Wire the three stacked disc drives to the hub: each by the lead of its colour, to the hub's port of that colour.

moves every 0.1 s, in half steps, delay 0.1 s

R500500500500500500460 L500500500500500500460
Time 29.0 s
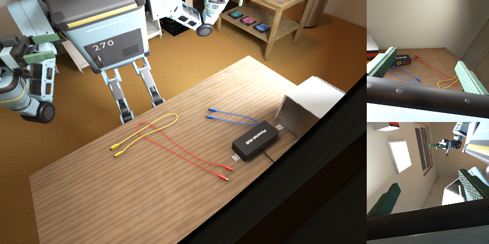C553 R395577393595507530469508595110e329648388 L530582445491506401401489509110e516647530

R497504492503504503460 L497504492500504503460
R491508481509512508460 L494510480502508507460
R483514465516522515460 L489516468505514513460
R474520451523532522460 L483522454508520515460
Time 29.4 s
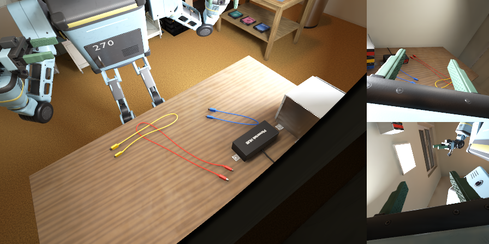C553 R393578390596510525475503597072e327648389 L529584442486507401402485513073e516647530

R467524445527538527467 L475528444508524518461
R462526443528540529500 L469530436511528521500
R457526444525542529500e435464508 L463530433512530519500
R451528447524542530500 L458530434513530518500
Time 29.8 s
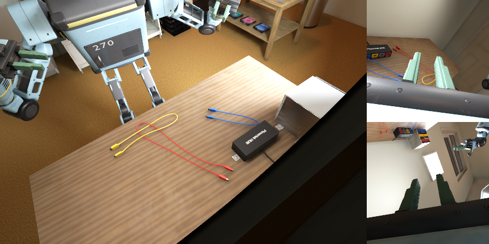C553 R385584377596529498509479597032e310641391 L522590428463511408411468532027e523643526

R450526451522542532500 L454530435516530515500
R447524454520542535500 L450526440516530512500
R447522457518542536500 L447526443516530509500
R447522460514542538500 L444526446517528508500
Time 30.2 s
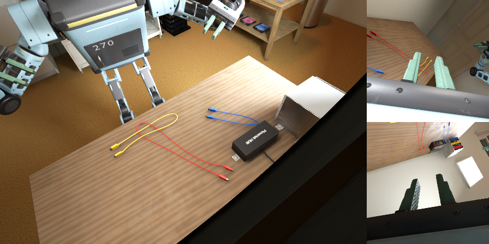C553 R375589368584550478540471587032e299632392 L513595416445516418422457544027e529637521

R452522461510542539500 L441524448520528505500
R460524463506540541500e455410505 L437524450521528503500
R478530468503534541500e478420491 L442524457518526501500
R499536475499524537500e501442479 L449522467517522499500
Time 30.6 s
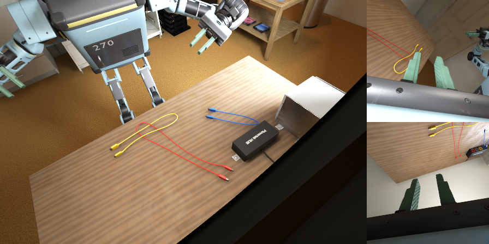C553 R366594360556573461571482568032e287614394 L500601405428525435434447553027e537629508

R513540480497518533500e520468467 L454518471517520497500
R531554487496512531500 L449522472518520495500
R557570498495504528500 L439530468524524492500
R575578510497496521500e569524449 L437536468526526489500
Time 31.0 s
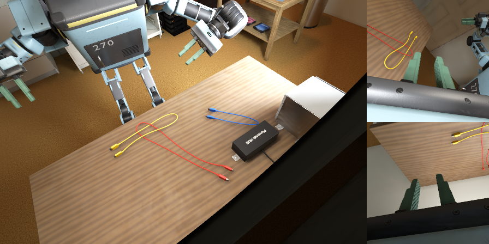C553 R371604356531583453581502559032e291606387 L489606399420535451441441555027e537628493

R580578520499492513500e550508464 L438538473529524486500
R579578530500490506500e537504475 L443542480530522482500
R578578539501486501500e544522478 L450544484530522479500
R577578547504484498500e550542484 L460544487530520479500
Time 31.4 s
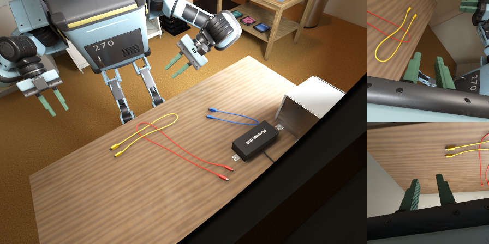C553 R388620360527584454577510563032e304609378 L476615393418552476444436552027e534626473

R574578552508484497500 L467544491529516478500
R569572555510486495500 L477540495526512478500
R563566556510486495500 L486536498523510478500
R551552548508490494500 L491528497516508482500
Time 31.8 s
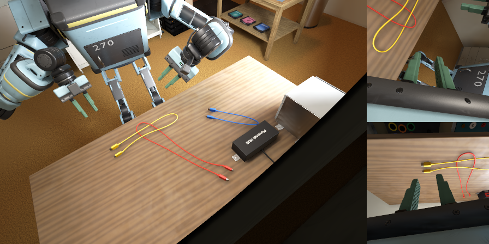C553 R403636371533586462570505571032e315620375 L470624391426567498439435545027e530623460

R537538537507492495500 L493520499512504487500
R521522525 L497512500507502493500
R507508510501498499500
R501502501
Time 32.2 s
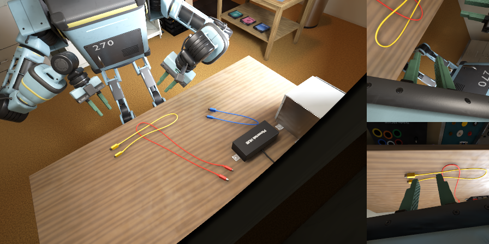C553 R410643378537587467566500575032e322627376 L469628391432573506435437542027e527620454

L500498500500500500500
hold
B502502505
B506506516
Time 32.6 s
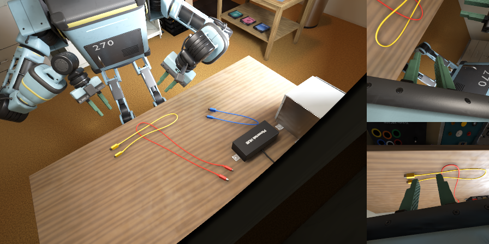C553 R410643378538587467566500575032e322627376 L469627391432573506435437542027e527620454

L501502499 B511513532
B516519547
B520524559
B523528566
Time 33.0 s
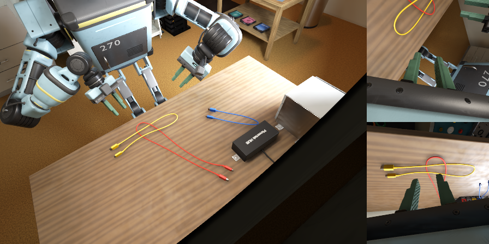C553 R430643378541587471558500582032e338627368 L486627397432573498431437535027e536620464

B524529570
L501500501 B523529569
B521527565
B519523556
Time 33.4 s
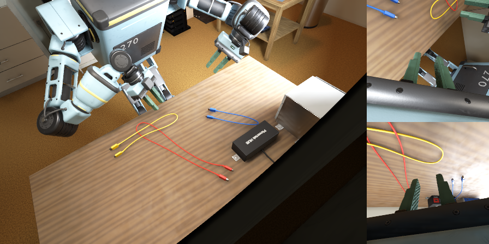C553 R468643383546587480540500592032e379627355 L520628414434573484425437520027e554620489

B515518545
B510512530
B505505514
hold
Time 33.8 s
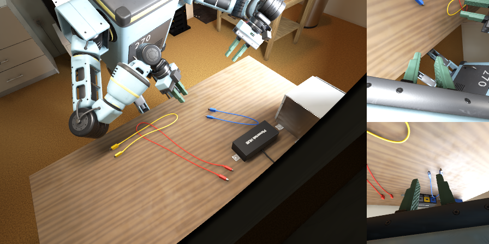C553 R490643391548587486528500596032e410627351 L537628427436573476424436511027e563620509

hold
hold
hold
hold
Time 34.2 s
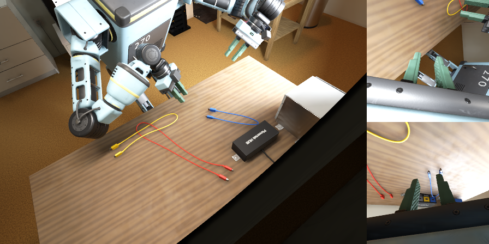C553 R488643390548587486528500596032e409627351 L536627426436573476423437511027e563620509

hold
hold
R514516494 L498500496
R529536486 L497500492500502500500
R543554477
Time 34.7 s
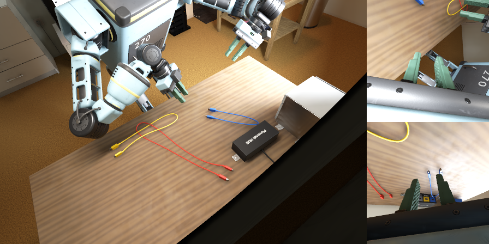C553 R490644390548587486528500596032e409628351 L536627426436573476423437511027e563620508

R550560473 L500500497
R543552477
R532538483
R518520492499500499500
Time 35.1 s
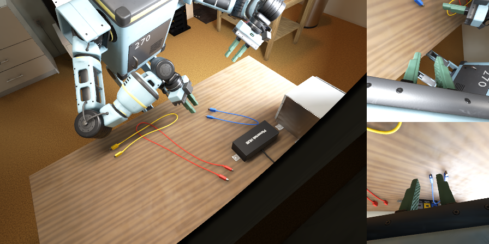C553 R499655385548587486528500596032e410632353 L536628425436573477423437512027e563620507

hold
hold
hold
hold
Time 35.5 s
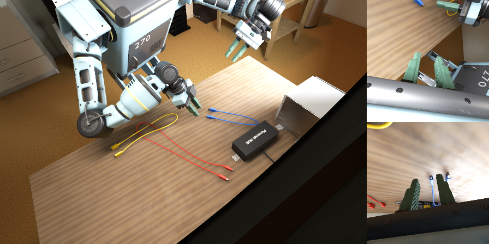C553 R502658384548587486528500596032e411633354 L536627425436573477423437512027e563620507

R515514498500502500489
R532526497500504500500
R538532497500504500500
R534530496500504500500
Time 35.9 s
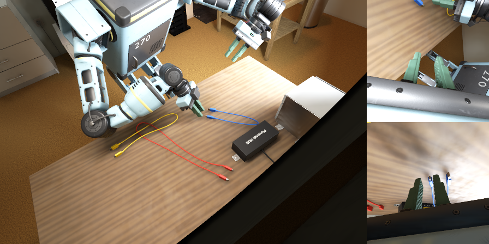C553 R507662383548587485531500595021e415636356 L536628425436573477423437512027e563620507

R524528495
R515522495
R507512498
R506510500500500500480
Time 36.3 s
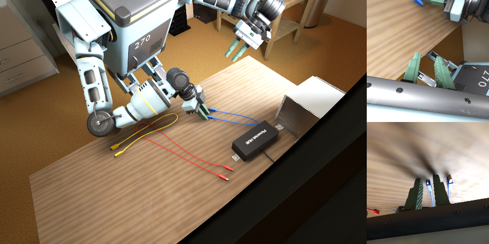C553 R511666383548587485531500595020e417637357 L535627425436573477423437512027e563620507

hold
hold
hold
hold
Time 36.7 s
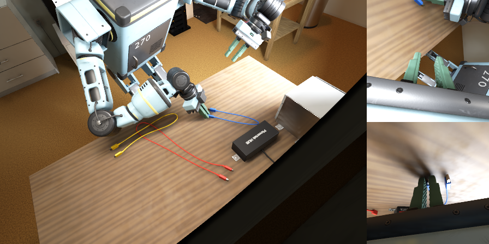C553 R511666384548587485531499595007e417637358 L536627426436573477423437512027e563620507

hold
R497488497496496499500 L494502486504502504500
R493466502494490495500 L483504471507504510500
R495446514490476488500 L473506456509508514500
R497442524485462481500 L465508449512508517500
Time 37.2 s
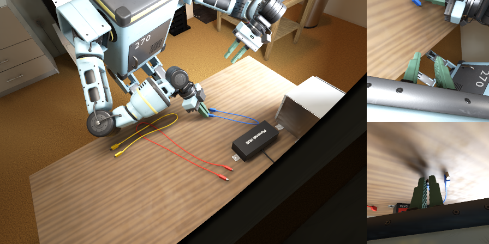C553 R510661384551585485526501597007e416635356 L534628421432571481427433511027e561620500

R502450527482454478500e470474480 L461512448512508517500
R508462527482452475500e467478483 L460514452510508515500
R510468528482452475500e466482487 L466514466506506511500
R508470529482452475500 L475512480505502507500
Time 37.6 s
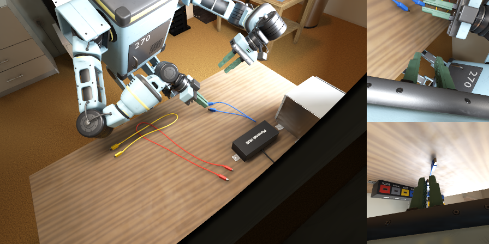C553 R511652389566575493498512599007e411631353 L526630412424564490435424510027e557621489

R508470529482450475500 L487508491
R508472529481450477500
R508470529479452475500
R507470531482452475500
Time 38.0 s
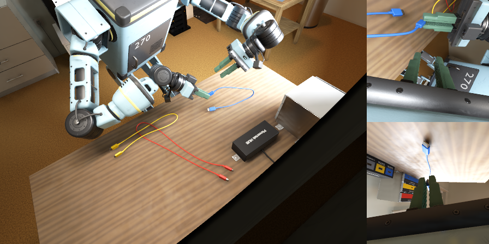C553 R513645396579560511463532587007e403627350 L523632409422562492438422509027e555621486

R504472528484454477500
R504474525484458479500e491468486
R502482518488468483500e497472489
R502486513491478489500
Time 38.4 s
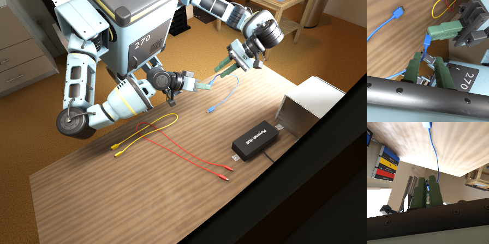C553 R514639402581550531444550567007e401621348 L523632409422562492438422509027e555621486

R500494506495488493500
L500498500
R500500500500500500500
hold
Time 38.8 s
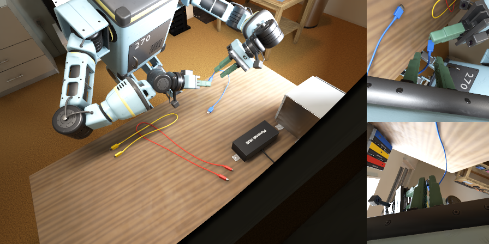C553 R514638403581547535442554561007e401620347 L523632409422562492438422509027e555621486

hold
hold
hold
L487506496
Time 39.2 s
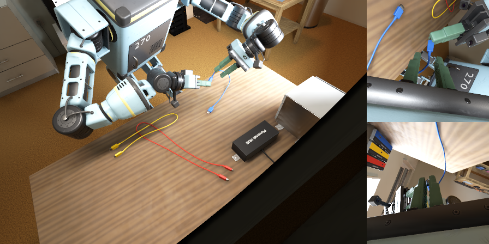C553 R514638403581548535442554561007e401620347 L523632409422562492438422509027e555621486

L474514492501498499500
L467518491503496497500
L470518491
L474518495
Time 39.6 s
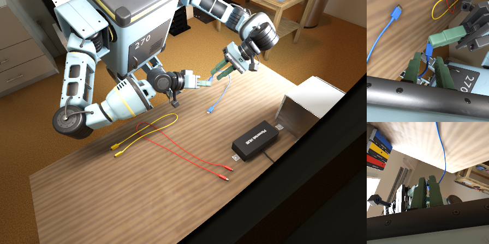C553 R514638403581548535442554561007e401620347 L519634408423563492437423507027e554623485

L483514498
L492508500
L497502500
hold
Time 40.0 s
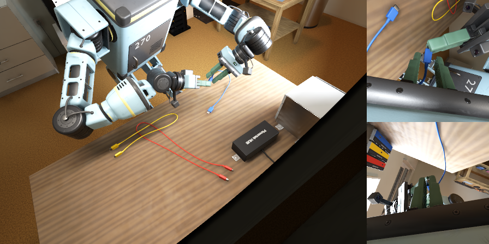C553 R514638403581548535442554561007e401620347 L515637407423563492436423506027e553625485

L501500499501500499473
hold
hold
hold
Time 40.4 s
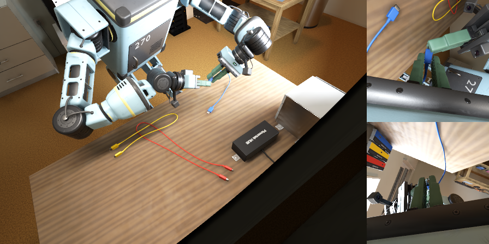C553 R514638403581547535442554561007e401620347 L515637407423564492436423506013e553625485

hold
hold
R500502500500500500517
hold
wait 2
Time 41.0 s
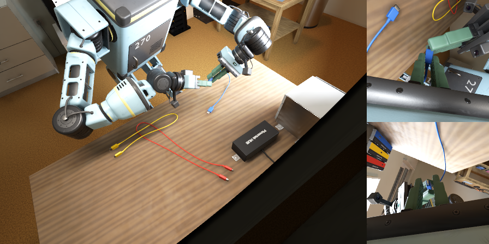C553 R514638403581547535442554561024e401620347 L515637407423564492436423506012e553625485

R493496496
R477488487
R458480472
R440478456
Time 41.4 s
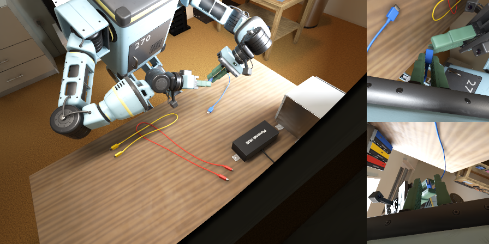C553 R512637402581547535442554561024e398618347 L515637407423563492436423506012e553625485

R433480446 L508504497498496496500
R434484442 L525514493495490487500
R444488448500502500500 L546524488492480479500
R460492460 L564534483487472469500
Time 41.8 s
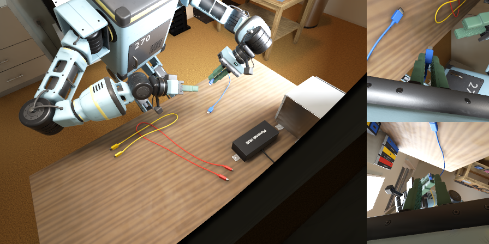C553 R496633390581548535442554561024e376606348 L518639406428568487431428504012e554625488

R476496475 L578542480486468462500
L588546478487466458500
L591546478487464458500
R500500500 L591544478486462457500
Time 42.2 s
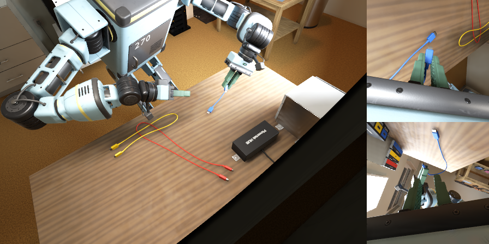C553 R492632386581548535442554561024e372604349 L535648401455582465414449491012e558624496

L590542480486462457500
L590540480484464458500
L593540479484464458500
L593540479486464457500
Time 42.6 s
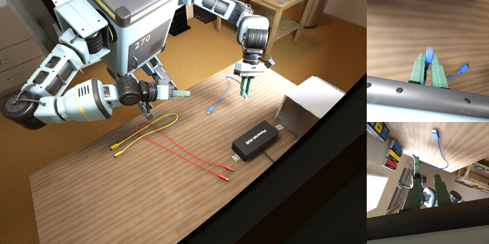C553 R492632386581548535442554561024e372604349 L555657397494586449408475470012e559626501

L587534477486466460500
L580528473487470467500
L563522474492478476500
L544514478495486485500
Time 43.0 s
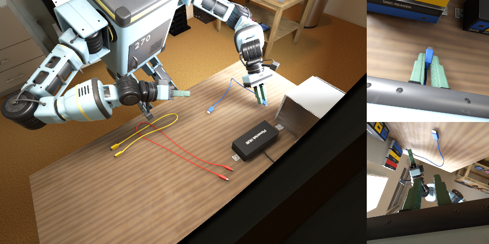C553 R492632386581548535442554561024e372604349 L573664391529578444414496450012e557629498

L525508485498492490500
L511504494
hold
hold
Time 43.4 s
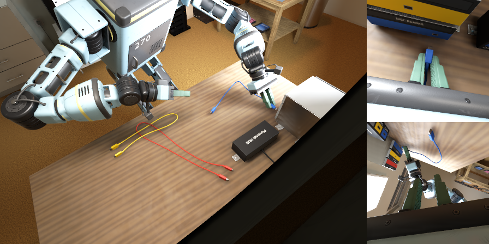C553 R492632386581548535442554561024e372604349 L578666389536575445416500445012e556629496

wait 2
L500498492
L501494484499500501500
L502494483499498501500
L507498487
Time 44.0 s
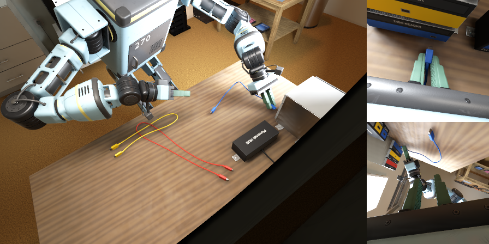C553 R492632386581548535442554561024e372604349 L578665387536575444416500445012e555629495

L507500487
L507500487
L505498488
L504498493
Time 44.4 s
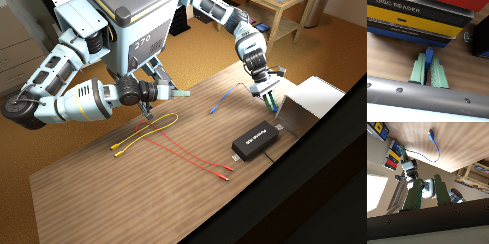C553 R492632386581548535442554561024e372604349 L579665384536575445417499444012e554628492

L505500491
L510500490
L509500487
L512500484
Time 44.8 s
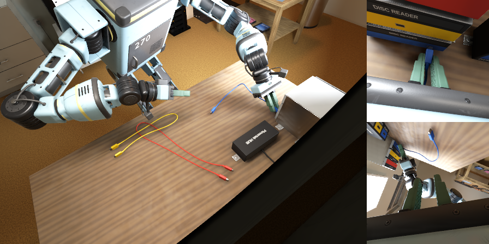C553 R492632386581548535442554561024e372604349 L580665383536575445417499445012e554627489

L515500481
L515500478
hold
hold
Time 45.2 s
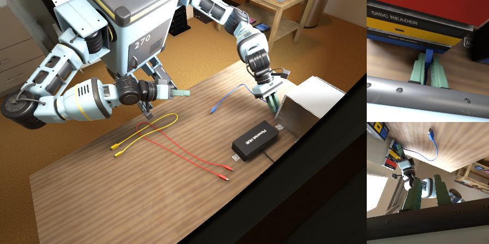C553 R492632386581548535442554561024e372604349 L581665382535576446417499444012e553627488

L508500488
L505500494
L501500499496500499500
L499500501
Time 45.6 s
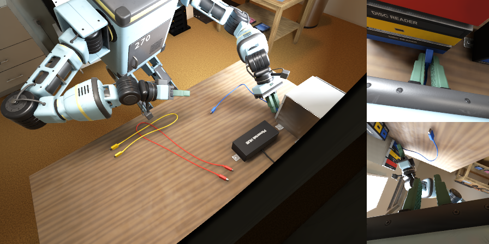C553 R492632386581548535442554561024e372604349 L581665382536576445417499444012e554627489

hold
hold
R500500500
hold
R506506500499500504507 L497500503500500500515
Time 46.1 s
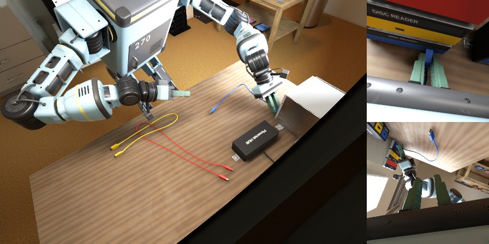C553 R492632386581548535442554561024e372604349 L581665382536575444417499444012e554628489

R511514500499500513500
R521526501498498523500e550506484
R533536500497498533500
R540544498497500541500 L497490506
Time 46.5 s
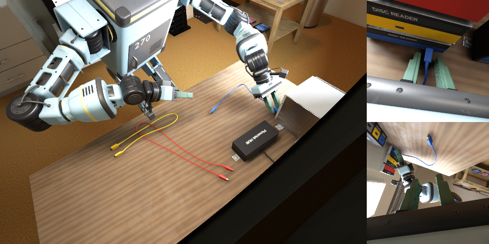C553 R495635386576555535437549560031e378605348 L581665382536575444417499444027e554628490

R544550497498500547500 L487474518
R545550498496500548500 L473452532500502506500
R544550500496500548500 L456432541499504513500
R540546498496500545500 L441418543499506521500
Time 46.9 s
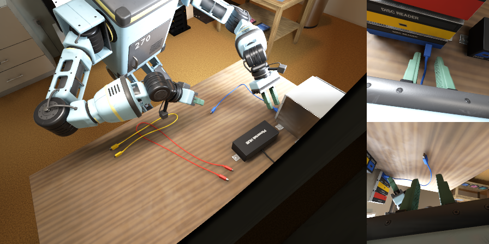C553 R504645385554577533424527559031e400608344 L577660386535575444417498445027e556627493

R535542497496500540500 L425416540500510533500
R528532496497500533500 L415416533502512542500
R521522498497500524500 L410414526502514548500e512472505
R511514500498500514500 L409414522500516550500e508474500
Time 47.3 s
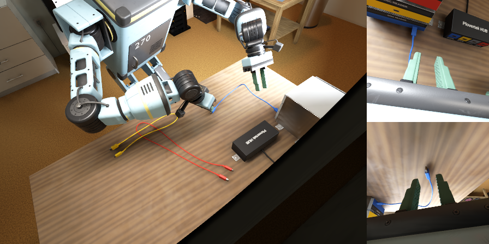C553 R512654385528591532419505559031e421608346 L563642395514580442416479450027e560622499

R506506500 L412418522499516548500
R500502500499500501500 L423430519500512541500
R500500500 L441446514500510533500
L465468508501506520500
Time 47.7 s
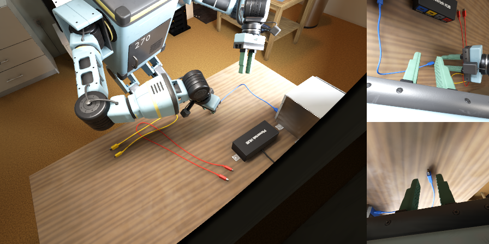C553 R513656385522593530419500559031e426608347 L545625400482579442422452459027e561618499

L486486503
L497496500500502503500
hold
hold
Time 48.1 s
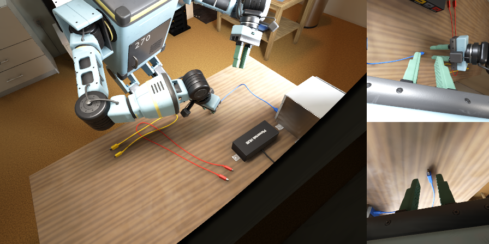C553 R513656385522593530419500558031e426608347 L540620401473578443426446461027e561618498

R503514508500500500490
R506530514
R509540517499502499500
R509538517
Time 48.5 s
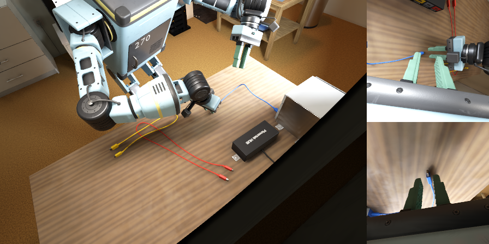C553 R514660387522593530419500559021e428610348 L540620401472577443426445461027e561618498

R506532514
R505524507
R503514503
hold
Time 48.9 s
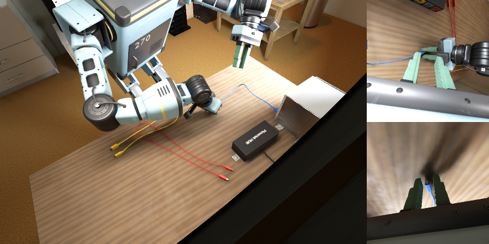C553 R516666389523593530419501559021e429613349 L540620401472577443426445461027e561618498

hold
R500498500500500500479
Re500492497
R500500500
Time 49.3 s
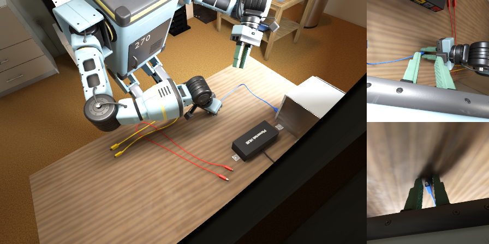C553 R516666389523593530419501559013e429613349 L540620401472577443426445461027e561618498

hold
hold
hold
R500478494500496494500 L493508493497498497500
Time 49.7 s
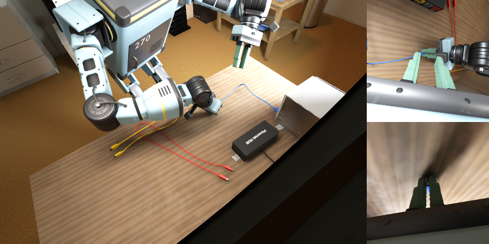C553 R516666389523593530419501559008e429612349 L540620401472577443426445461027e561618498

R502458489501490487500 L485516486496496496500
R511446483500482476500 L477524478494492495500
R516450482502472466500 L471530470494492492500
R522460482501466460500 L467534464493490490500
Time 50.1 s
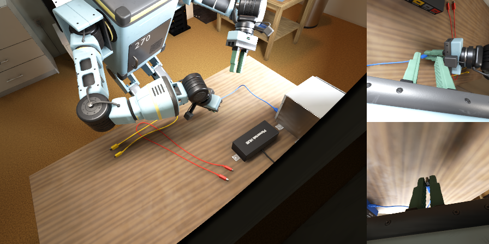C553 R517657387532589532415512551009e426610348 L537624397478576440426447460027e560620497

R525472482503464456500 L466538463493490490500
R525478485501464455500 L470538464493492493500
R525478485501464455500 L478532468494494495500
R525478488501464455500 L484526477
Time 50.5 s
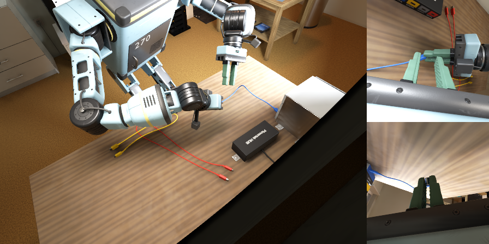C553 R522651383548575545412540528008e419613347 L530632389486574435425449458027e556625493

R525478488501462455500 L491518483499498499500
R522478488501462455500 L497510492499498499500
R522478488501464457500
R519480488501466457500 L500500500
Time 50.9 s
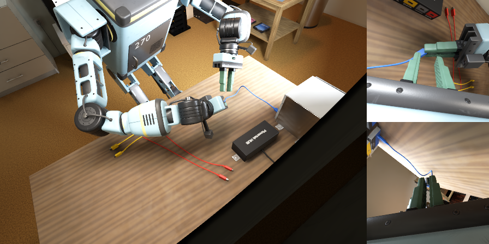C553 R527646380556557561426567506008e418620349 L528636386488574434425450457027e554627490

R518480492501468460500
R512486492500476470500
R510490495499484480500
R504496498500490489500
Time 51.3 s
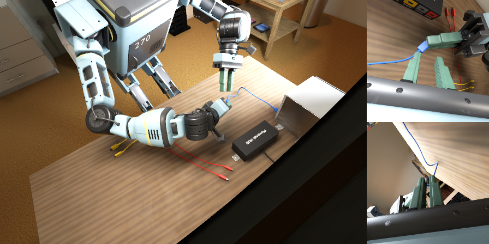C553 R531642378555542573445583493008e424626353 L528636386488574434425450457027e554627490

hold
R500500500500500500500
hold
L500500500500502500500
L503504500496508499500
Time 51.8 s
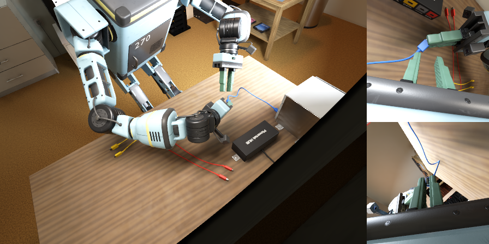C553 R531641378554540574448585492008e425626353 L528635386488574434425450457027e554627490

L506508497489518498500
L508516494483530498500
L510520493479538497500
L512520492477540495500
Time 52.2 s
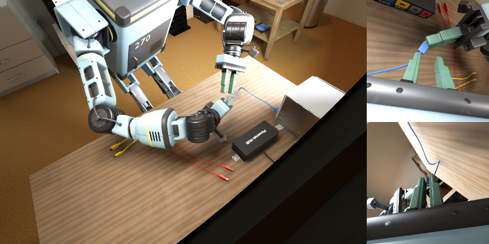C553 R531641378554540574448585492008e425626353 L530638385478568430419448475027e554629494

L510520493477538495500
L504518490481530496500
L498518487487522499500
L495516485493514499500
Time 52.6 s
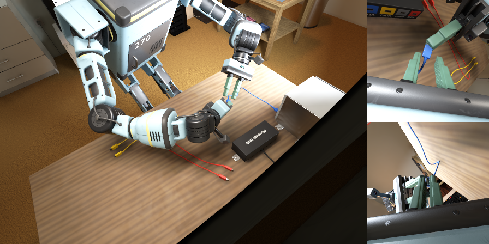C553 R531641378554540574448585492008e425626353 L531641383462557427415448504027e554633497

L492516485496508499473
L493510490
hold
hold
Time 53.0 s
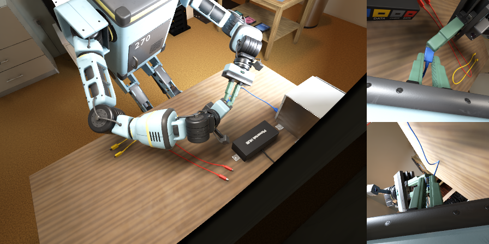C553 R531642378554540574448585492008e425626353 L530644381458555428415449510016e552635495

hold
hold
R501498501500500500516
hold
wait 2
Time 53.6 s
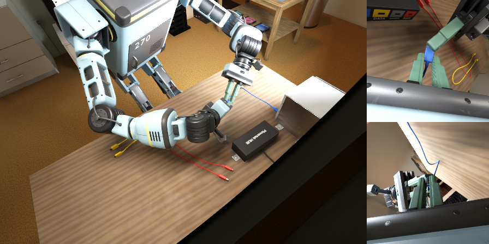C553 R531642378554540574448585491008e425626353 L530644381459555428415449510015e552635495

hold
hold
R490500493500502503500
R475496480499506504500
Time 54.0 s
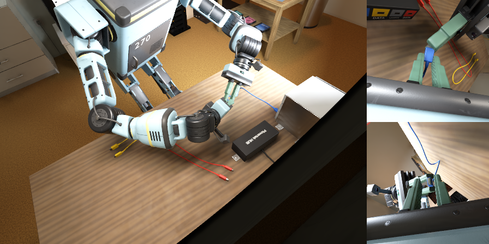C553 R531641378554540574448585492024e425626353 L530644381458555428415449510015e552635495

R452494466497510509500
R429494459499516516500
R412498457498524523500 L501504499503498497500
R401504457495530528500e385458478 L501514496507494495500
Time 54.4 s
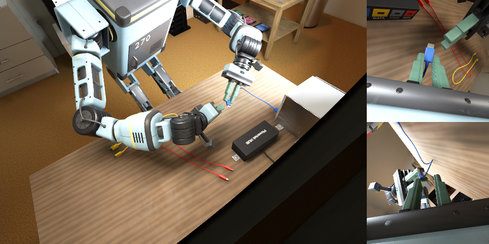C553 R517640370558548566438578498024e409622349 L530645381459556428414449509015e552634495

R394512462496534531500e383450485 L503524494511490491500
R392514463494534533500 L504532493517486488500
R393514466494534533507 L508536491521480484500
R393514466494534533500 L514542491522476479500
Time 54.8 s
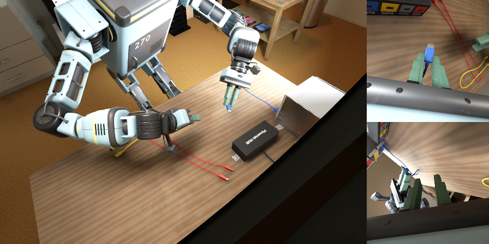C553 R497643363559563550424564510024e390614347 L531650379469565431411455497015e552633493

R390516466494534533500 L519542491519474477500
R390514466494534533500 L524536489517472475500
R390512466496536534500 L531530490513470474500
R388514467496536534500 L536524490509470473500
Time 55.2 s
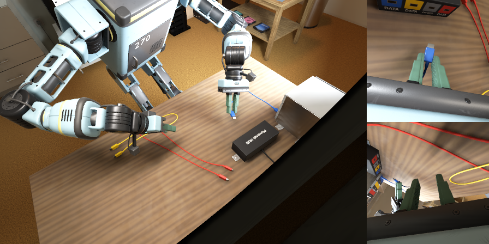C553 R473647355553579532416545529031e370603350 L535658377495578438408473474015e550631487

R388514467494534533500 L542518490506470473500
R387512466494534533500 L543510486502472474500
R386512468496534534500 L542504484498476476500
R386514468496534534500 L538502483498482479500
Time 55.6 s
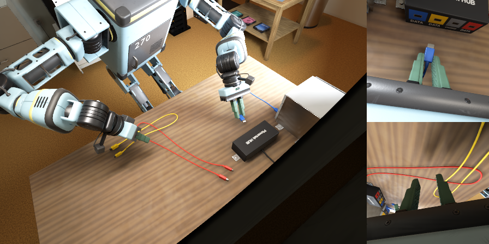C553 R446650347536592514419523553031e352590360 L545662374526578443413493452015e547630480

R386514468494534533500 L532500483498488485500
R384512469494534533500e463470537 L525498485498490490500
R390510472494534533500e469472534 L517496491498494493500
R397508473494532530500e476474529
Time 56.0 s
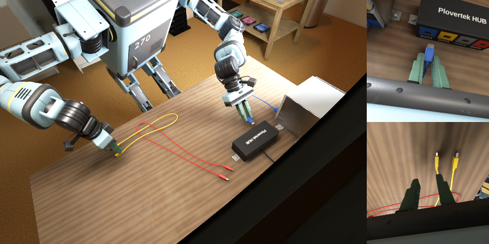C553 R422653340515599504431508572031e344582368 L551662371537574444416500445015e545629477

R411508478495526526500
R436504484496520519500 L500500500
R461504492499512513500
R486502495
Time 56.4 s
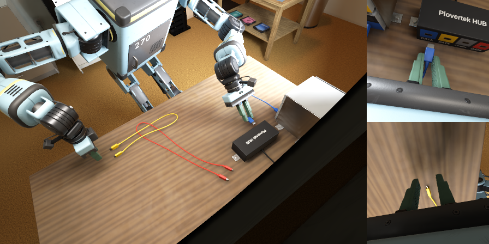C553 R408654336501600500442501582031e341578372 L551662371537574444416500445015e545629477

R497500497
hold
hold
L507498498500498500500
L513498498499496501500
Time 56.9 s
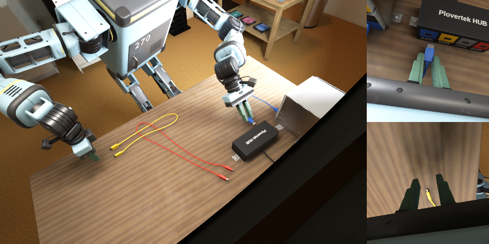C553 R407654336500600500443500582031e341578372 L551662371537574444416500445015e545629477

L513498495
L510500493500498500500
L507498493500496500500
L507500493
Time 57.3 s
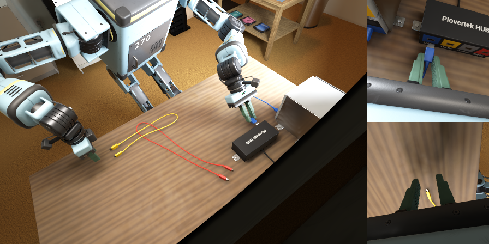C553 R407654336500600500443500582031e341578372 L553662370538574445418499443015e545629476

L507500493
L505500494
L505500491
L507500490
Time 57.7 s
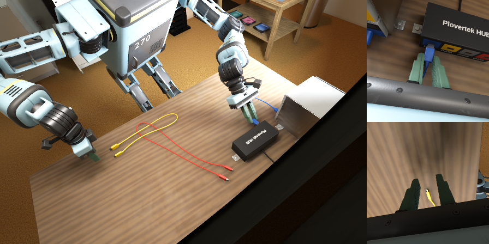C553 R407654336500600500443500582031e341578372 L555662368538574445418499442015e544628474

L509498487
L512498484
L515498481
L515498478
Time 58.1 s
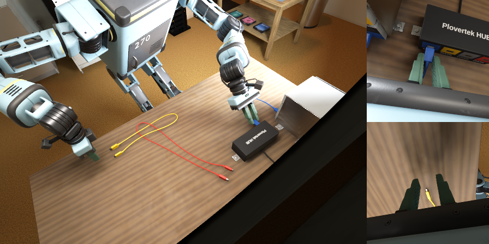C553 R407654336500600500443500582031e341578372 L556662366538575446418499442016e543627473

L512498484
hold
L510500490
L505500494
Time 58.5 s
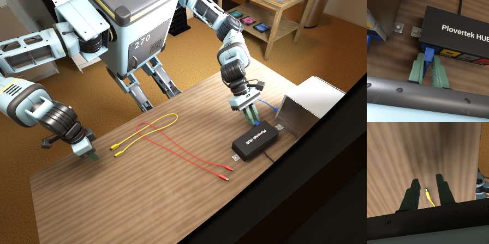C553 R407654336500600500443500582031e341578372 L556662366537576446418499442015e543626472

L501500499
L497498503
L497498503
hold
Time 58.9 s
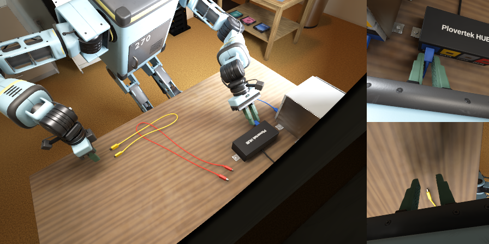C553 R407654336500600500443500582031e341578372 L556662366538574445418499442015e544627473

hold
R512500505 L497498503500500500512
R527500509500498500500
R540500513500496500500
R544502514500496500500 L500498503
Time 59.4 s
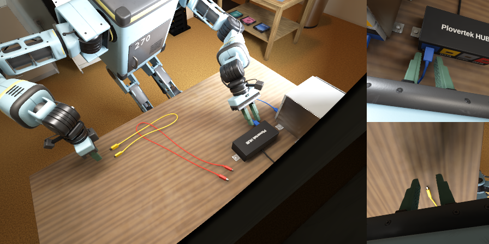C553 R410654337500600500442500582031e343580369 L556661367538574445418499442027e544627474

R540502513500496500500 L493488510
R530500509 L485472522499500501500
R514500505 L474452534500502506500
L463438542500506511500e529484530
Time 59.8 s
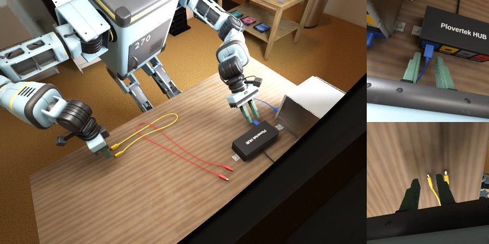C553 R417654339500600500441500581031e346584366 L554659369538574445418499442027e545627475

L455432546499514521500e533482536
R500500500 L449436546500522533500e531486537
L448442539500526541500
L450448533500528544500
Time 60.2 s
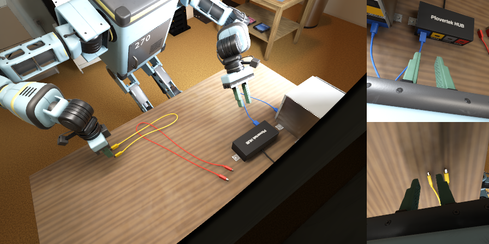C553 R418655340500600500441500580031e346584365 L545645379521578441414486451027e552624483

L454452529499528543500
L458458524500526538500
L470468518500520530500
L481478512499514521500
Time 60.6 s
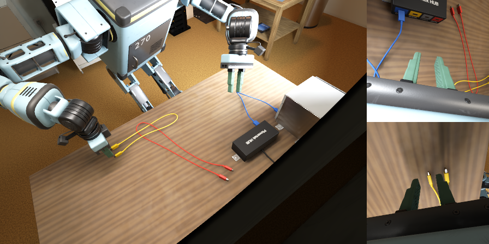C553 R418654340500600500441500580031e346584365 L535634385485579440414460468027e555624487

L490490507500508511500
hold
hold
hold
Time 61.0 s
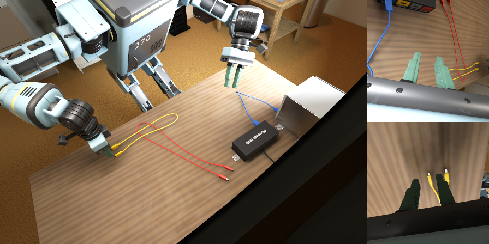C553 R418654340500600500441500580031e346584365 L532631387473577442416451474027e555624488

R503522503503498503489 L499500499
R506542505506498505500
R506550505506500505500
R503546506504500504500
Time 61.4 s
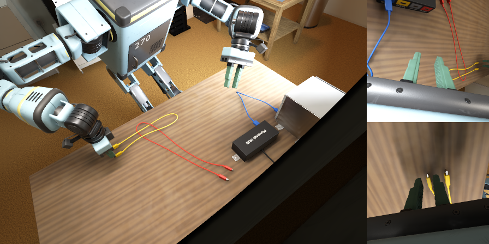C553 R419660340498600503440496580020e348586363 L532631387474577442416452474027e555624488

R502538504
R500526503
R499514501
hold
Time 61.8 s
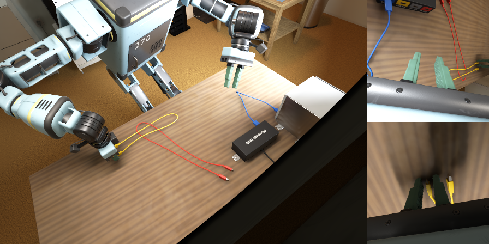C553 R419667341496600504440494580020e350589361 L532631387474577442416452474027e555624488

R500500500
R500500500501500501480
hold
hold
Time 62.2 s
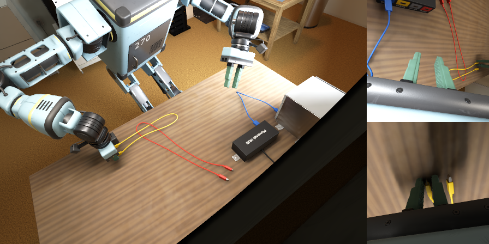C553 R419668341496600505440494580008e351589361 L532631387474577442416452474027e555624488

hold
hold
hold
R514480499498498496500 L496506499504502501500
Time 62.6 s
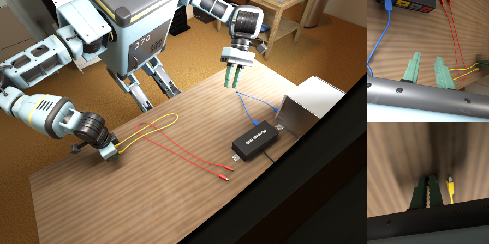C553 R419668341496600505440494580007e351589361 L532631387474577442416452474027e555624488

R534462499498494490500 L490514496506506503500
R565458500498486485500 L486522492510510504500
R595466503496480477500 L483526492512512505500
R616478507495478470500 L481526491512512505500
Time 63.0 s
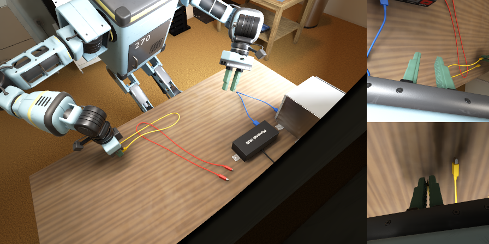C553 R429660341504600503434500575007e352590360 L530635386469579448416451476027e554624485

R625488512495476468500 L484524494512510505500
R627492519495474468500 L487518493510508504500
R628492523494476465500e554538474 L490514496509506503500
R626492529494476465500e554534477 L494508497
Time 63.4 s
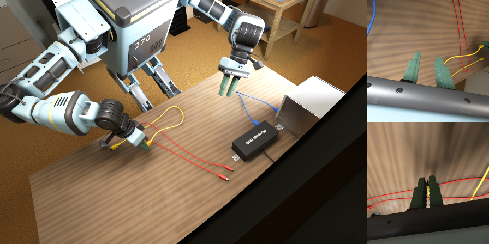C553 R455657344527596502424520562007e362599354 L526639384462582456416450478027e551623480

R623490535494478465500
R620490541496478466500
R618490546497478465500
R617490551496478463500
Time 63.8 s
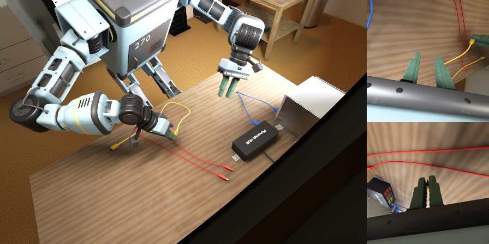C553 R482655352550587506422541548007e375608349 L526640384462582458416450478027e550623479

R614488556496480463500
R613486561497480462500
R607484564497480462500e562542503
R599482564497482462500e558540508
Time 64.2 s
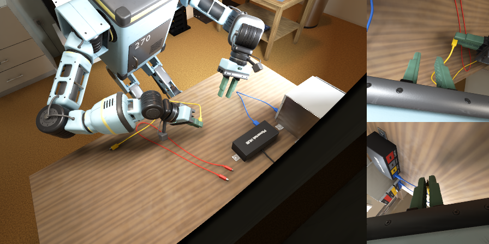C553 R506652365570570513430563535007e389618348 L526640384462582457416450478027e551623479

R589482563499484463500e556540511
R567486551499488472500
R545490536499492480500
R523494519
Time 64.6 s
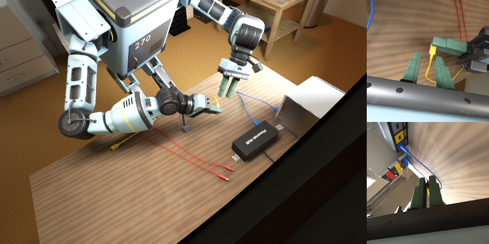C553 R523648377583553521444578528007e401626350 L526640384462582457416450478027e551623479

hold
hold
R499500499
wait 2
L494512497499502499500
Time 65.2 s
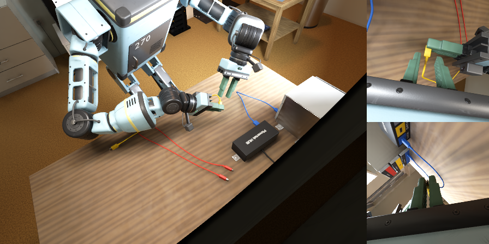C553 R525648378584550521445579527007e403628351 L526640384462582457416450478027e551623479

L488522495
L487524493
L490520493499500501500
L490520493
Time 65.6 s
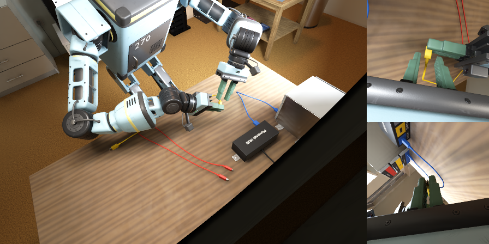C553 R525648378584550521445579527007e403628351 L524643383462582457416450479027e550625479

L491516492
L494508495
hold
hold
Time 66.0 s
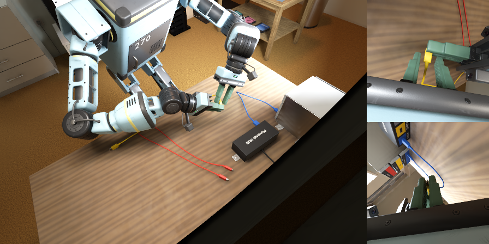C553 R525648378584550521445579527007e403628351 L522647382462582457416450479027e548626479

L501500501500500500473
hold
hold
hold
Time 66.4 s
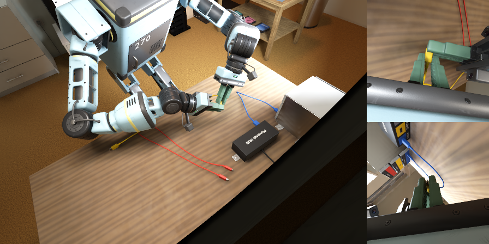C553 R525648378584550521445579527007e403628351 L523647382462582457416450479013e548626479

hold
hold
R500500500501500499517
hold
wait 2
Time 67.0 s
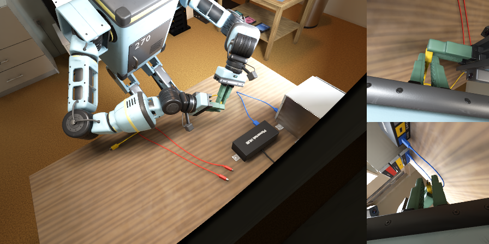C553 R525647378584550522446579528024e403628351 L523646382462582457416450479012e548626479

R491496497500500503500
R474490492502504504500
R453480486505510510500
R433474481508516515500
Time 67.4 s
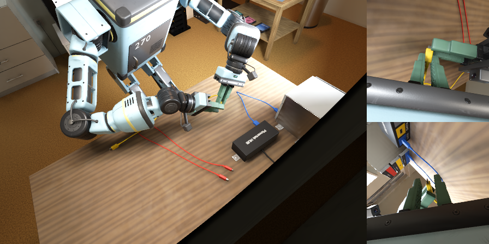C553 R521646377583552520444578530024e398626350 L523647382462582457416450479012e548626479

R420472478512524522500 L511502502498498496500
R411476475517530529500 L531504507498494490500
R408480475518534533500 L557506512497488483500
R408480475520536535500 L583508517495484476500
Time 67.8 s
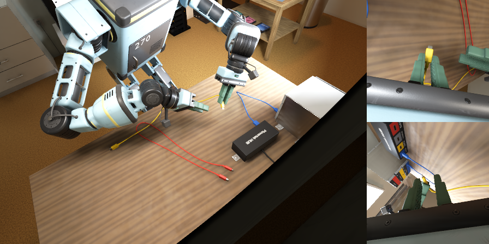C553 R506641373577563512439566544024e389619348 L526647383465583455415452478012e549626480

R410480477520536535507 L601512523493480472500
R410482477520536535500 L610512525492478468500
R410482477518536536500 L614512527492478468500
R409482478518536536500e463452504 L614510527492476468500
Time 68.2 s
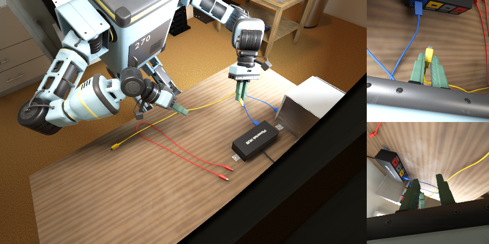C553 R486638368561579503441543568031e378610348 L546649387489585448411469467012e555625489

R409480478520536535500 L614510524492476468500
R407480480520536535500 L613510523492478468500
R412482481518534533500 L605510516495480470500
R419482482517532532500 L589506506495482476500
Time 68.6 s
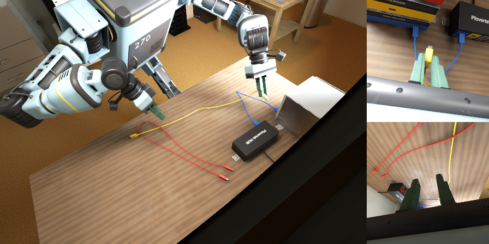C553 R466634363540592501454518587031e370600350 L571652392518581444412487453012e559625498

R432484486514526526500 L569502499495488482500
R452488491512520519500 L548502495497492489500
R470494494508512512500 L528502493498496493500
L511502497
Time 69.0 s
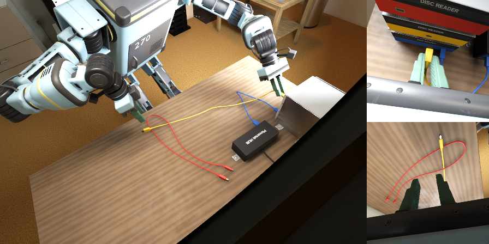C553 R452631360522597505470502595031e364596352 L586653393535575444417497445012e559624499

hold
hold
hold
L501498496
L503496494
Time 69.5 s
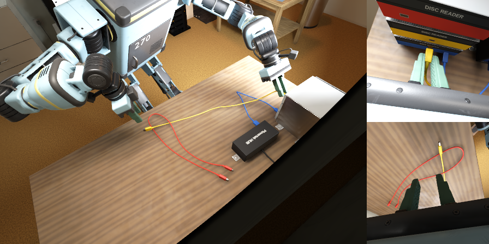C553 R450630360520598506472500596031e364596352 L588653392536575444417498444012e559624499

L504496493
L504498493
L504498493
L504498493
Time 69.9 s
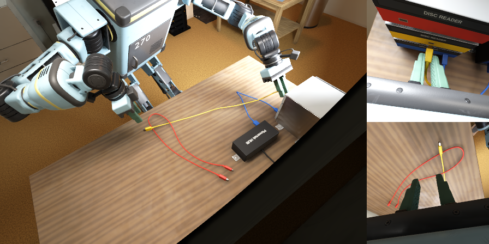C553 R450630359520598506472500596031e364596352 L589652391536575444417498445012e559624497

L505500491
L508500488
L509500487
L512500484
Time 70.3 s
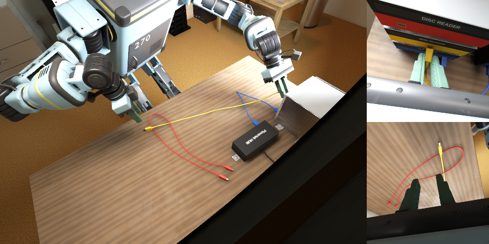C553 R450630360520598506472500596031e364596352 L589652390536575444417498444012e558623495

L513500482
L515502478
hold
L512500484497500497500
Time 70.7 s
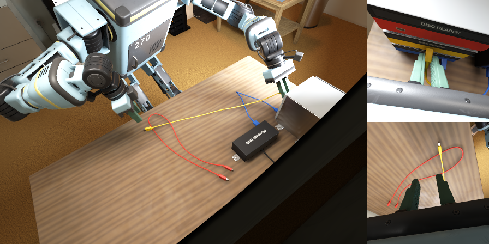C553 R450630360520598506472500596031e364596352 L590652389535576445417498444012e558622493

L508500488
L505500494
L501500499
L499500501
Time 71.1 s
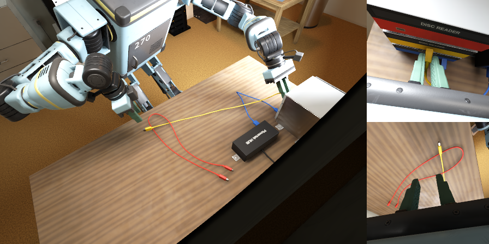C553 R450630360520598506472500596031e364596352 L590652389536576445417499444012e558622494

L497500503
hold
hold
R495516506502500504500 L499500501500500500515
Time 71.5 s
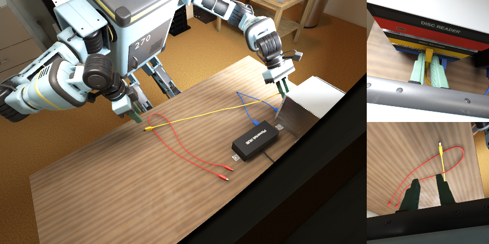C553 R450630359520598506472500596031e364596352 L590652389536575444417499444012e558623495

R489536512505500510500
R484556520508502518500
R480572525509502522500 L497498503
R478576526509500522500 L488488510
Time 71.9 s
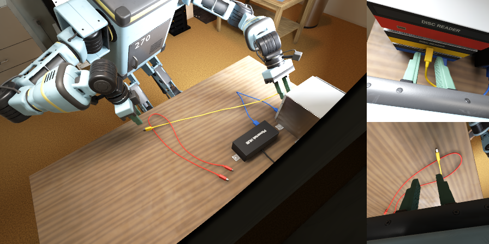C553 R448639363511599510473493596031e366599352 L590652389536575444417499444027e558623495

R480572525509500519500 L474472519500502503500
R484556520508502515500 L451460523500504508500
R488538513505502513500 L429456524503508514500
R495518506 L406466514504512520500
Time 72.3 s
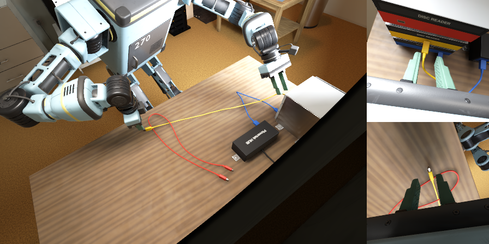C553 R444652367499599516475485596031e368603351 L584647392534576444416497445027e560622499

R499506501 L392478501505516524500
L384486493505516527500
L382488489507518528500
L381492488505518530500
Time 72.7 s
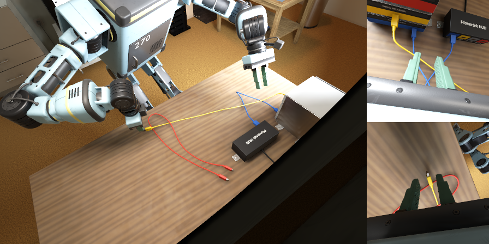C553 R444655368496599516476483596031e369604351 L562641394515581444413484454027e559622497

L383490488504518528500
L391490491504516525500
L402490491505514524500
L423494494505512518500
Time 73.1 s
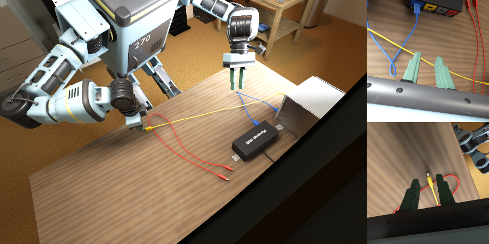C553 R444655368496599516476483596031e369604351 L535639392489584447412466466027e555625489

L447496495502508513500
L474498498
L492498500500502503500
L500500500
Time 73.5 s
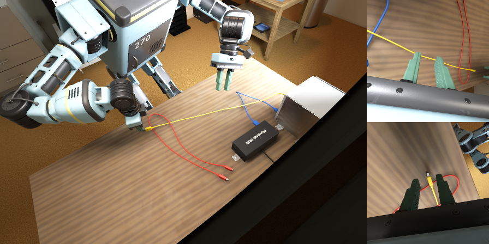C553 R444655368496599516476483596031e369604351 L525638391480583449413460469027e553626486

hold
R500502500500498500490
R503516503501496501500
R506534505501494501500
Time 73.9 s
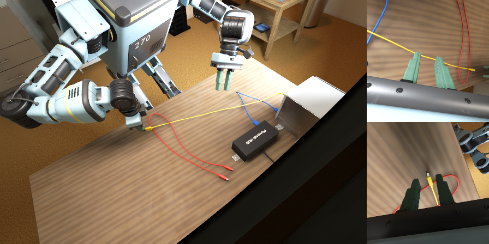C553 R444655368496599516475483595021e369605351 L525638391479583449414460470027e553625486

R506546508500492500500
R505546510500494500500 L500500500
R502538507500496500500
R502528504e501502499
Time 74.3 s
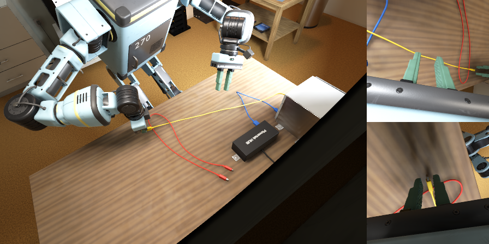C553 R445664369494598517471482594021e371609351 L525638391479583449413460470027e553626486

R500514503
hold
hold
R500500500500500500479
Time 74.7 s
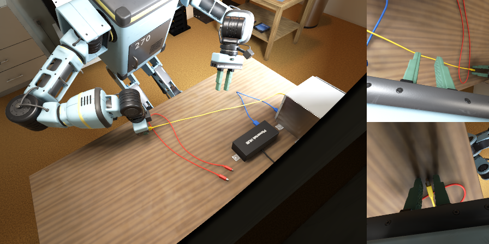C553 R445667370494598517470482594021e371608351 L525638391479583449413460470027e553626486

hold
hold
hold
hold
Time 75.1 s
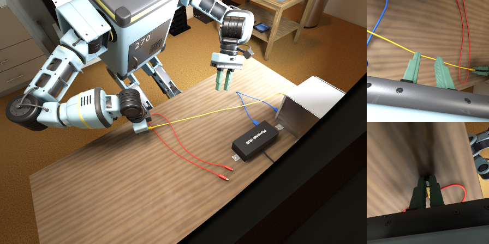C553 R445667370494598517470482594008e371608351 L525638391479583449413460470027e553626486

hold
R511480500500496494500 L512488492506504505500
R528458499497492489500 L523474484510510510500
R555448499493484478500 L526466481512512511500
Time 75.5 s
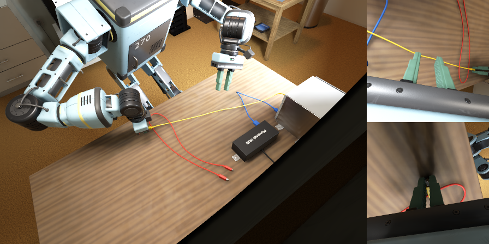C553 R446665370496599517469483593008e371608351 L526637390477584451414459470027e553625485

R584450504490474466500 L522472485510510510500
R601462506488470457500 L512484492506506505500
R608472510487466452500
R610478514487466452500
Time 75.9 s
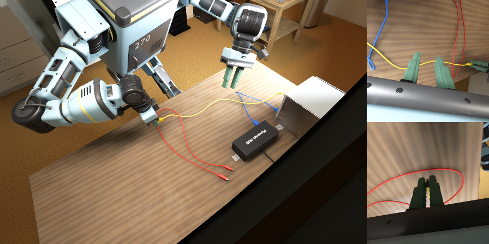C553 R462655370516598511451498587008e377609349 L530631387468585458415455474027e553618479

R610478514487466452500 L501498499
R610480514485466451500
R610478514485466451500 L500500500
R608478516485464451500e537526501
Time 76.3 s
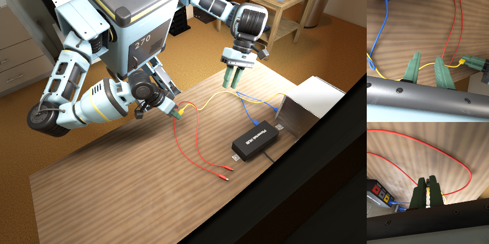C553 R488650374550586510434530569008e388617348 L530631387468585458414455474027e553618479

R608476516485464451500
R605476516485466451500
R604476517487466452500
R598478517487468455500
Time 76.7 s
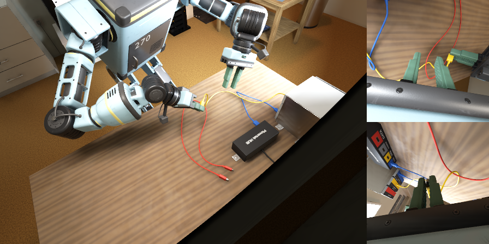C553 R508644377571568517434557549008e395622349 L530631387468585458414455474027e553618479

R590480515487470458500
R570484510490478466500
R548490507495486476500
R523496505498492487500
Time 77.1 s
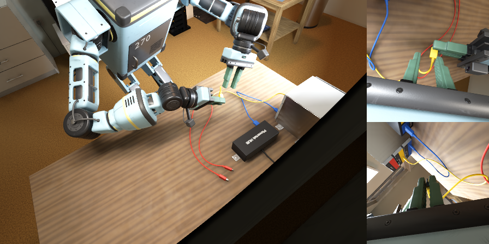C553 R528639381584545530447580529008e407628351 L530631387468585458414455474027e553618479

R507500501
hold
hold
L494510497501498499500
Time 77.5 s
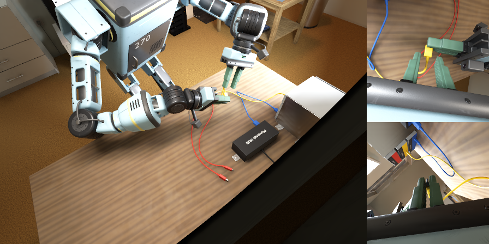C553 R530639381585542532449581528008e407629351 L530631387468585458414455474027e553618479

L488522495504498498500
L486524492503498500500
L491522492501498499500
L493520493
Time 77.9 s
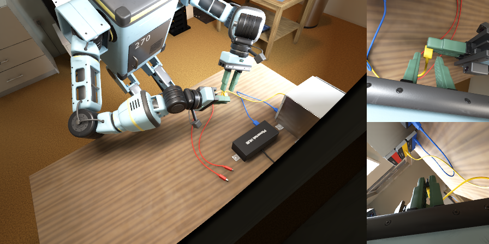C553 R530639381585542532449581528008e407629351 L528634386469586459415456472027e552619478

L493516493
L496510496
hold
L500500500
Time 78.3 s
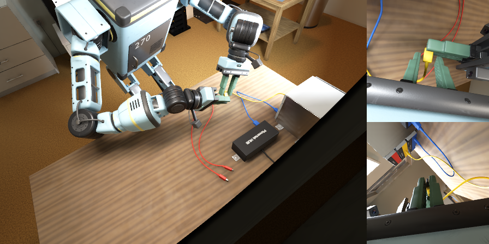C553 R530639381585542532449581528008e407629351 L527638385470586460414457471027e551620478

L500498500500500500473
hold
hold
hold
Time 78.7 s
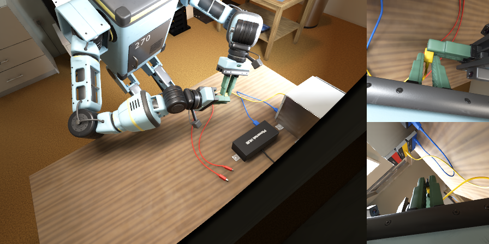C553 R530639381585542532449581528008e407629351 L527638385470586460414457471016e551620478

hold
hold
R500500500499500499516
hold
R500500500500500500500
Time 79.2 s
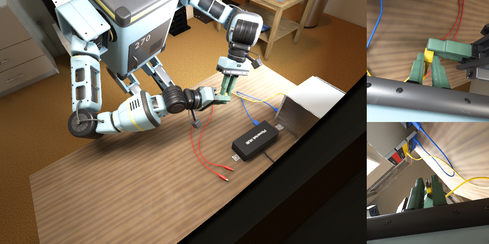C553 R530639381585542531449582527022e407629351 L527638385470586460414457471015e551620478

hold
R491498492497498503500
R478494477492494506500
R471498452482490513500
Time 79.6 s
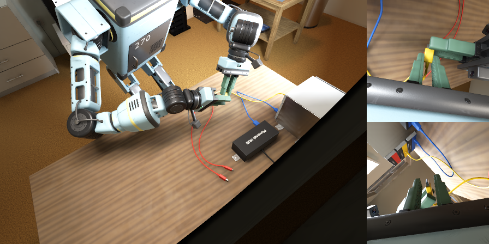C553 R529639380584544532448581526024e407628351 L527638385470586460414457471015e551620478

R470508426472482521500
R475516412464476527500 L504508496500496497500
R484522406460474531500 L510520490500490492500
R491526407459472533500 L515534481499486483500
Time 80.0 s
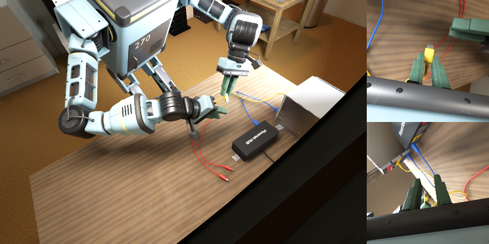C553 R523642362568567530431572495024e408618347 L528640384474587459414459468015e550621478

R492528405459472533500 L522544474499480475500
R493528404457474531507 L530552468495476468500
R492528403457474531500 L535558465491474462500
R492526403457472531500 L537556463489476459500
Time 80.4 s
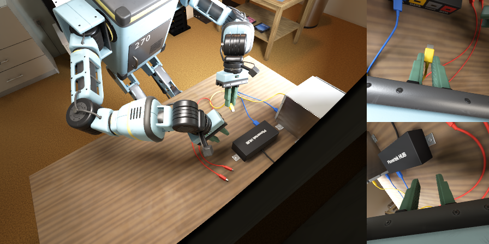C553 R522647344548585520422552465031e418612346 L533649378497589455413475457015e549622476

R493524401457472531500 L538550462486480460500
R493522404457474531500 L540540463484484464500
R494520407459476530500 L535530465483490471500
R494516421466480525500 L530520468486494476500
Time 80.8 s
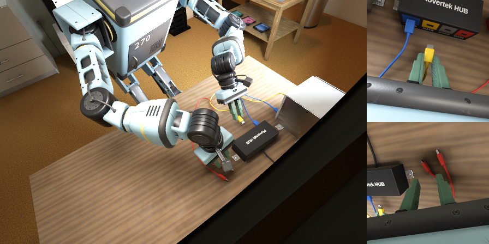C553 R520652321523597496425515436031e435604350 L542660369530579447416495445015e544625472

R496512442475484518500 L522514474491498483500
R499508466485490510500 L513508482
R501504484490496505500 L505504494497500497500
R501500496
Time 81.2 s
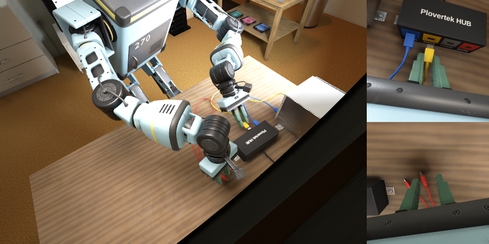C553 R520654312515598486429501429031e441602352 L546662365536575444417499445015e542626471

hold
hold
L503500497
L505498494
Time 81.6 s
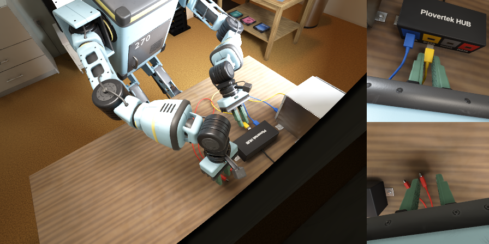C553 R520654312514598485429499429031e441602352 L546662365536574444417499444015e542626471

L504496493
L504498493
L504500493
L504500493
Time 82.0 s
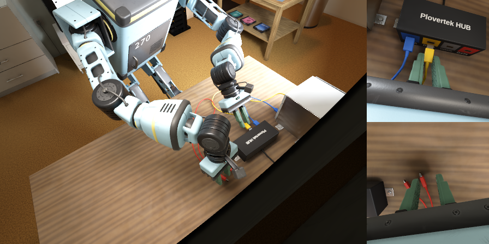C553 R520654312515598485429500429031e441602352 L547662364536574444417498444015e542626470

L505500491
L510500490
L509500487
L512500484
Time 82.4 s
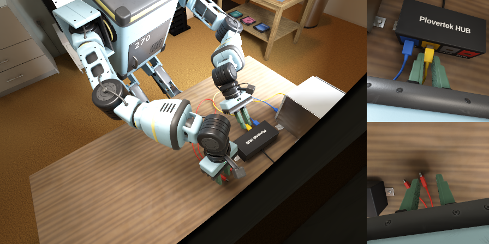C553 R520654312515598485429500429031e441602352 L547662362536575444417499444015e541625469

L513500480
L516500477
hold
L512500484
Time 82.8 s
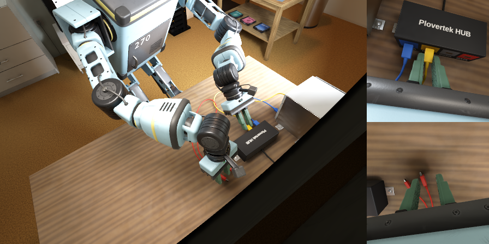C553 R520654313515598485429499429031e441602352 L548662361536576445417499444015e540624467

L510500490
L505500494
L501500499
L497500503
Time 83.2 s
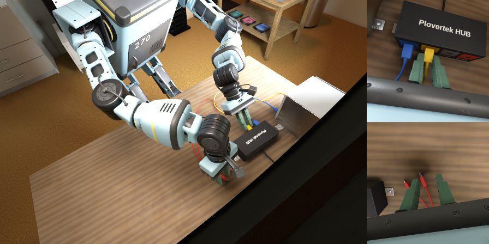C553 R520654312515598485429500429031e441602352 L548662361536575445417499444015e540624467

hold
hold
hold
R506486508499496501500 L497500503500500500512
R512474517497488503500
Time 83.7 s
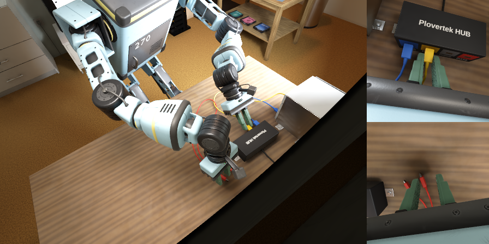C553 R520654312515598485429500429031e441602352 L548662361536574444417498444015e541625468

R522472532492478506500
R529482543488470510500 L499496504
R533496547486466512500 L492484514
R531512540486470509500 L484466529
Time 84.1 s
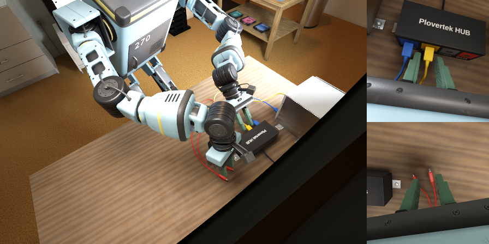C553 R524649318513597481441492420031e443599353 L548661362536574444417499444027e541625469

R524524530490478507500 L477448552499496504500
R513524518493486505500 L470436570496494510500
R506516508499492501500 L474440590492488517500
L477450604491484524500e541508571
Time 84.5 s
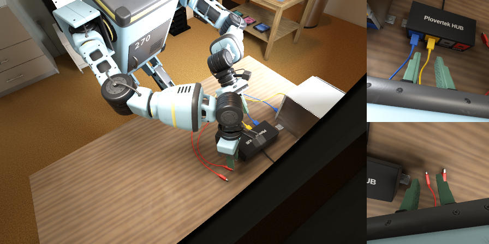C553 R529653325511596476456483412031e447601355 L543651372535574443418495443027e547624475

R501500499 L483456610490482529500
L484462611488480530500
L487466608486478530500
L488470601487480529500
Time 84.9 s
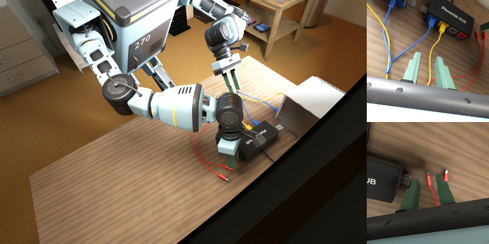C553 R529654325511596476457483411031e447601356 L539641395528576441429475434027e555627492

L490476578491486522500
L495484553495490514500
L497492527497494509500
hold
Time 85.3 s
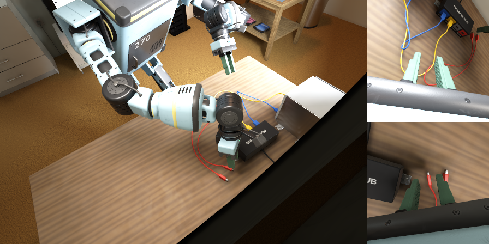C553 R529654325511596476457483411031e447601356 L537636412523575438442460429027e557631505

hold
hold
R500520497501504499489
R500540494503506497500
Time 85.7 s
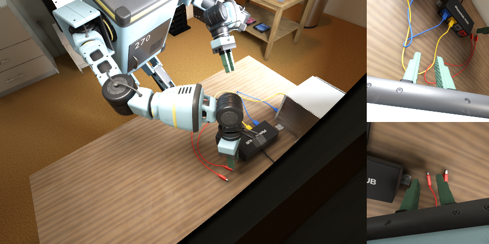C553 R529654325512596476457483411031e447601356 L537635413523575438443459429027e557631506

R500548492504506498500
R503540491
R503532494501502499500
R501526496
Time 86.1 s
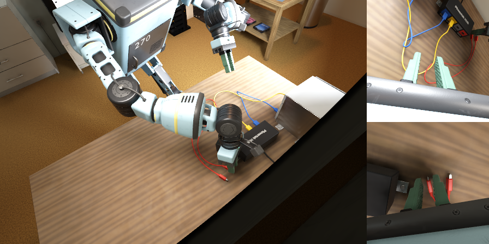C553 R530664323512597478454486413020e449606358 L537635413523575438443459429027e557631506

R500514497500502500500
hold
R500500500
R500500500500500500480
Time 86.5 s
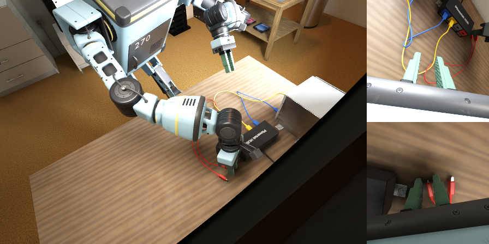C553 R530666323512597478453486413020e450607358 L537635413523575438443459429027e557631506

hold
hold
hold
hold
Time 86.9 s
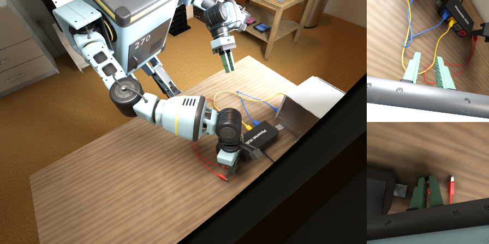C553 R530666323512597478453486413007e450607358 L537635413523575438443459429027e557631506

hold
R500478503 L504498496500504506500
R502452510501500499500 L508496491499508513500
R504428525508504494500 L514492485496514519500
R506420546517510491500 L516488482494518521500
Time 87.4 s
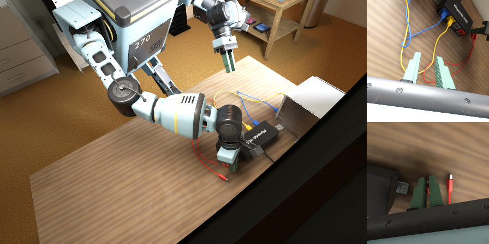C553 R530659325513597479452487413007e448603356 L538635412516576437443455432027e558631508

R514432579528518485500 L516488482495518523500
R521456607537524480500 L515488484497516521500
R526474622542526476500 L511490485495514517500
R527480623544526473500 L510492490496510513500
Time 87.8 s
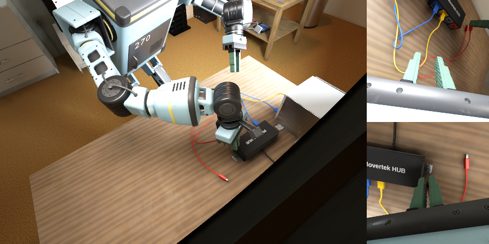C553 R532647340521598494442508419007e444601354 L541632408497575434443444440027e558630509

R528484626547526473500
R528484626547528473500 L501498499
R529482625546528474500
R529480622544526473500
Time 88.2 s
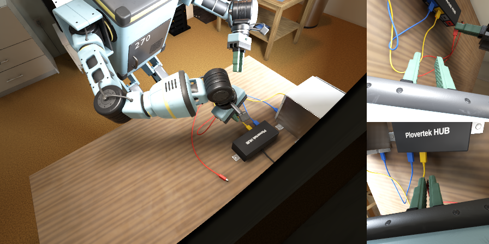C553 R538643366541589519433544440007e439609352 L542631407490573433443440444027e558630510

R526482616543524474500
R522482605540524477500
R517484581530518482500
R513490556521512486500
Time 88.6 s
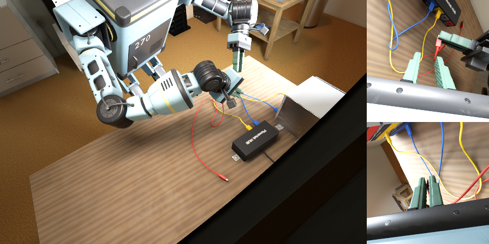C553 R543638393562569536435572474007e436621355 L542631407490573433443440443027e558630510

R508496529511506494500
R502498510504502498500
hold
hold
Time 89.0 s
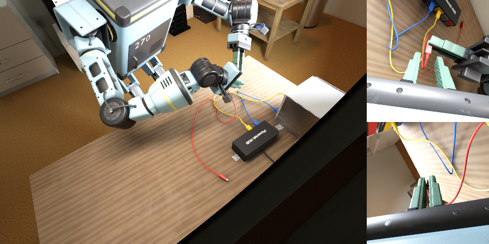C553 R545637399567564538438576482007e436623356 L542631407490573433443440443027e558630510

hold
hold
L497510492500502500500
L494518483
L495522479500502500500
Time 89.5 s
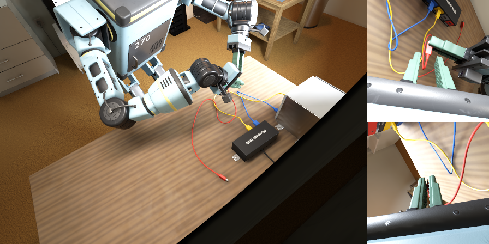C553 R544637398567564538438576482007e436623356 L541632406489573433443440444027e558631509

L495520479
L497520483
L495516487
L498508493500502500500
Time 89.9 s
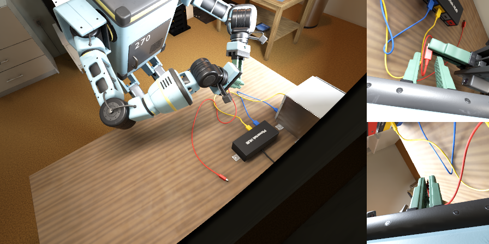C553 R544637398567564538438576482007e436623356 L540637402489573433443440444027e557633507

hold
hold
L500500500500500500473
hold
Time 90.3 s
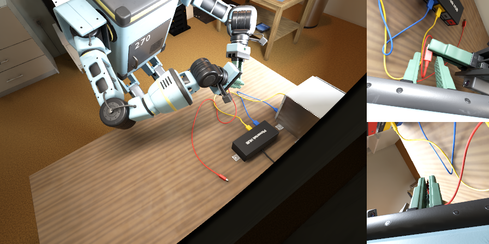C553 R544637398567564538438576482007e436623356 L540637401488573433442440445025e556633506

hold
hold
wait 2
R501500501500500500517
hold
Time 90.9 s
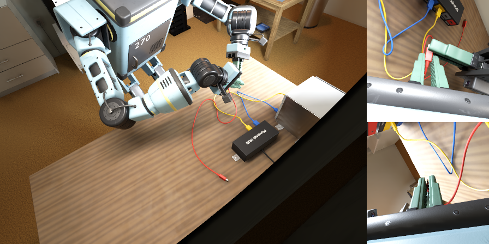C553 R544637398567564538438576481007e436623356 L540637401488573433442440445012e556633506

hold
hold
R493496490499500501500
R481490474494498503500
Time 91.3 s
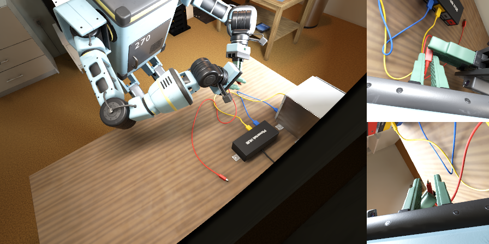C553 R545637399567564538438576481024e436623356 L540637401488573433442440445012e556633506

R471484449489494509500
R463486422479492516500
R462492400472488521500 L513502501501500496500
R465502388467486527500 L535504503502500489500
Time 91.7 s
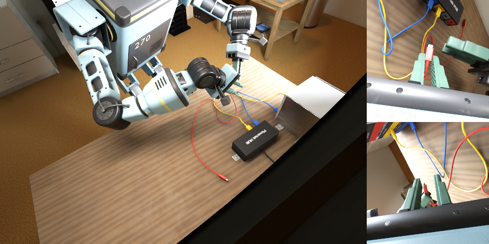C553 R539634388561572534434570473024e433617352 L540637401488573433442440445012e556633506

R467508382463484528500 L565506503505502477500
R470510382462484530500 L592508504507504466500
R470512379462484530507 L609510503510504460500
R470510379462484530500 L619510504510504457500
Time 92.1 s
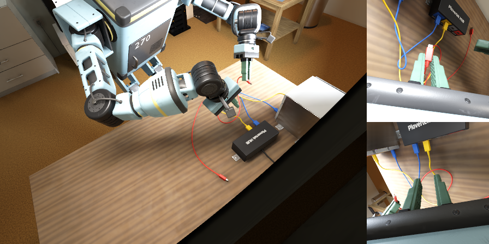C553 R532636364542589519427545449024e434607350 L553639402499576435433452444012e559629507

R468508378462484530500 L623508502510504457500
R470508379462484530500 L622508501511504456500
R470506382463484528500 L613506496510502460500
R473504388464484527500 L596504488507502469500
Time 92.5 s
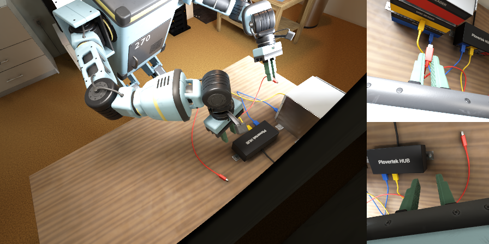C553 R525638334518598493428508431031e440596351 L582641402524578442419483444012e562622507

R478504406468488522500 L572504485505502477500
R485504431477492516500 L549502485504502484500
R491502459486494509500 L528502490503500491500
R497500483492496503500 L513498495
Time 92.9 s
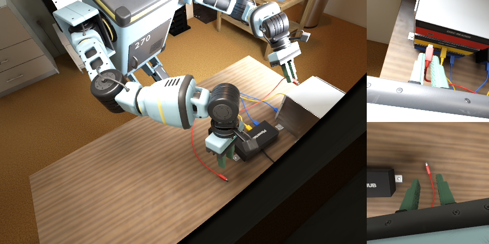C553 R521639317505597476435485426031e444593353 L596642399535575444417498445012e562619503

hold
hold
hold
L500498497
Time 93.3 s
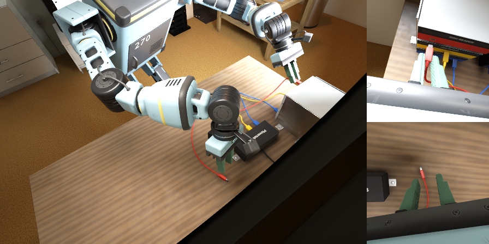C553 R521639315505596473436482425031e444593353 L597641399536575444417498444012e562619503

L501496493
L503496491
L501498493
L503500494499502499500
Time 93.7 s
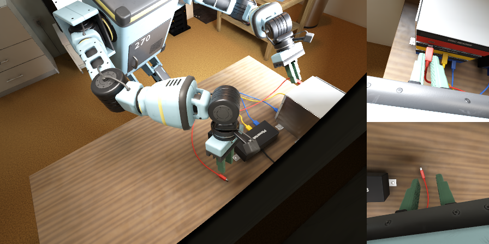C553 R521639315505596473436482425031e444593353 L597641397536575444417498444012e562619501

L504500493
L507500493
L508498488
L509498487
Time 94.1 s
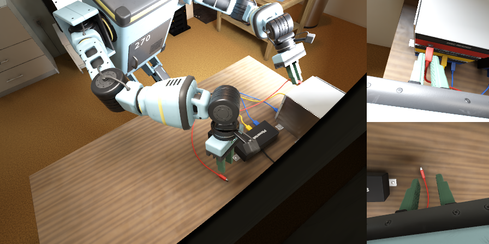C553 R521639316505596473436482425031e444593353 L598641396535575444417498445012e561618500

L512498484
L513500480
L515500478
L513500480
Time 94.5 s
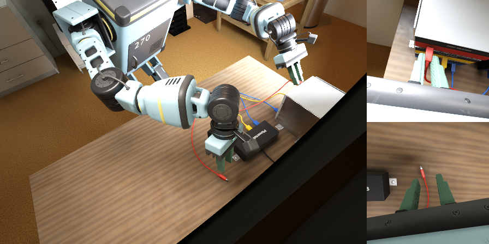C553 R520638316505596473436482425031e444593353 L599641395535576445417498445012e561618498

L511500483
L508500488
L504500493
L500500497496500499500
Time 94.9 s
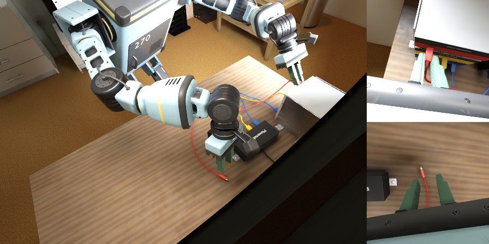C553 R521639316505596473436482426031e444593353 L599641395535576445417498445012e561618498

L499500501
hold
L497498500
hold
hold
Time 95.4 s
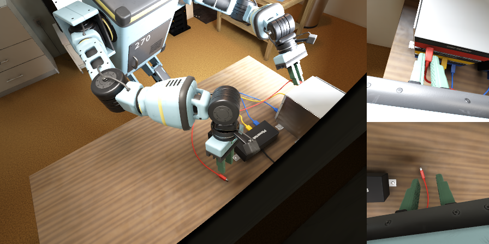C553 R521639315505596473436482426031e444593353 L599641395536575444417498444012e561618499

L504498493
L508498486
L512498481
L515500478
L515500478
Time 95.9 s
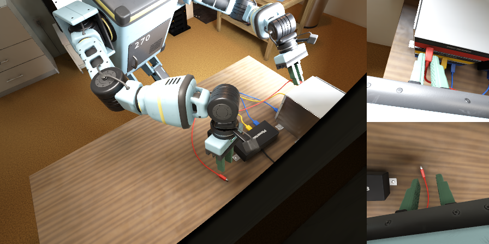C553 R520638316505596473436482425031e444593353 L599641395535576445417498445012e561617497

hold
L511500485
L505500491
L501500499
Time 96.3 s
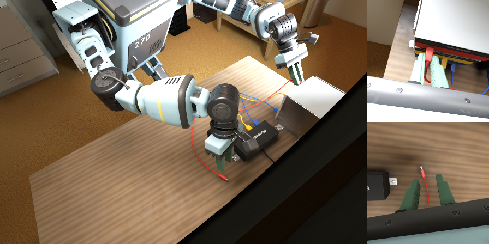C553 R520638316505596473436482425031e444593353 L599641395534576445417498445012e561617497

L499500501
L497500500
hold
hold
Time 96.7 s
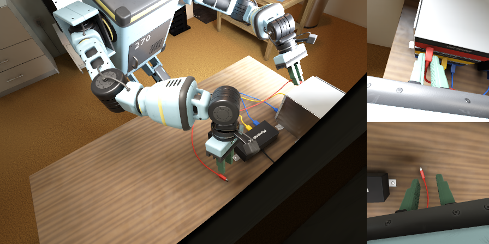C553 R521639315505596473436482426031e444593353 L599641395536575444417498444012e561618499

L503498494
L505498488
L508498486
L511500485
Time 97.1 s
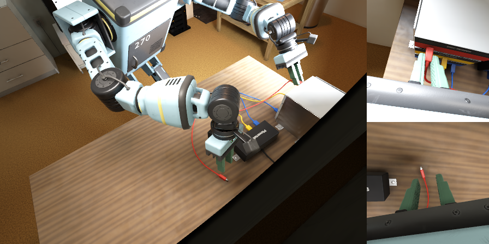C553 R520639316505596473436482425031e444593353 L599641395535576445417498444012e561618498

L508500488
L504500493
L503500497
L501500499
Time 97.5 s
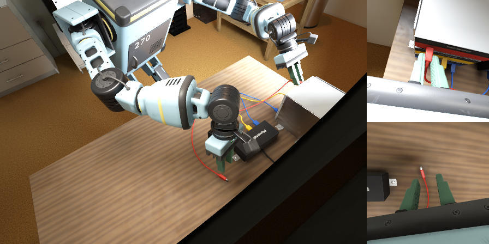C553 R521639316505596473436482425031e444593353 L599641395535575444417498445012e561618498

hold
L500500497
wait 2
L503498494503500503500
L505498491507500504500
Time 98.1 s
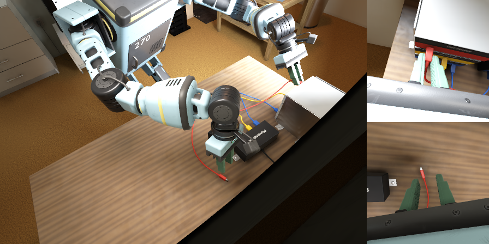C553 R521639316505596473436482426031e444593353 L599641395535575444417498444012e561618499

L507498490509500505500
L508498488507500504500
L508500488503500503500
hold
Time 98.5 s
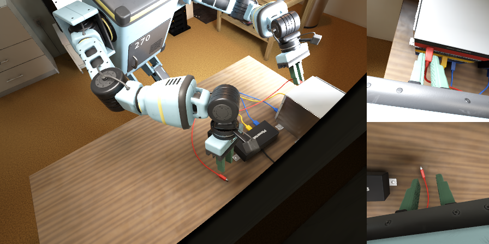C553 R520638316505596473436482425031e444593353 L599640395532581450417498444012e561615494

L505500494
L503500497
L501500499
hold
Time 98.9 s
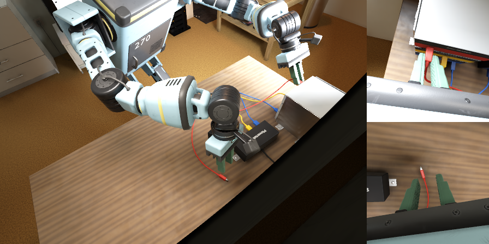C553 R521639316505596473436482426031e444593353 L599640395532580450417498444012e561615495

hold
hold
R506518500500498500500 L501500499500500500515
R511536500500494500500
R516554501501492501500
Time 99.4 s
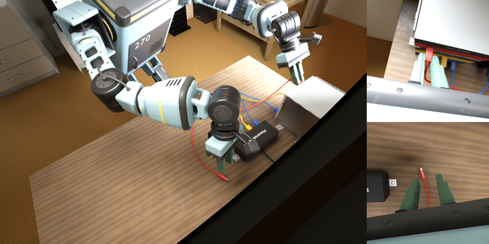C553 R521641316505596473436482425031e445595354 L599640395532580449417498444023e561615495

R516558501500490500500 L499498501
R514550502500490500500 L490484507
R510536501500494500500 L476470514499498504500
R507518501 L451456515496496510500
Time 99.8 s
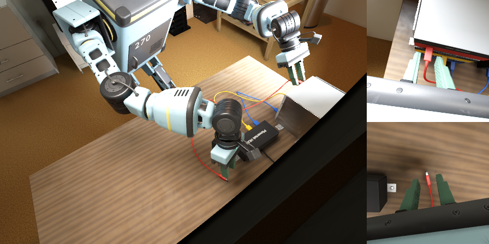C553 R525652316506596474442483421031e448600356 L598638396532580449417498444027e562614496

R501508501500498500500 L427454511496492519500
R500500500 L406462495494490527500e500494492
L394476476493488534500e492500476
L388486467493486537500
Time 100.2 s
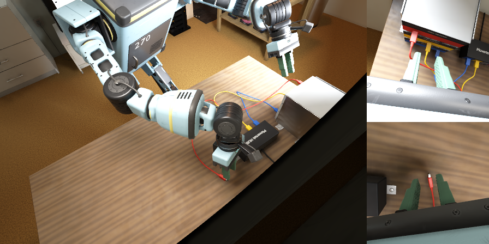C553 R525654316507596474443483420031e448600356 L584630397524582448421486440027e562614497

L388490465493486537500
L388490465491486536500
L391490465491486536500
L397490467493488534500
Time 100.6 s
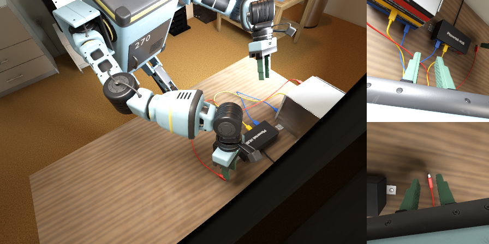C553 R525654316507596474443483420031e448600356 L557627389505583445437460434027e557618487

L405492470493490531500
L427494476494492524500
L453494483496494516500
L477496492497496509500
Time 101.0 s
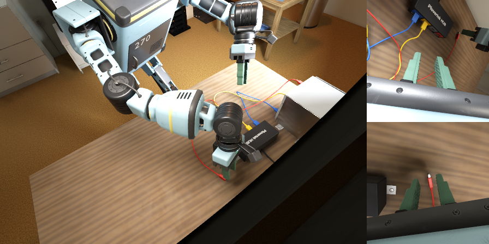C553 R525654316507596474443483420031e448600356 L540626384493581441450446432027e553621482

hold
hold
L500500500
R500504500500500500490
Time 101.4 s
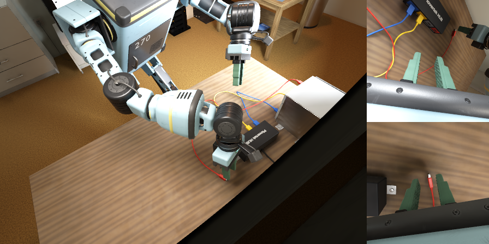C553 R525654316507596474443483420031e448600356 L537625383491580440454444431027e552621481

R496518499501502499500
R493534496503504497500
R493546493503504497500
R495548493503504497500
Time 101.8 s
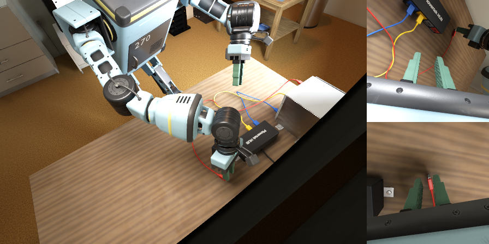C553 R524659315508597475441485421021e448602356 L537625383491580440454444432027e552621481

R497538494
R498526496
R500514497
hold
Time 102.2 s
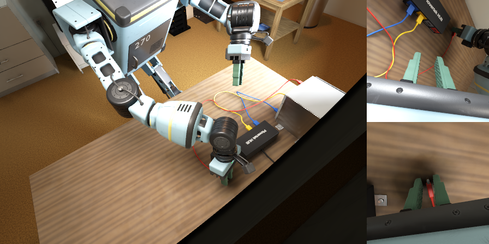C553 R524666314508597476440486422021e448606357 L537625383491580440453444432027e552621481

hold
R500500500500500500479
hold
hold
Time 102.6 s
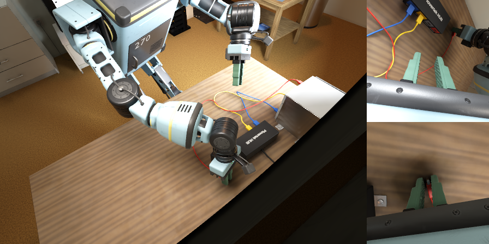C553 R524666314508597476440486421009e448606357 L537625383491580440453444432027e552621481

hold
hold
hold
R500480503 L487508496500500497500
R499456507503502500500 L470516494498500493500
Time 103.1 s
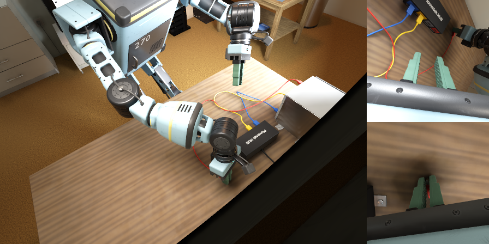C553 R524666314508597476440486421008e448606357 L537625383492580440453444431027e552622481

R498432520508504494500 L450522489497500492500
R496424537517506488500 L439528487495498487500
R491442560530508479500 L427536484495498485500
R489472580543510471500 L423540483495498485500
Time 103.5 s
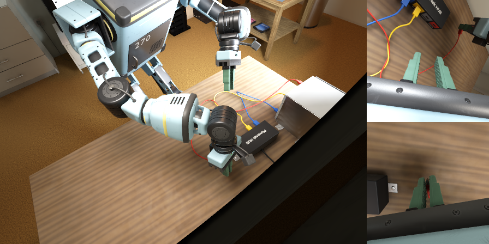C553 R523653318512598481437493422008e443601353 L528630381497579439450446432027e549625479

R486492588548512468500 L431540480495498487500
R488498590548514468500 L444538478495500487500
R489500588548514468500 L462530482497500492500
R489500588548512468500 L477522487498500496500
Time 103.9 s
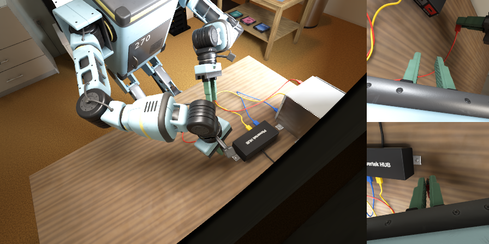C553 R520649336533594511434531432008e427607347 L513638377506577436445449433027e543629474

R488500587548512468500 L490514493
R486498585547512467500 L494504497
R489498580545512469500
R489498571541512473500
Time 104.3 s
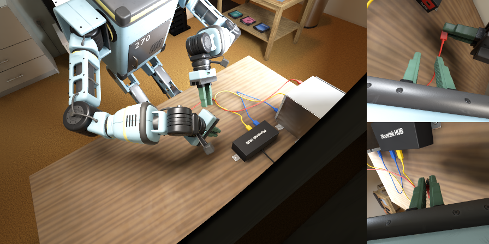C553 R517648354555576536440565454008e411617347 L510642375508576436445450434027e540631472

R491498554532510478500
R494496536522506485500
R498498520512502492500
hold
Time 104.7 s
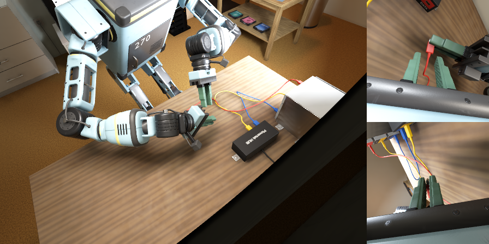C553 R515648366568555548450583476008e401624349 L510641375508576436445450434027e540630472

hold
hold
L500510492499502499500
L498520485
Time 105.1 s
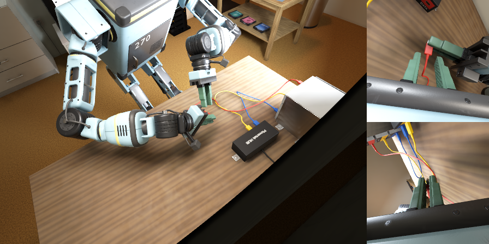C553 R515647367569553549451584478008e400625350 L510641375508576436445450434027e540630472

L498526482500502500500
L499524480500502500500
L502520483
L501514487
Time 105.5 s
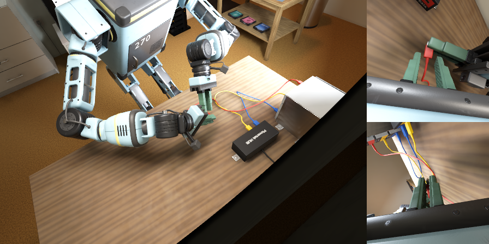C553 R515648367569553549450584478008e400625350 L510647370507576435443450435027e538632471

L500508494
hold
hold
L500500500500500500473
hold
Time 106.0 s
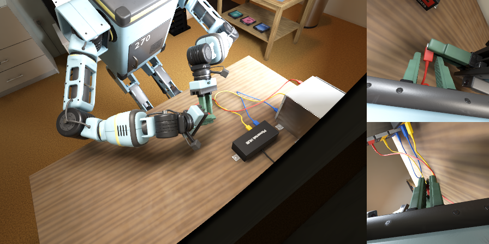C553 R515647367569553549451584478008e400625350 L510648369507576435443450435027e538632471

hold
hold
hold
hold
R500500500500500500516
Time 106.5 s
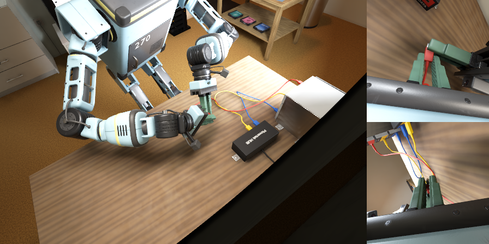C553 R515648367569553549450584478008e400625350 L510648369507576435443450435015e538632471

hold
hold
hold
R493496493
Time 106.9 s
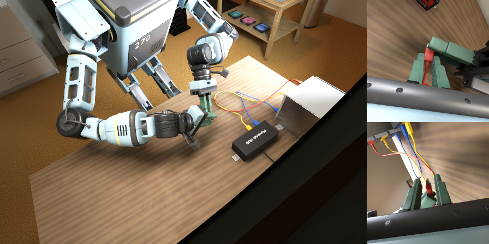C553 R515648367569554549450584478024e400625350 L510648369507576435443450435015e538632471

R480488484
R462480467
R444476451
R437478442e447472495 L506504497503502494500
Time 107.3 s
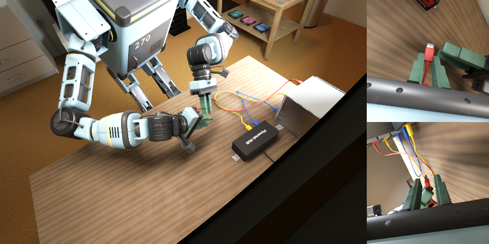C553 R509645362569554549450584478024e397623349 L510648369507576435443449435015e538632471

R438482437 L514512491505504486500
R447488445500500500500 L525522485508508477500
R460492458 L536528479510512468500
R476498475 L544534473513514460500
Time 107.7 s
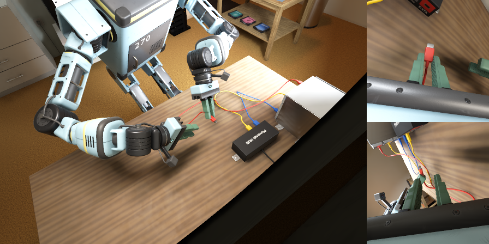C553 R497641350569553549451584478024e387618349 L514652367514577438435460436015e538630469

R491498489 L548538468514516456500
R499500499 L550536467513516457500
L547528464510512466500e492462473
L538518467506508476500e493460475
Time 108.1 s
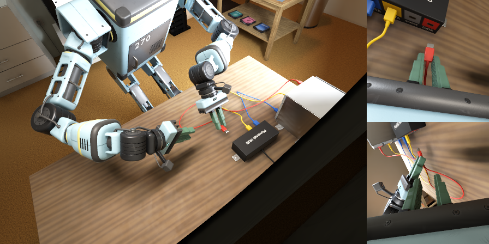C553 R495641348569553549451584478024e385617349 L525660359532576443419491442015e535623462

L527510473505506486500e491474481
L516506485503504491500e491490489
L505504494
hold
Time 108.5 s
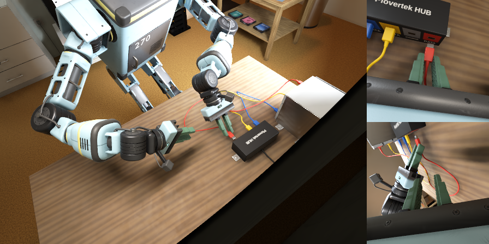C553 R495641348569553549451584478024e385617349 L529662355536574444417499445015e534619459

hold
hold
L503500497
L505502494
L504502493500500497500
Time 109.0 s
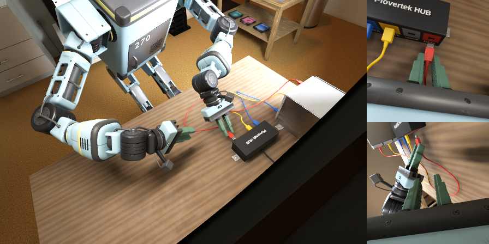C553 R495641348569553549451584478024e385617349 L529662355536574444417499444015e533619459

L504500493e498486490
L504500493e501480490
L505500494e501484493
L507500493
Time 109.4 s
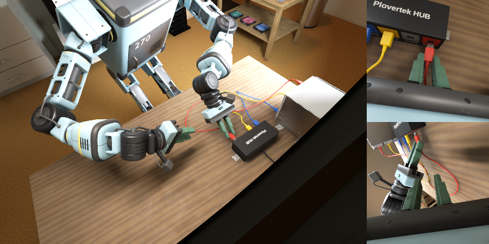C553 R495641348569553549451584478024e385617349 L530662353537574444417500444015e533617458

L508498488
L508500486
L511500485
L513500482
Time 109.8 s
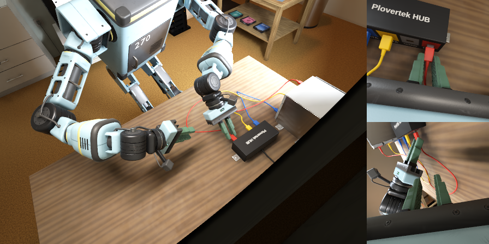C553 R495641348569553549451584478024e385617349 L531662352537574444417500444015e532615456

L516500480
L513498482
hold
L510500490
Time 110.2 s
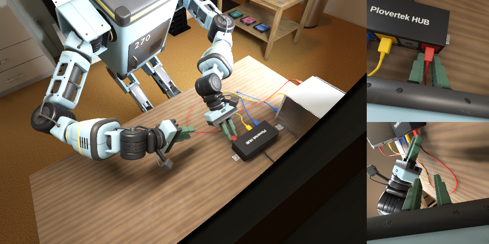C553 R495641348569553549451584477024e385617349 L532662351536576445417500444015e530615455

L505500494
L501500499
L500500503
L497500503
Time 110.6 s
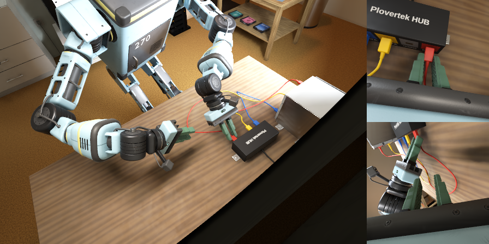C553 R495641348569553549451584478024e385617349 L532662351537575445417500444015e531615456

hold
hold
L497498503500500500512
hold
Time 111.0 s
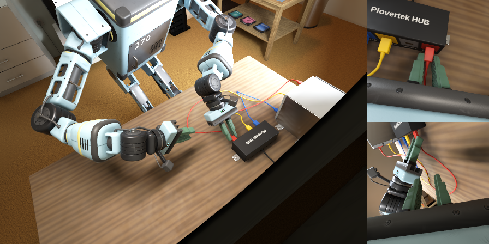C553 R495641348569553549451584478024e385617349 L532662351537574444417500444015e532616456

hold
L501500501
L499494504
L492482514
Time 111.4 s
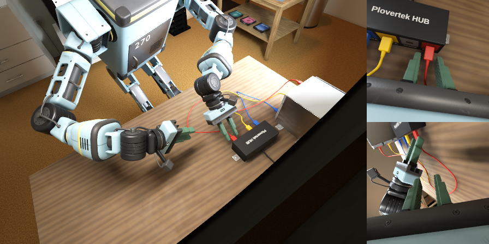C553 R495641348569553549451584478024e385617349 L532662351537574444417500444027e532615456

L483466528
L475452536
L472444542
L472442542
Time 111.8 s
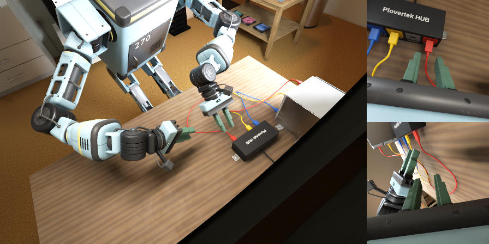C553 R495641348569553549451584478024e385617349 L527652359538574444417500445027e538613460

L475452536500498503523
L481464526
L488478516500500500500
hold
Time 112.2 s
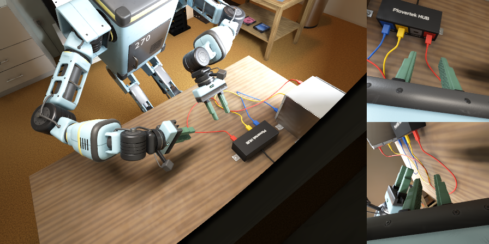C553 R495641348569553549451584478024e385617349 L522644365537574444417499444050e541610462

hold
hold
hold
hold
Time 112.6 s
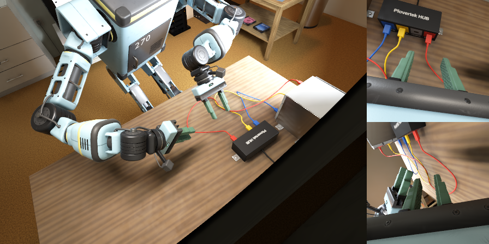C553 R495641348569553549451584478024e385617349 L522644365537574444417500444050e541610462

hold
hold
hold
hold
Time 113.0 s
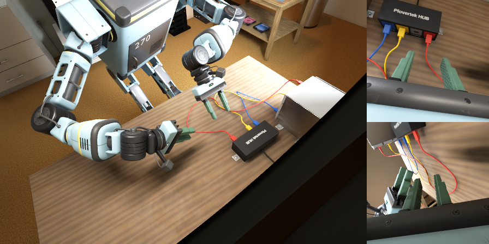C553 R495641348569553549451584478024e385617349 L522644365537574444417500444050e541610462

done
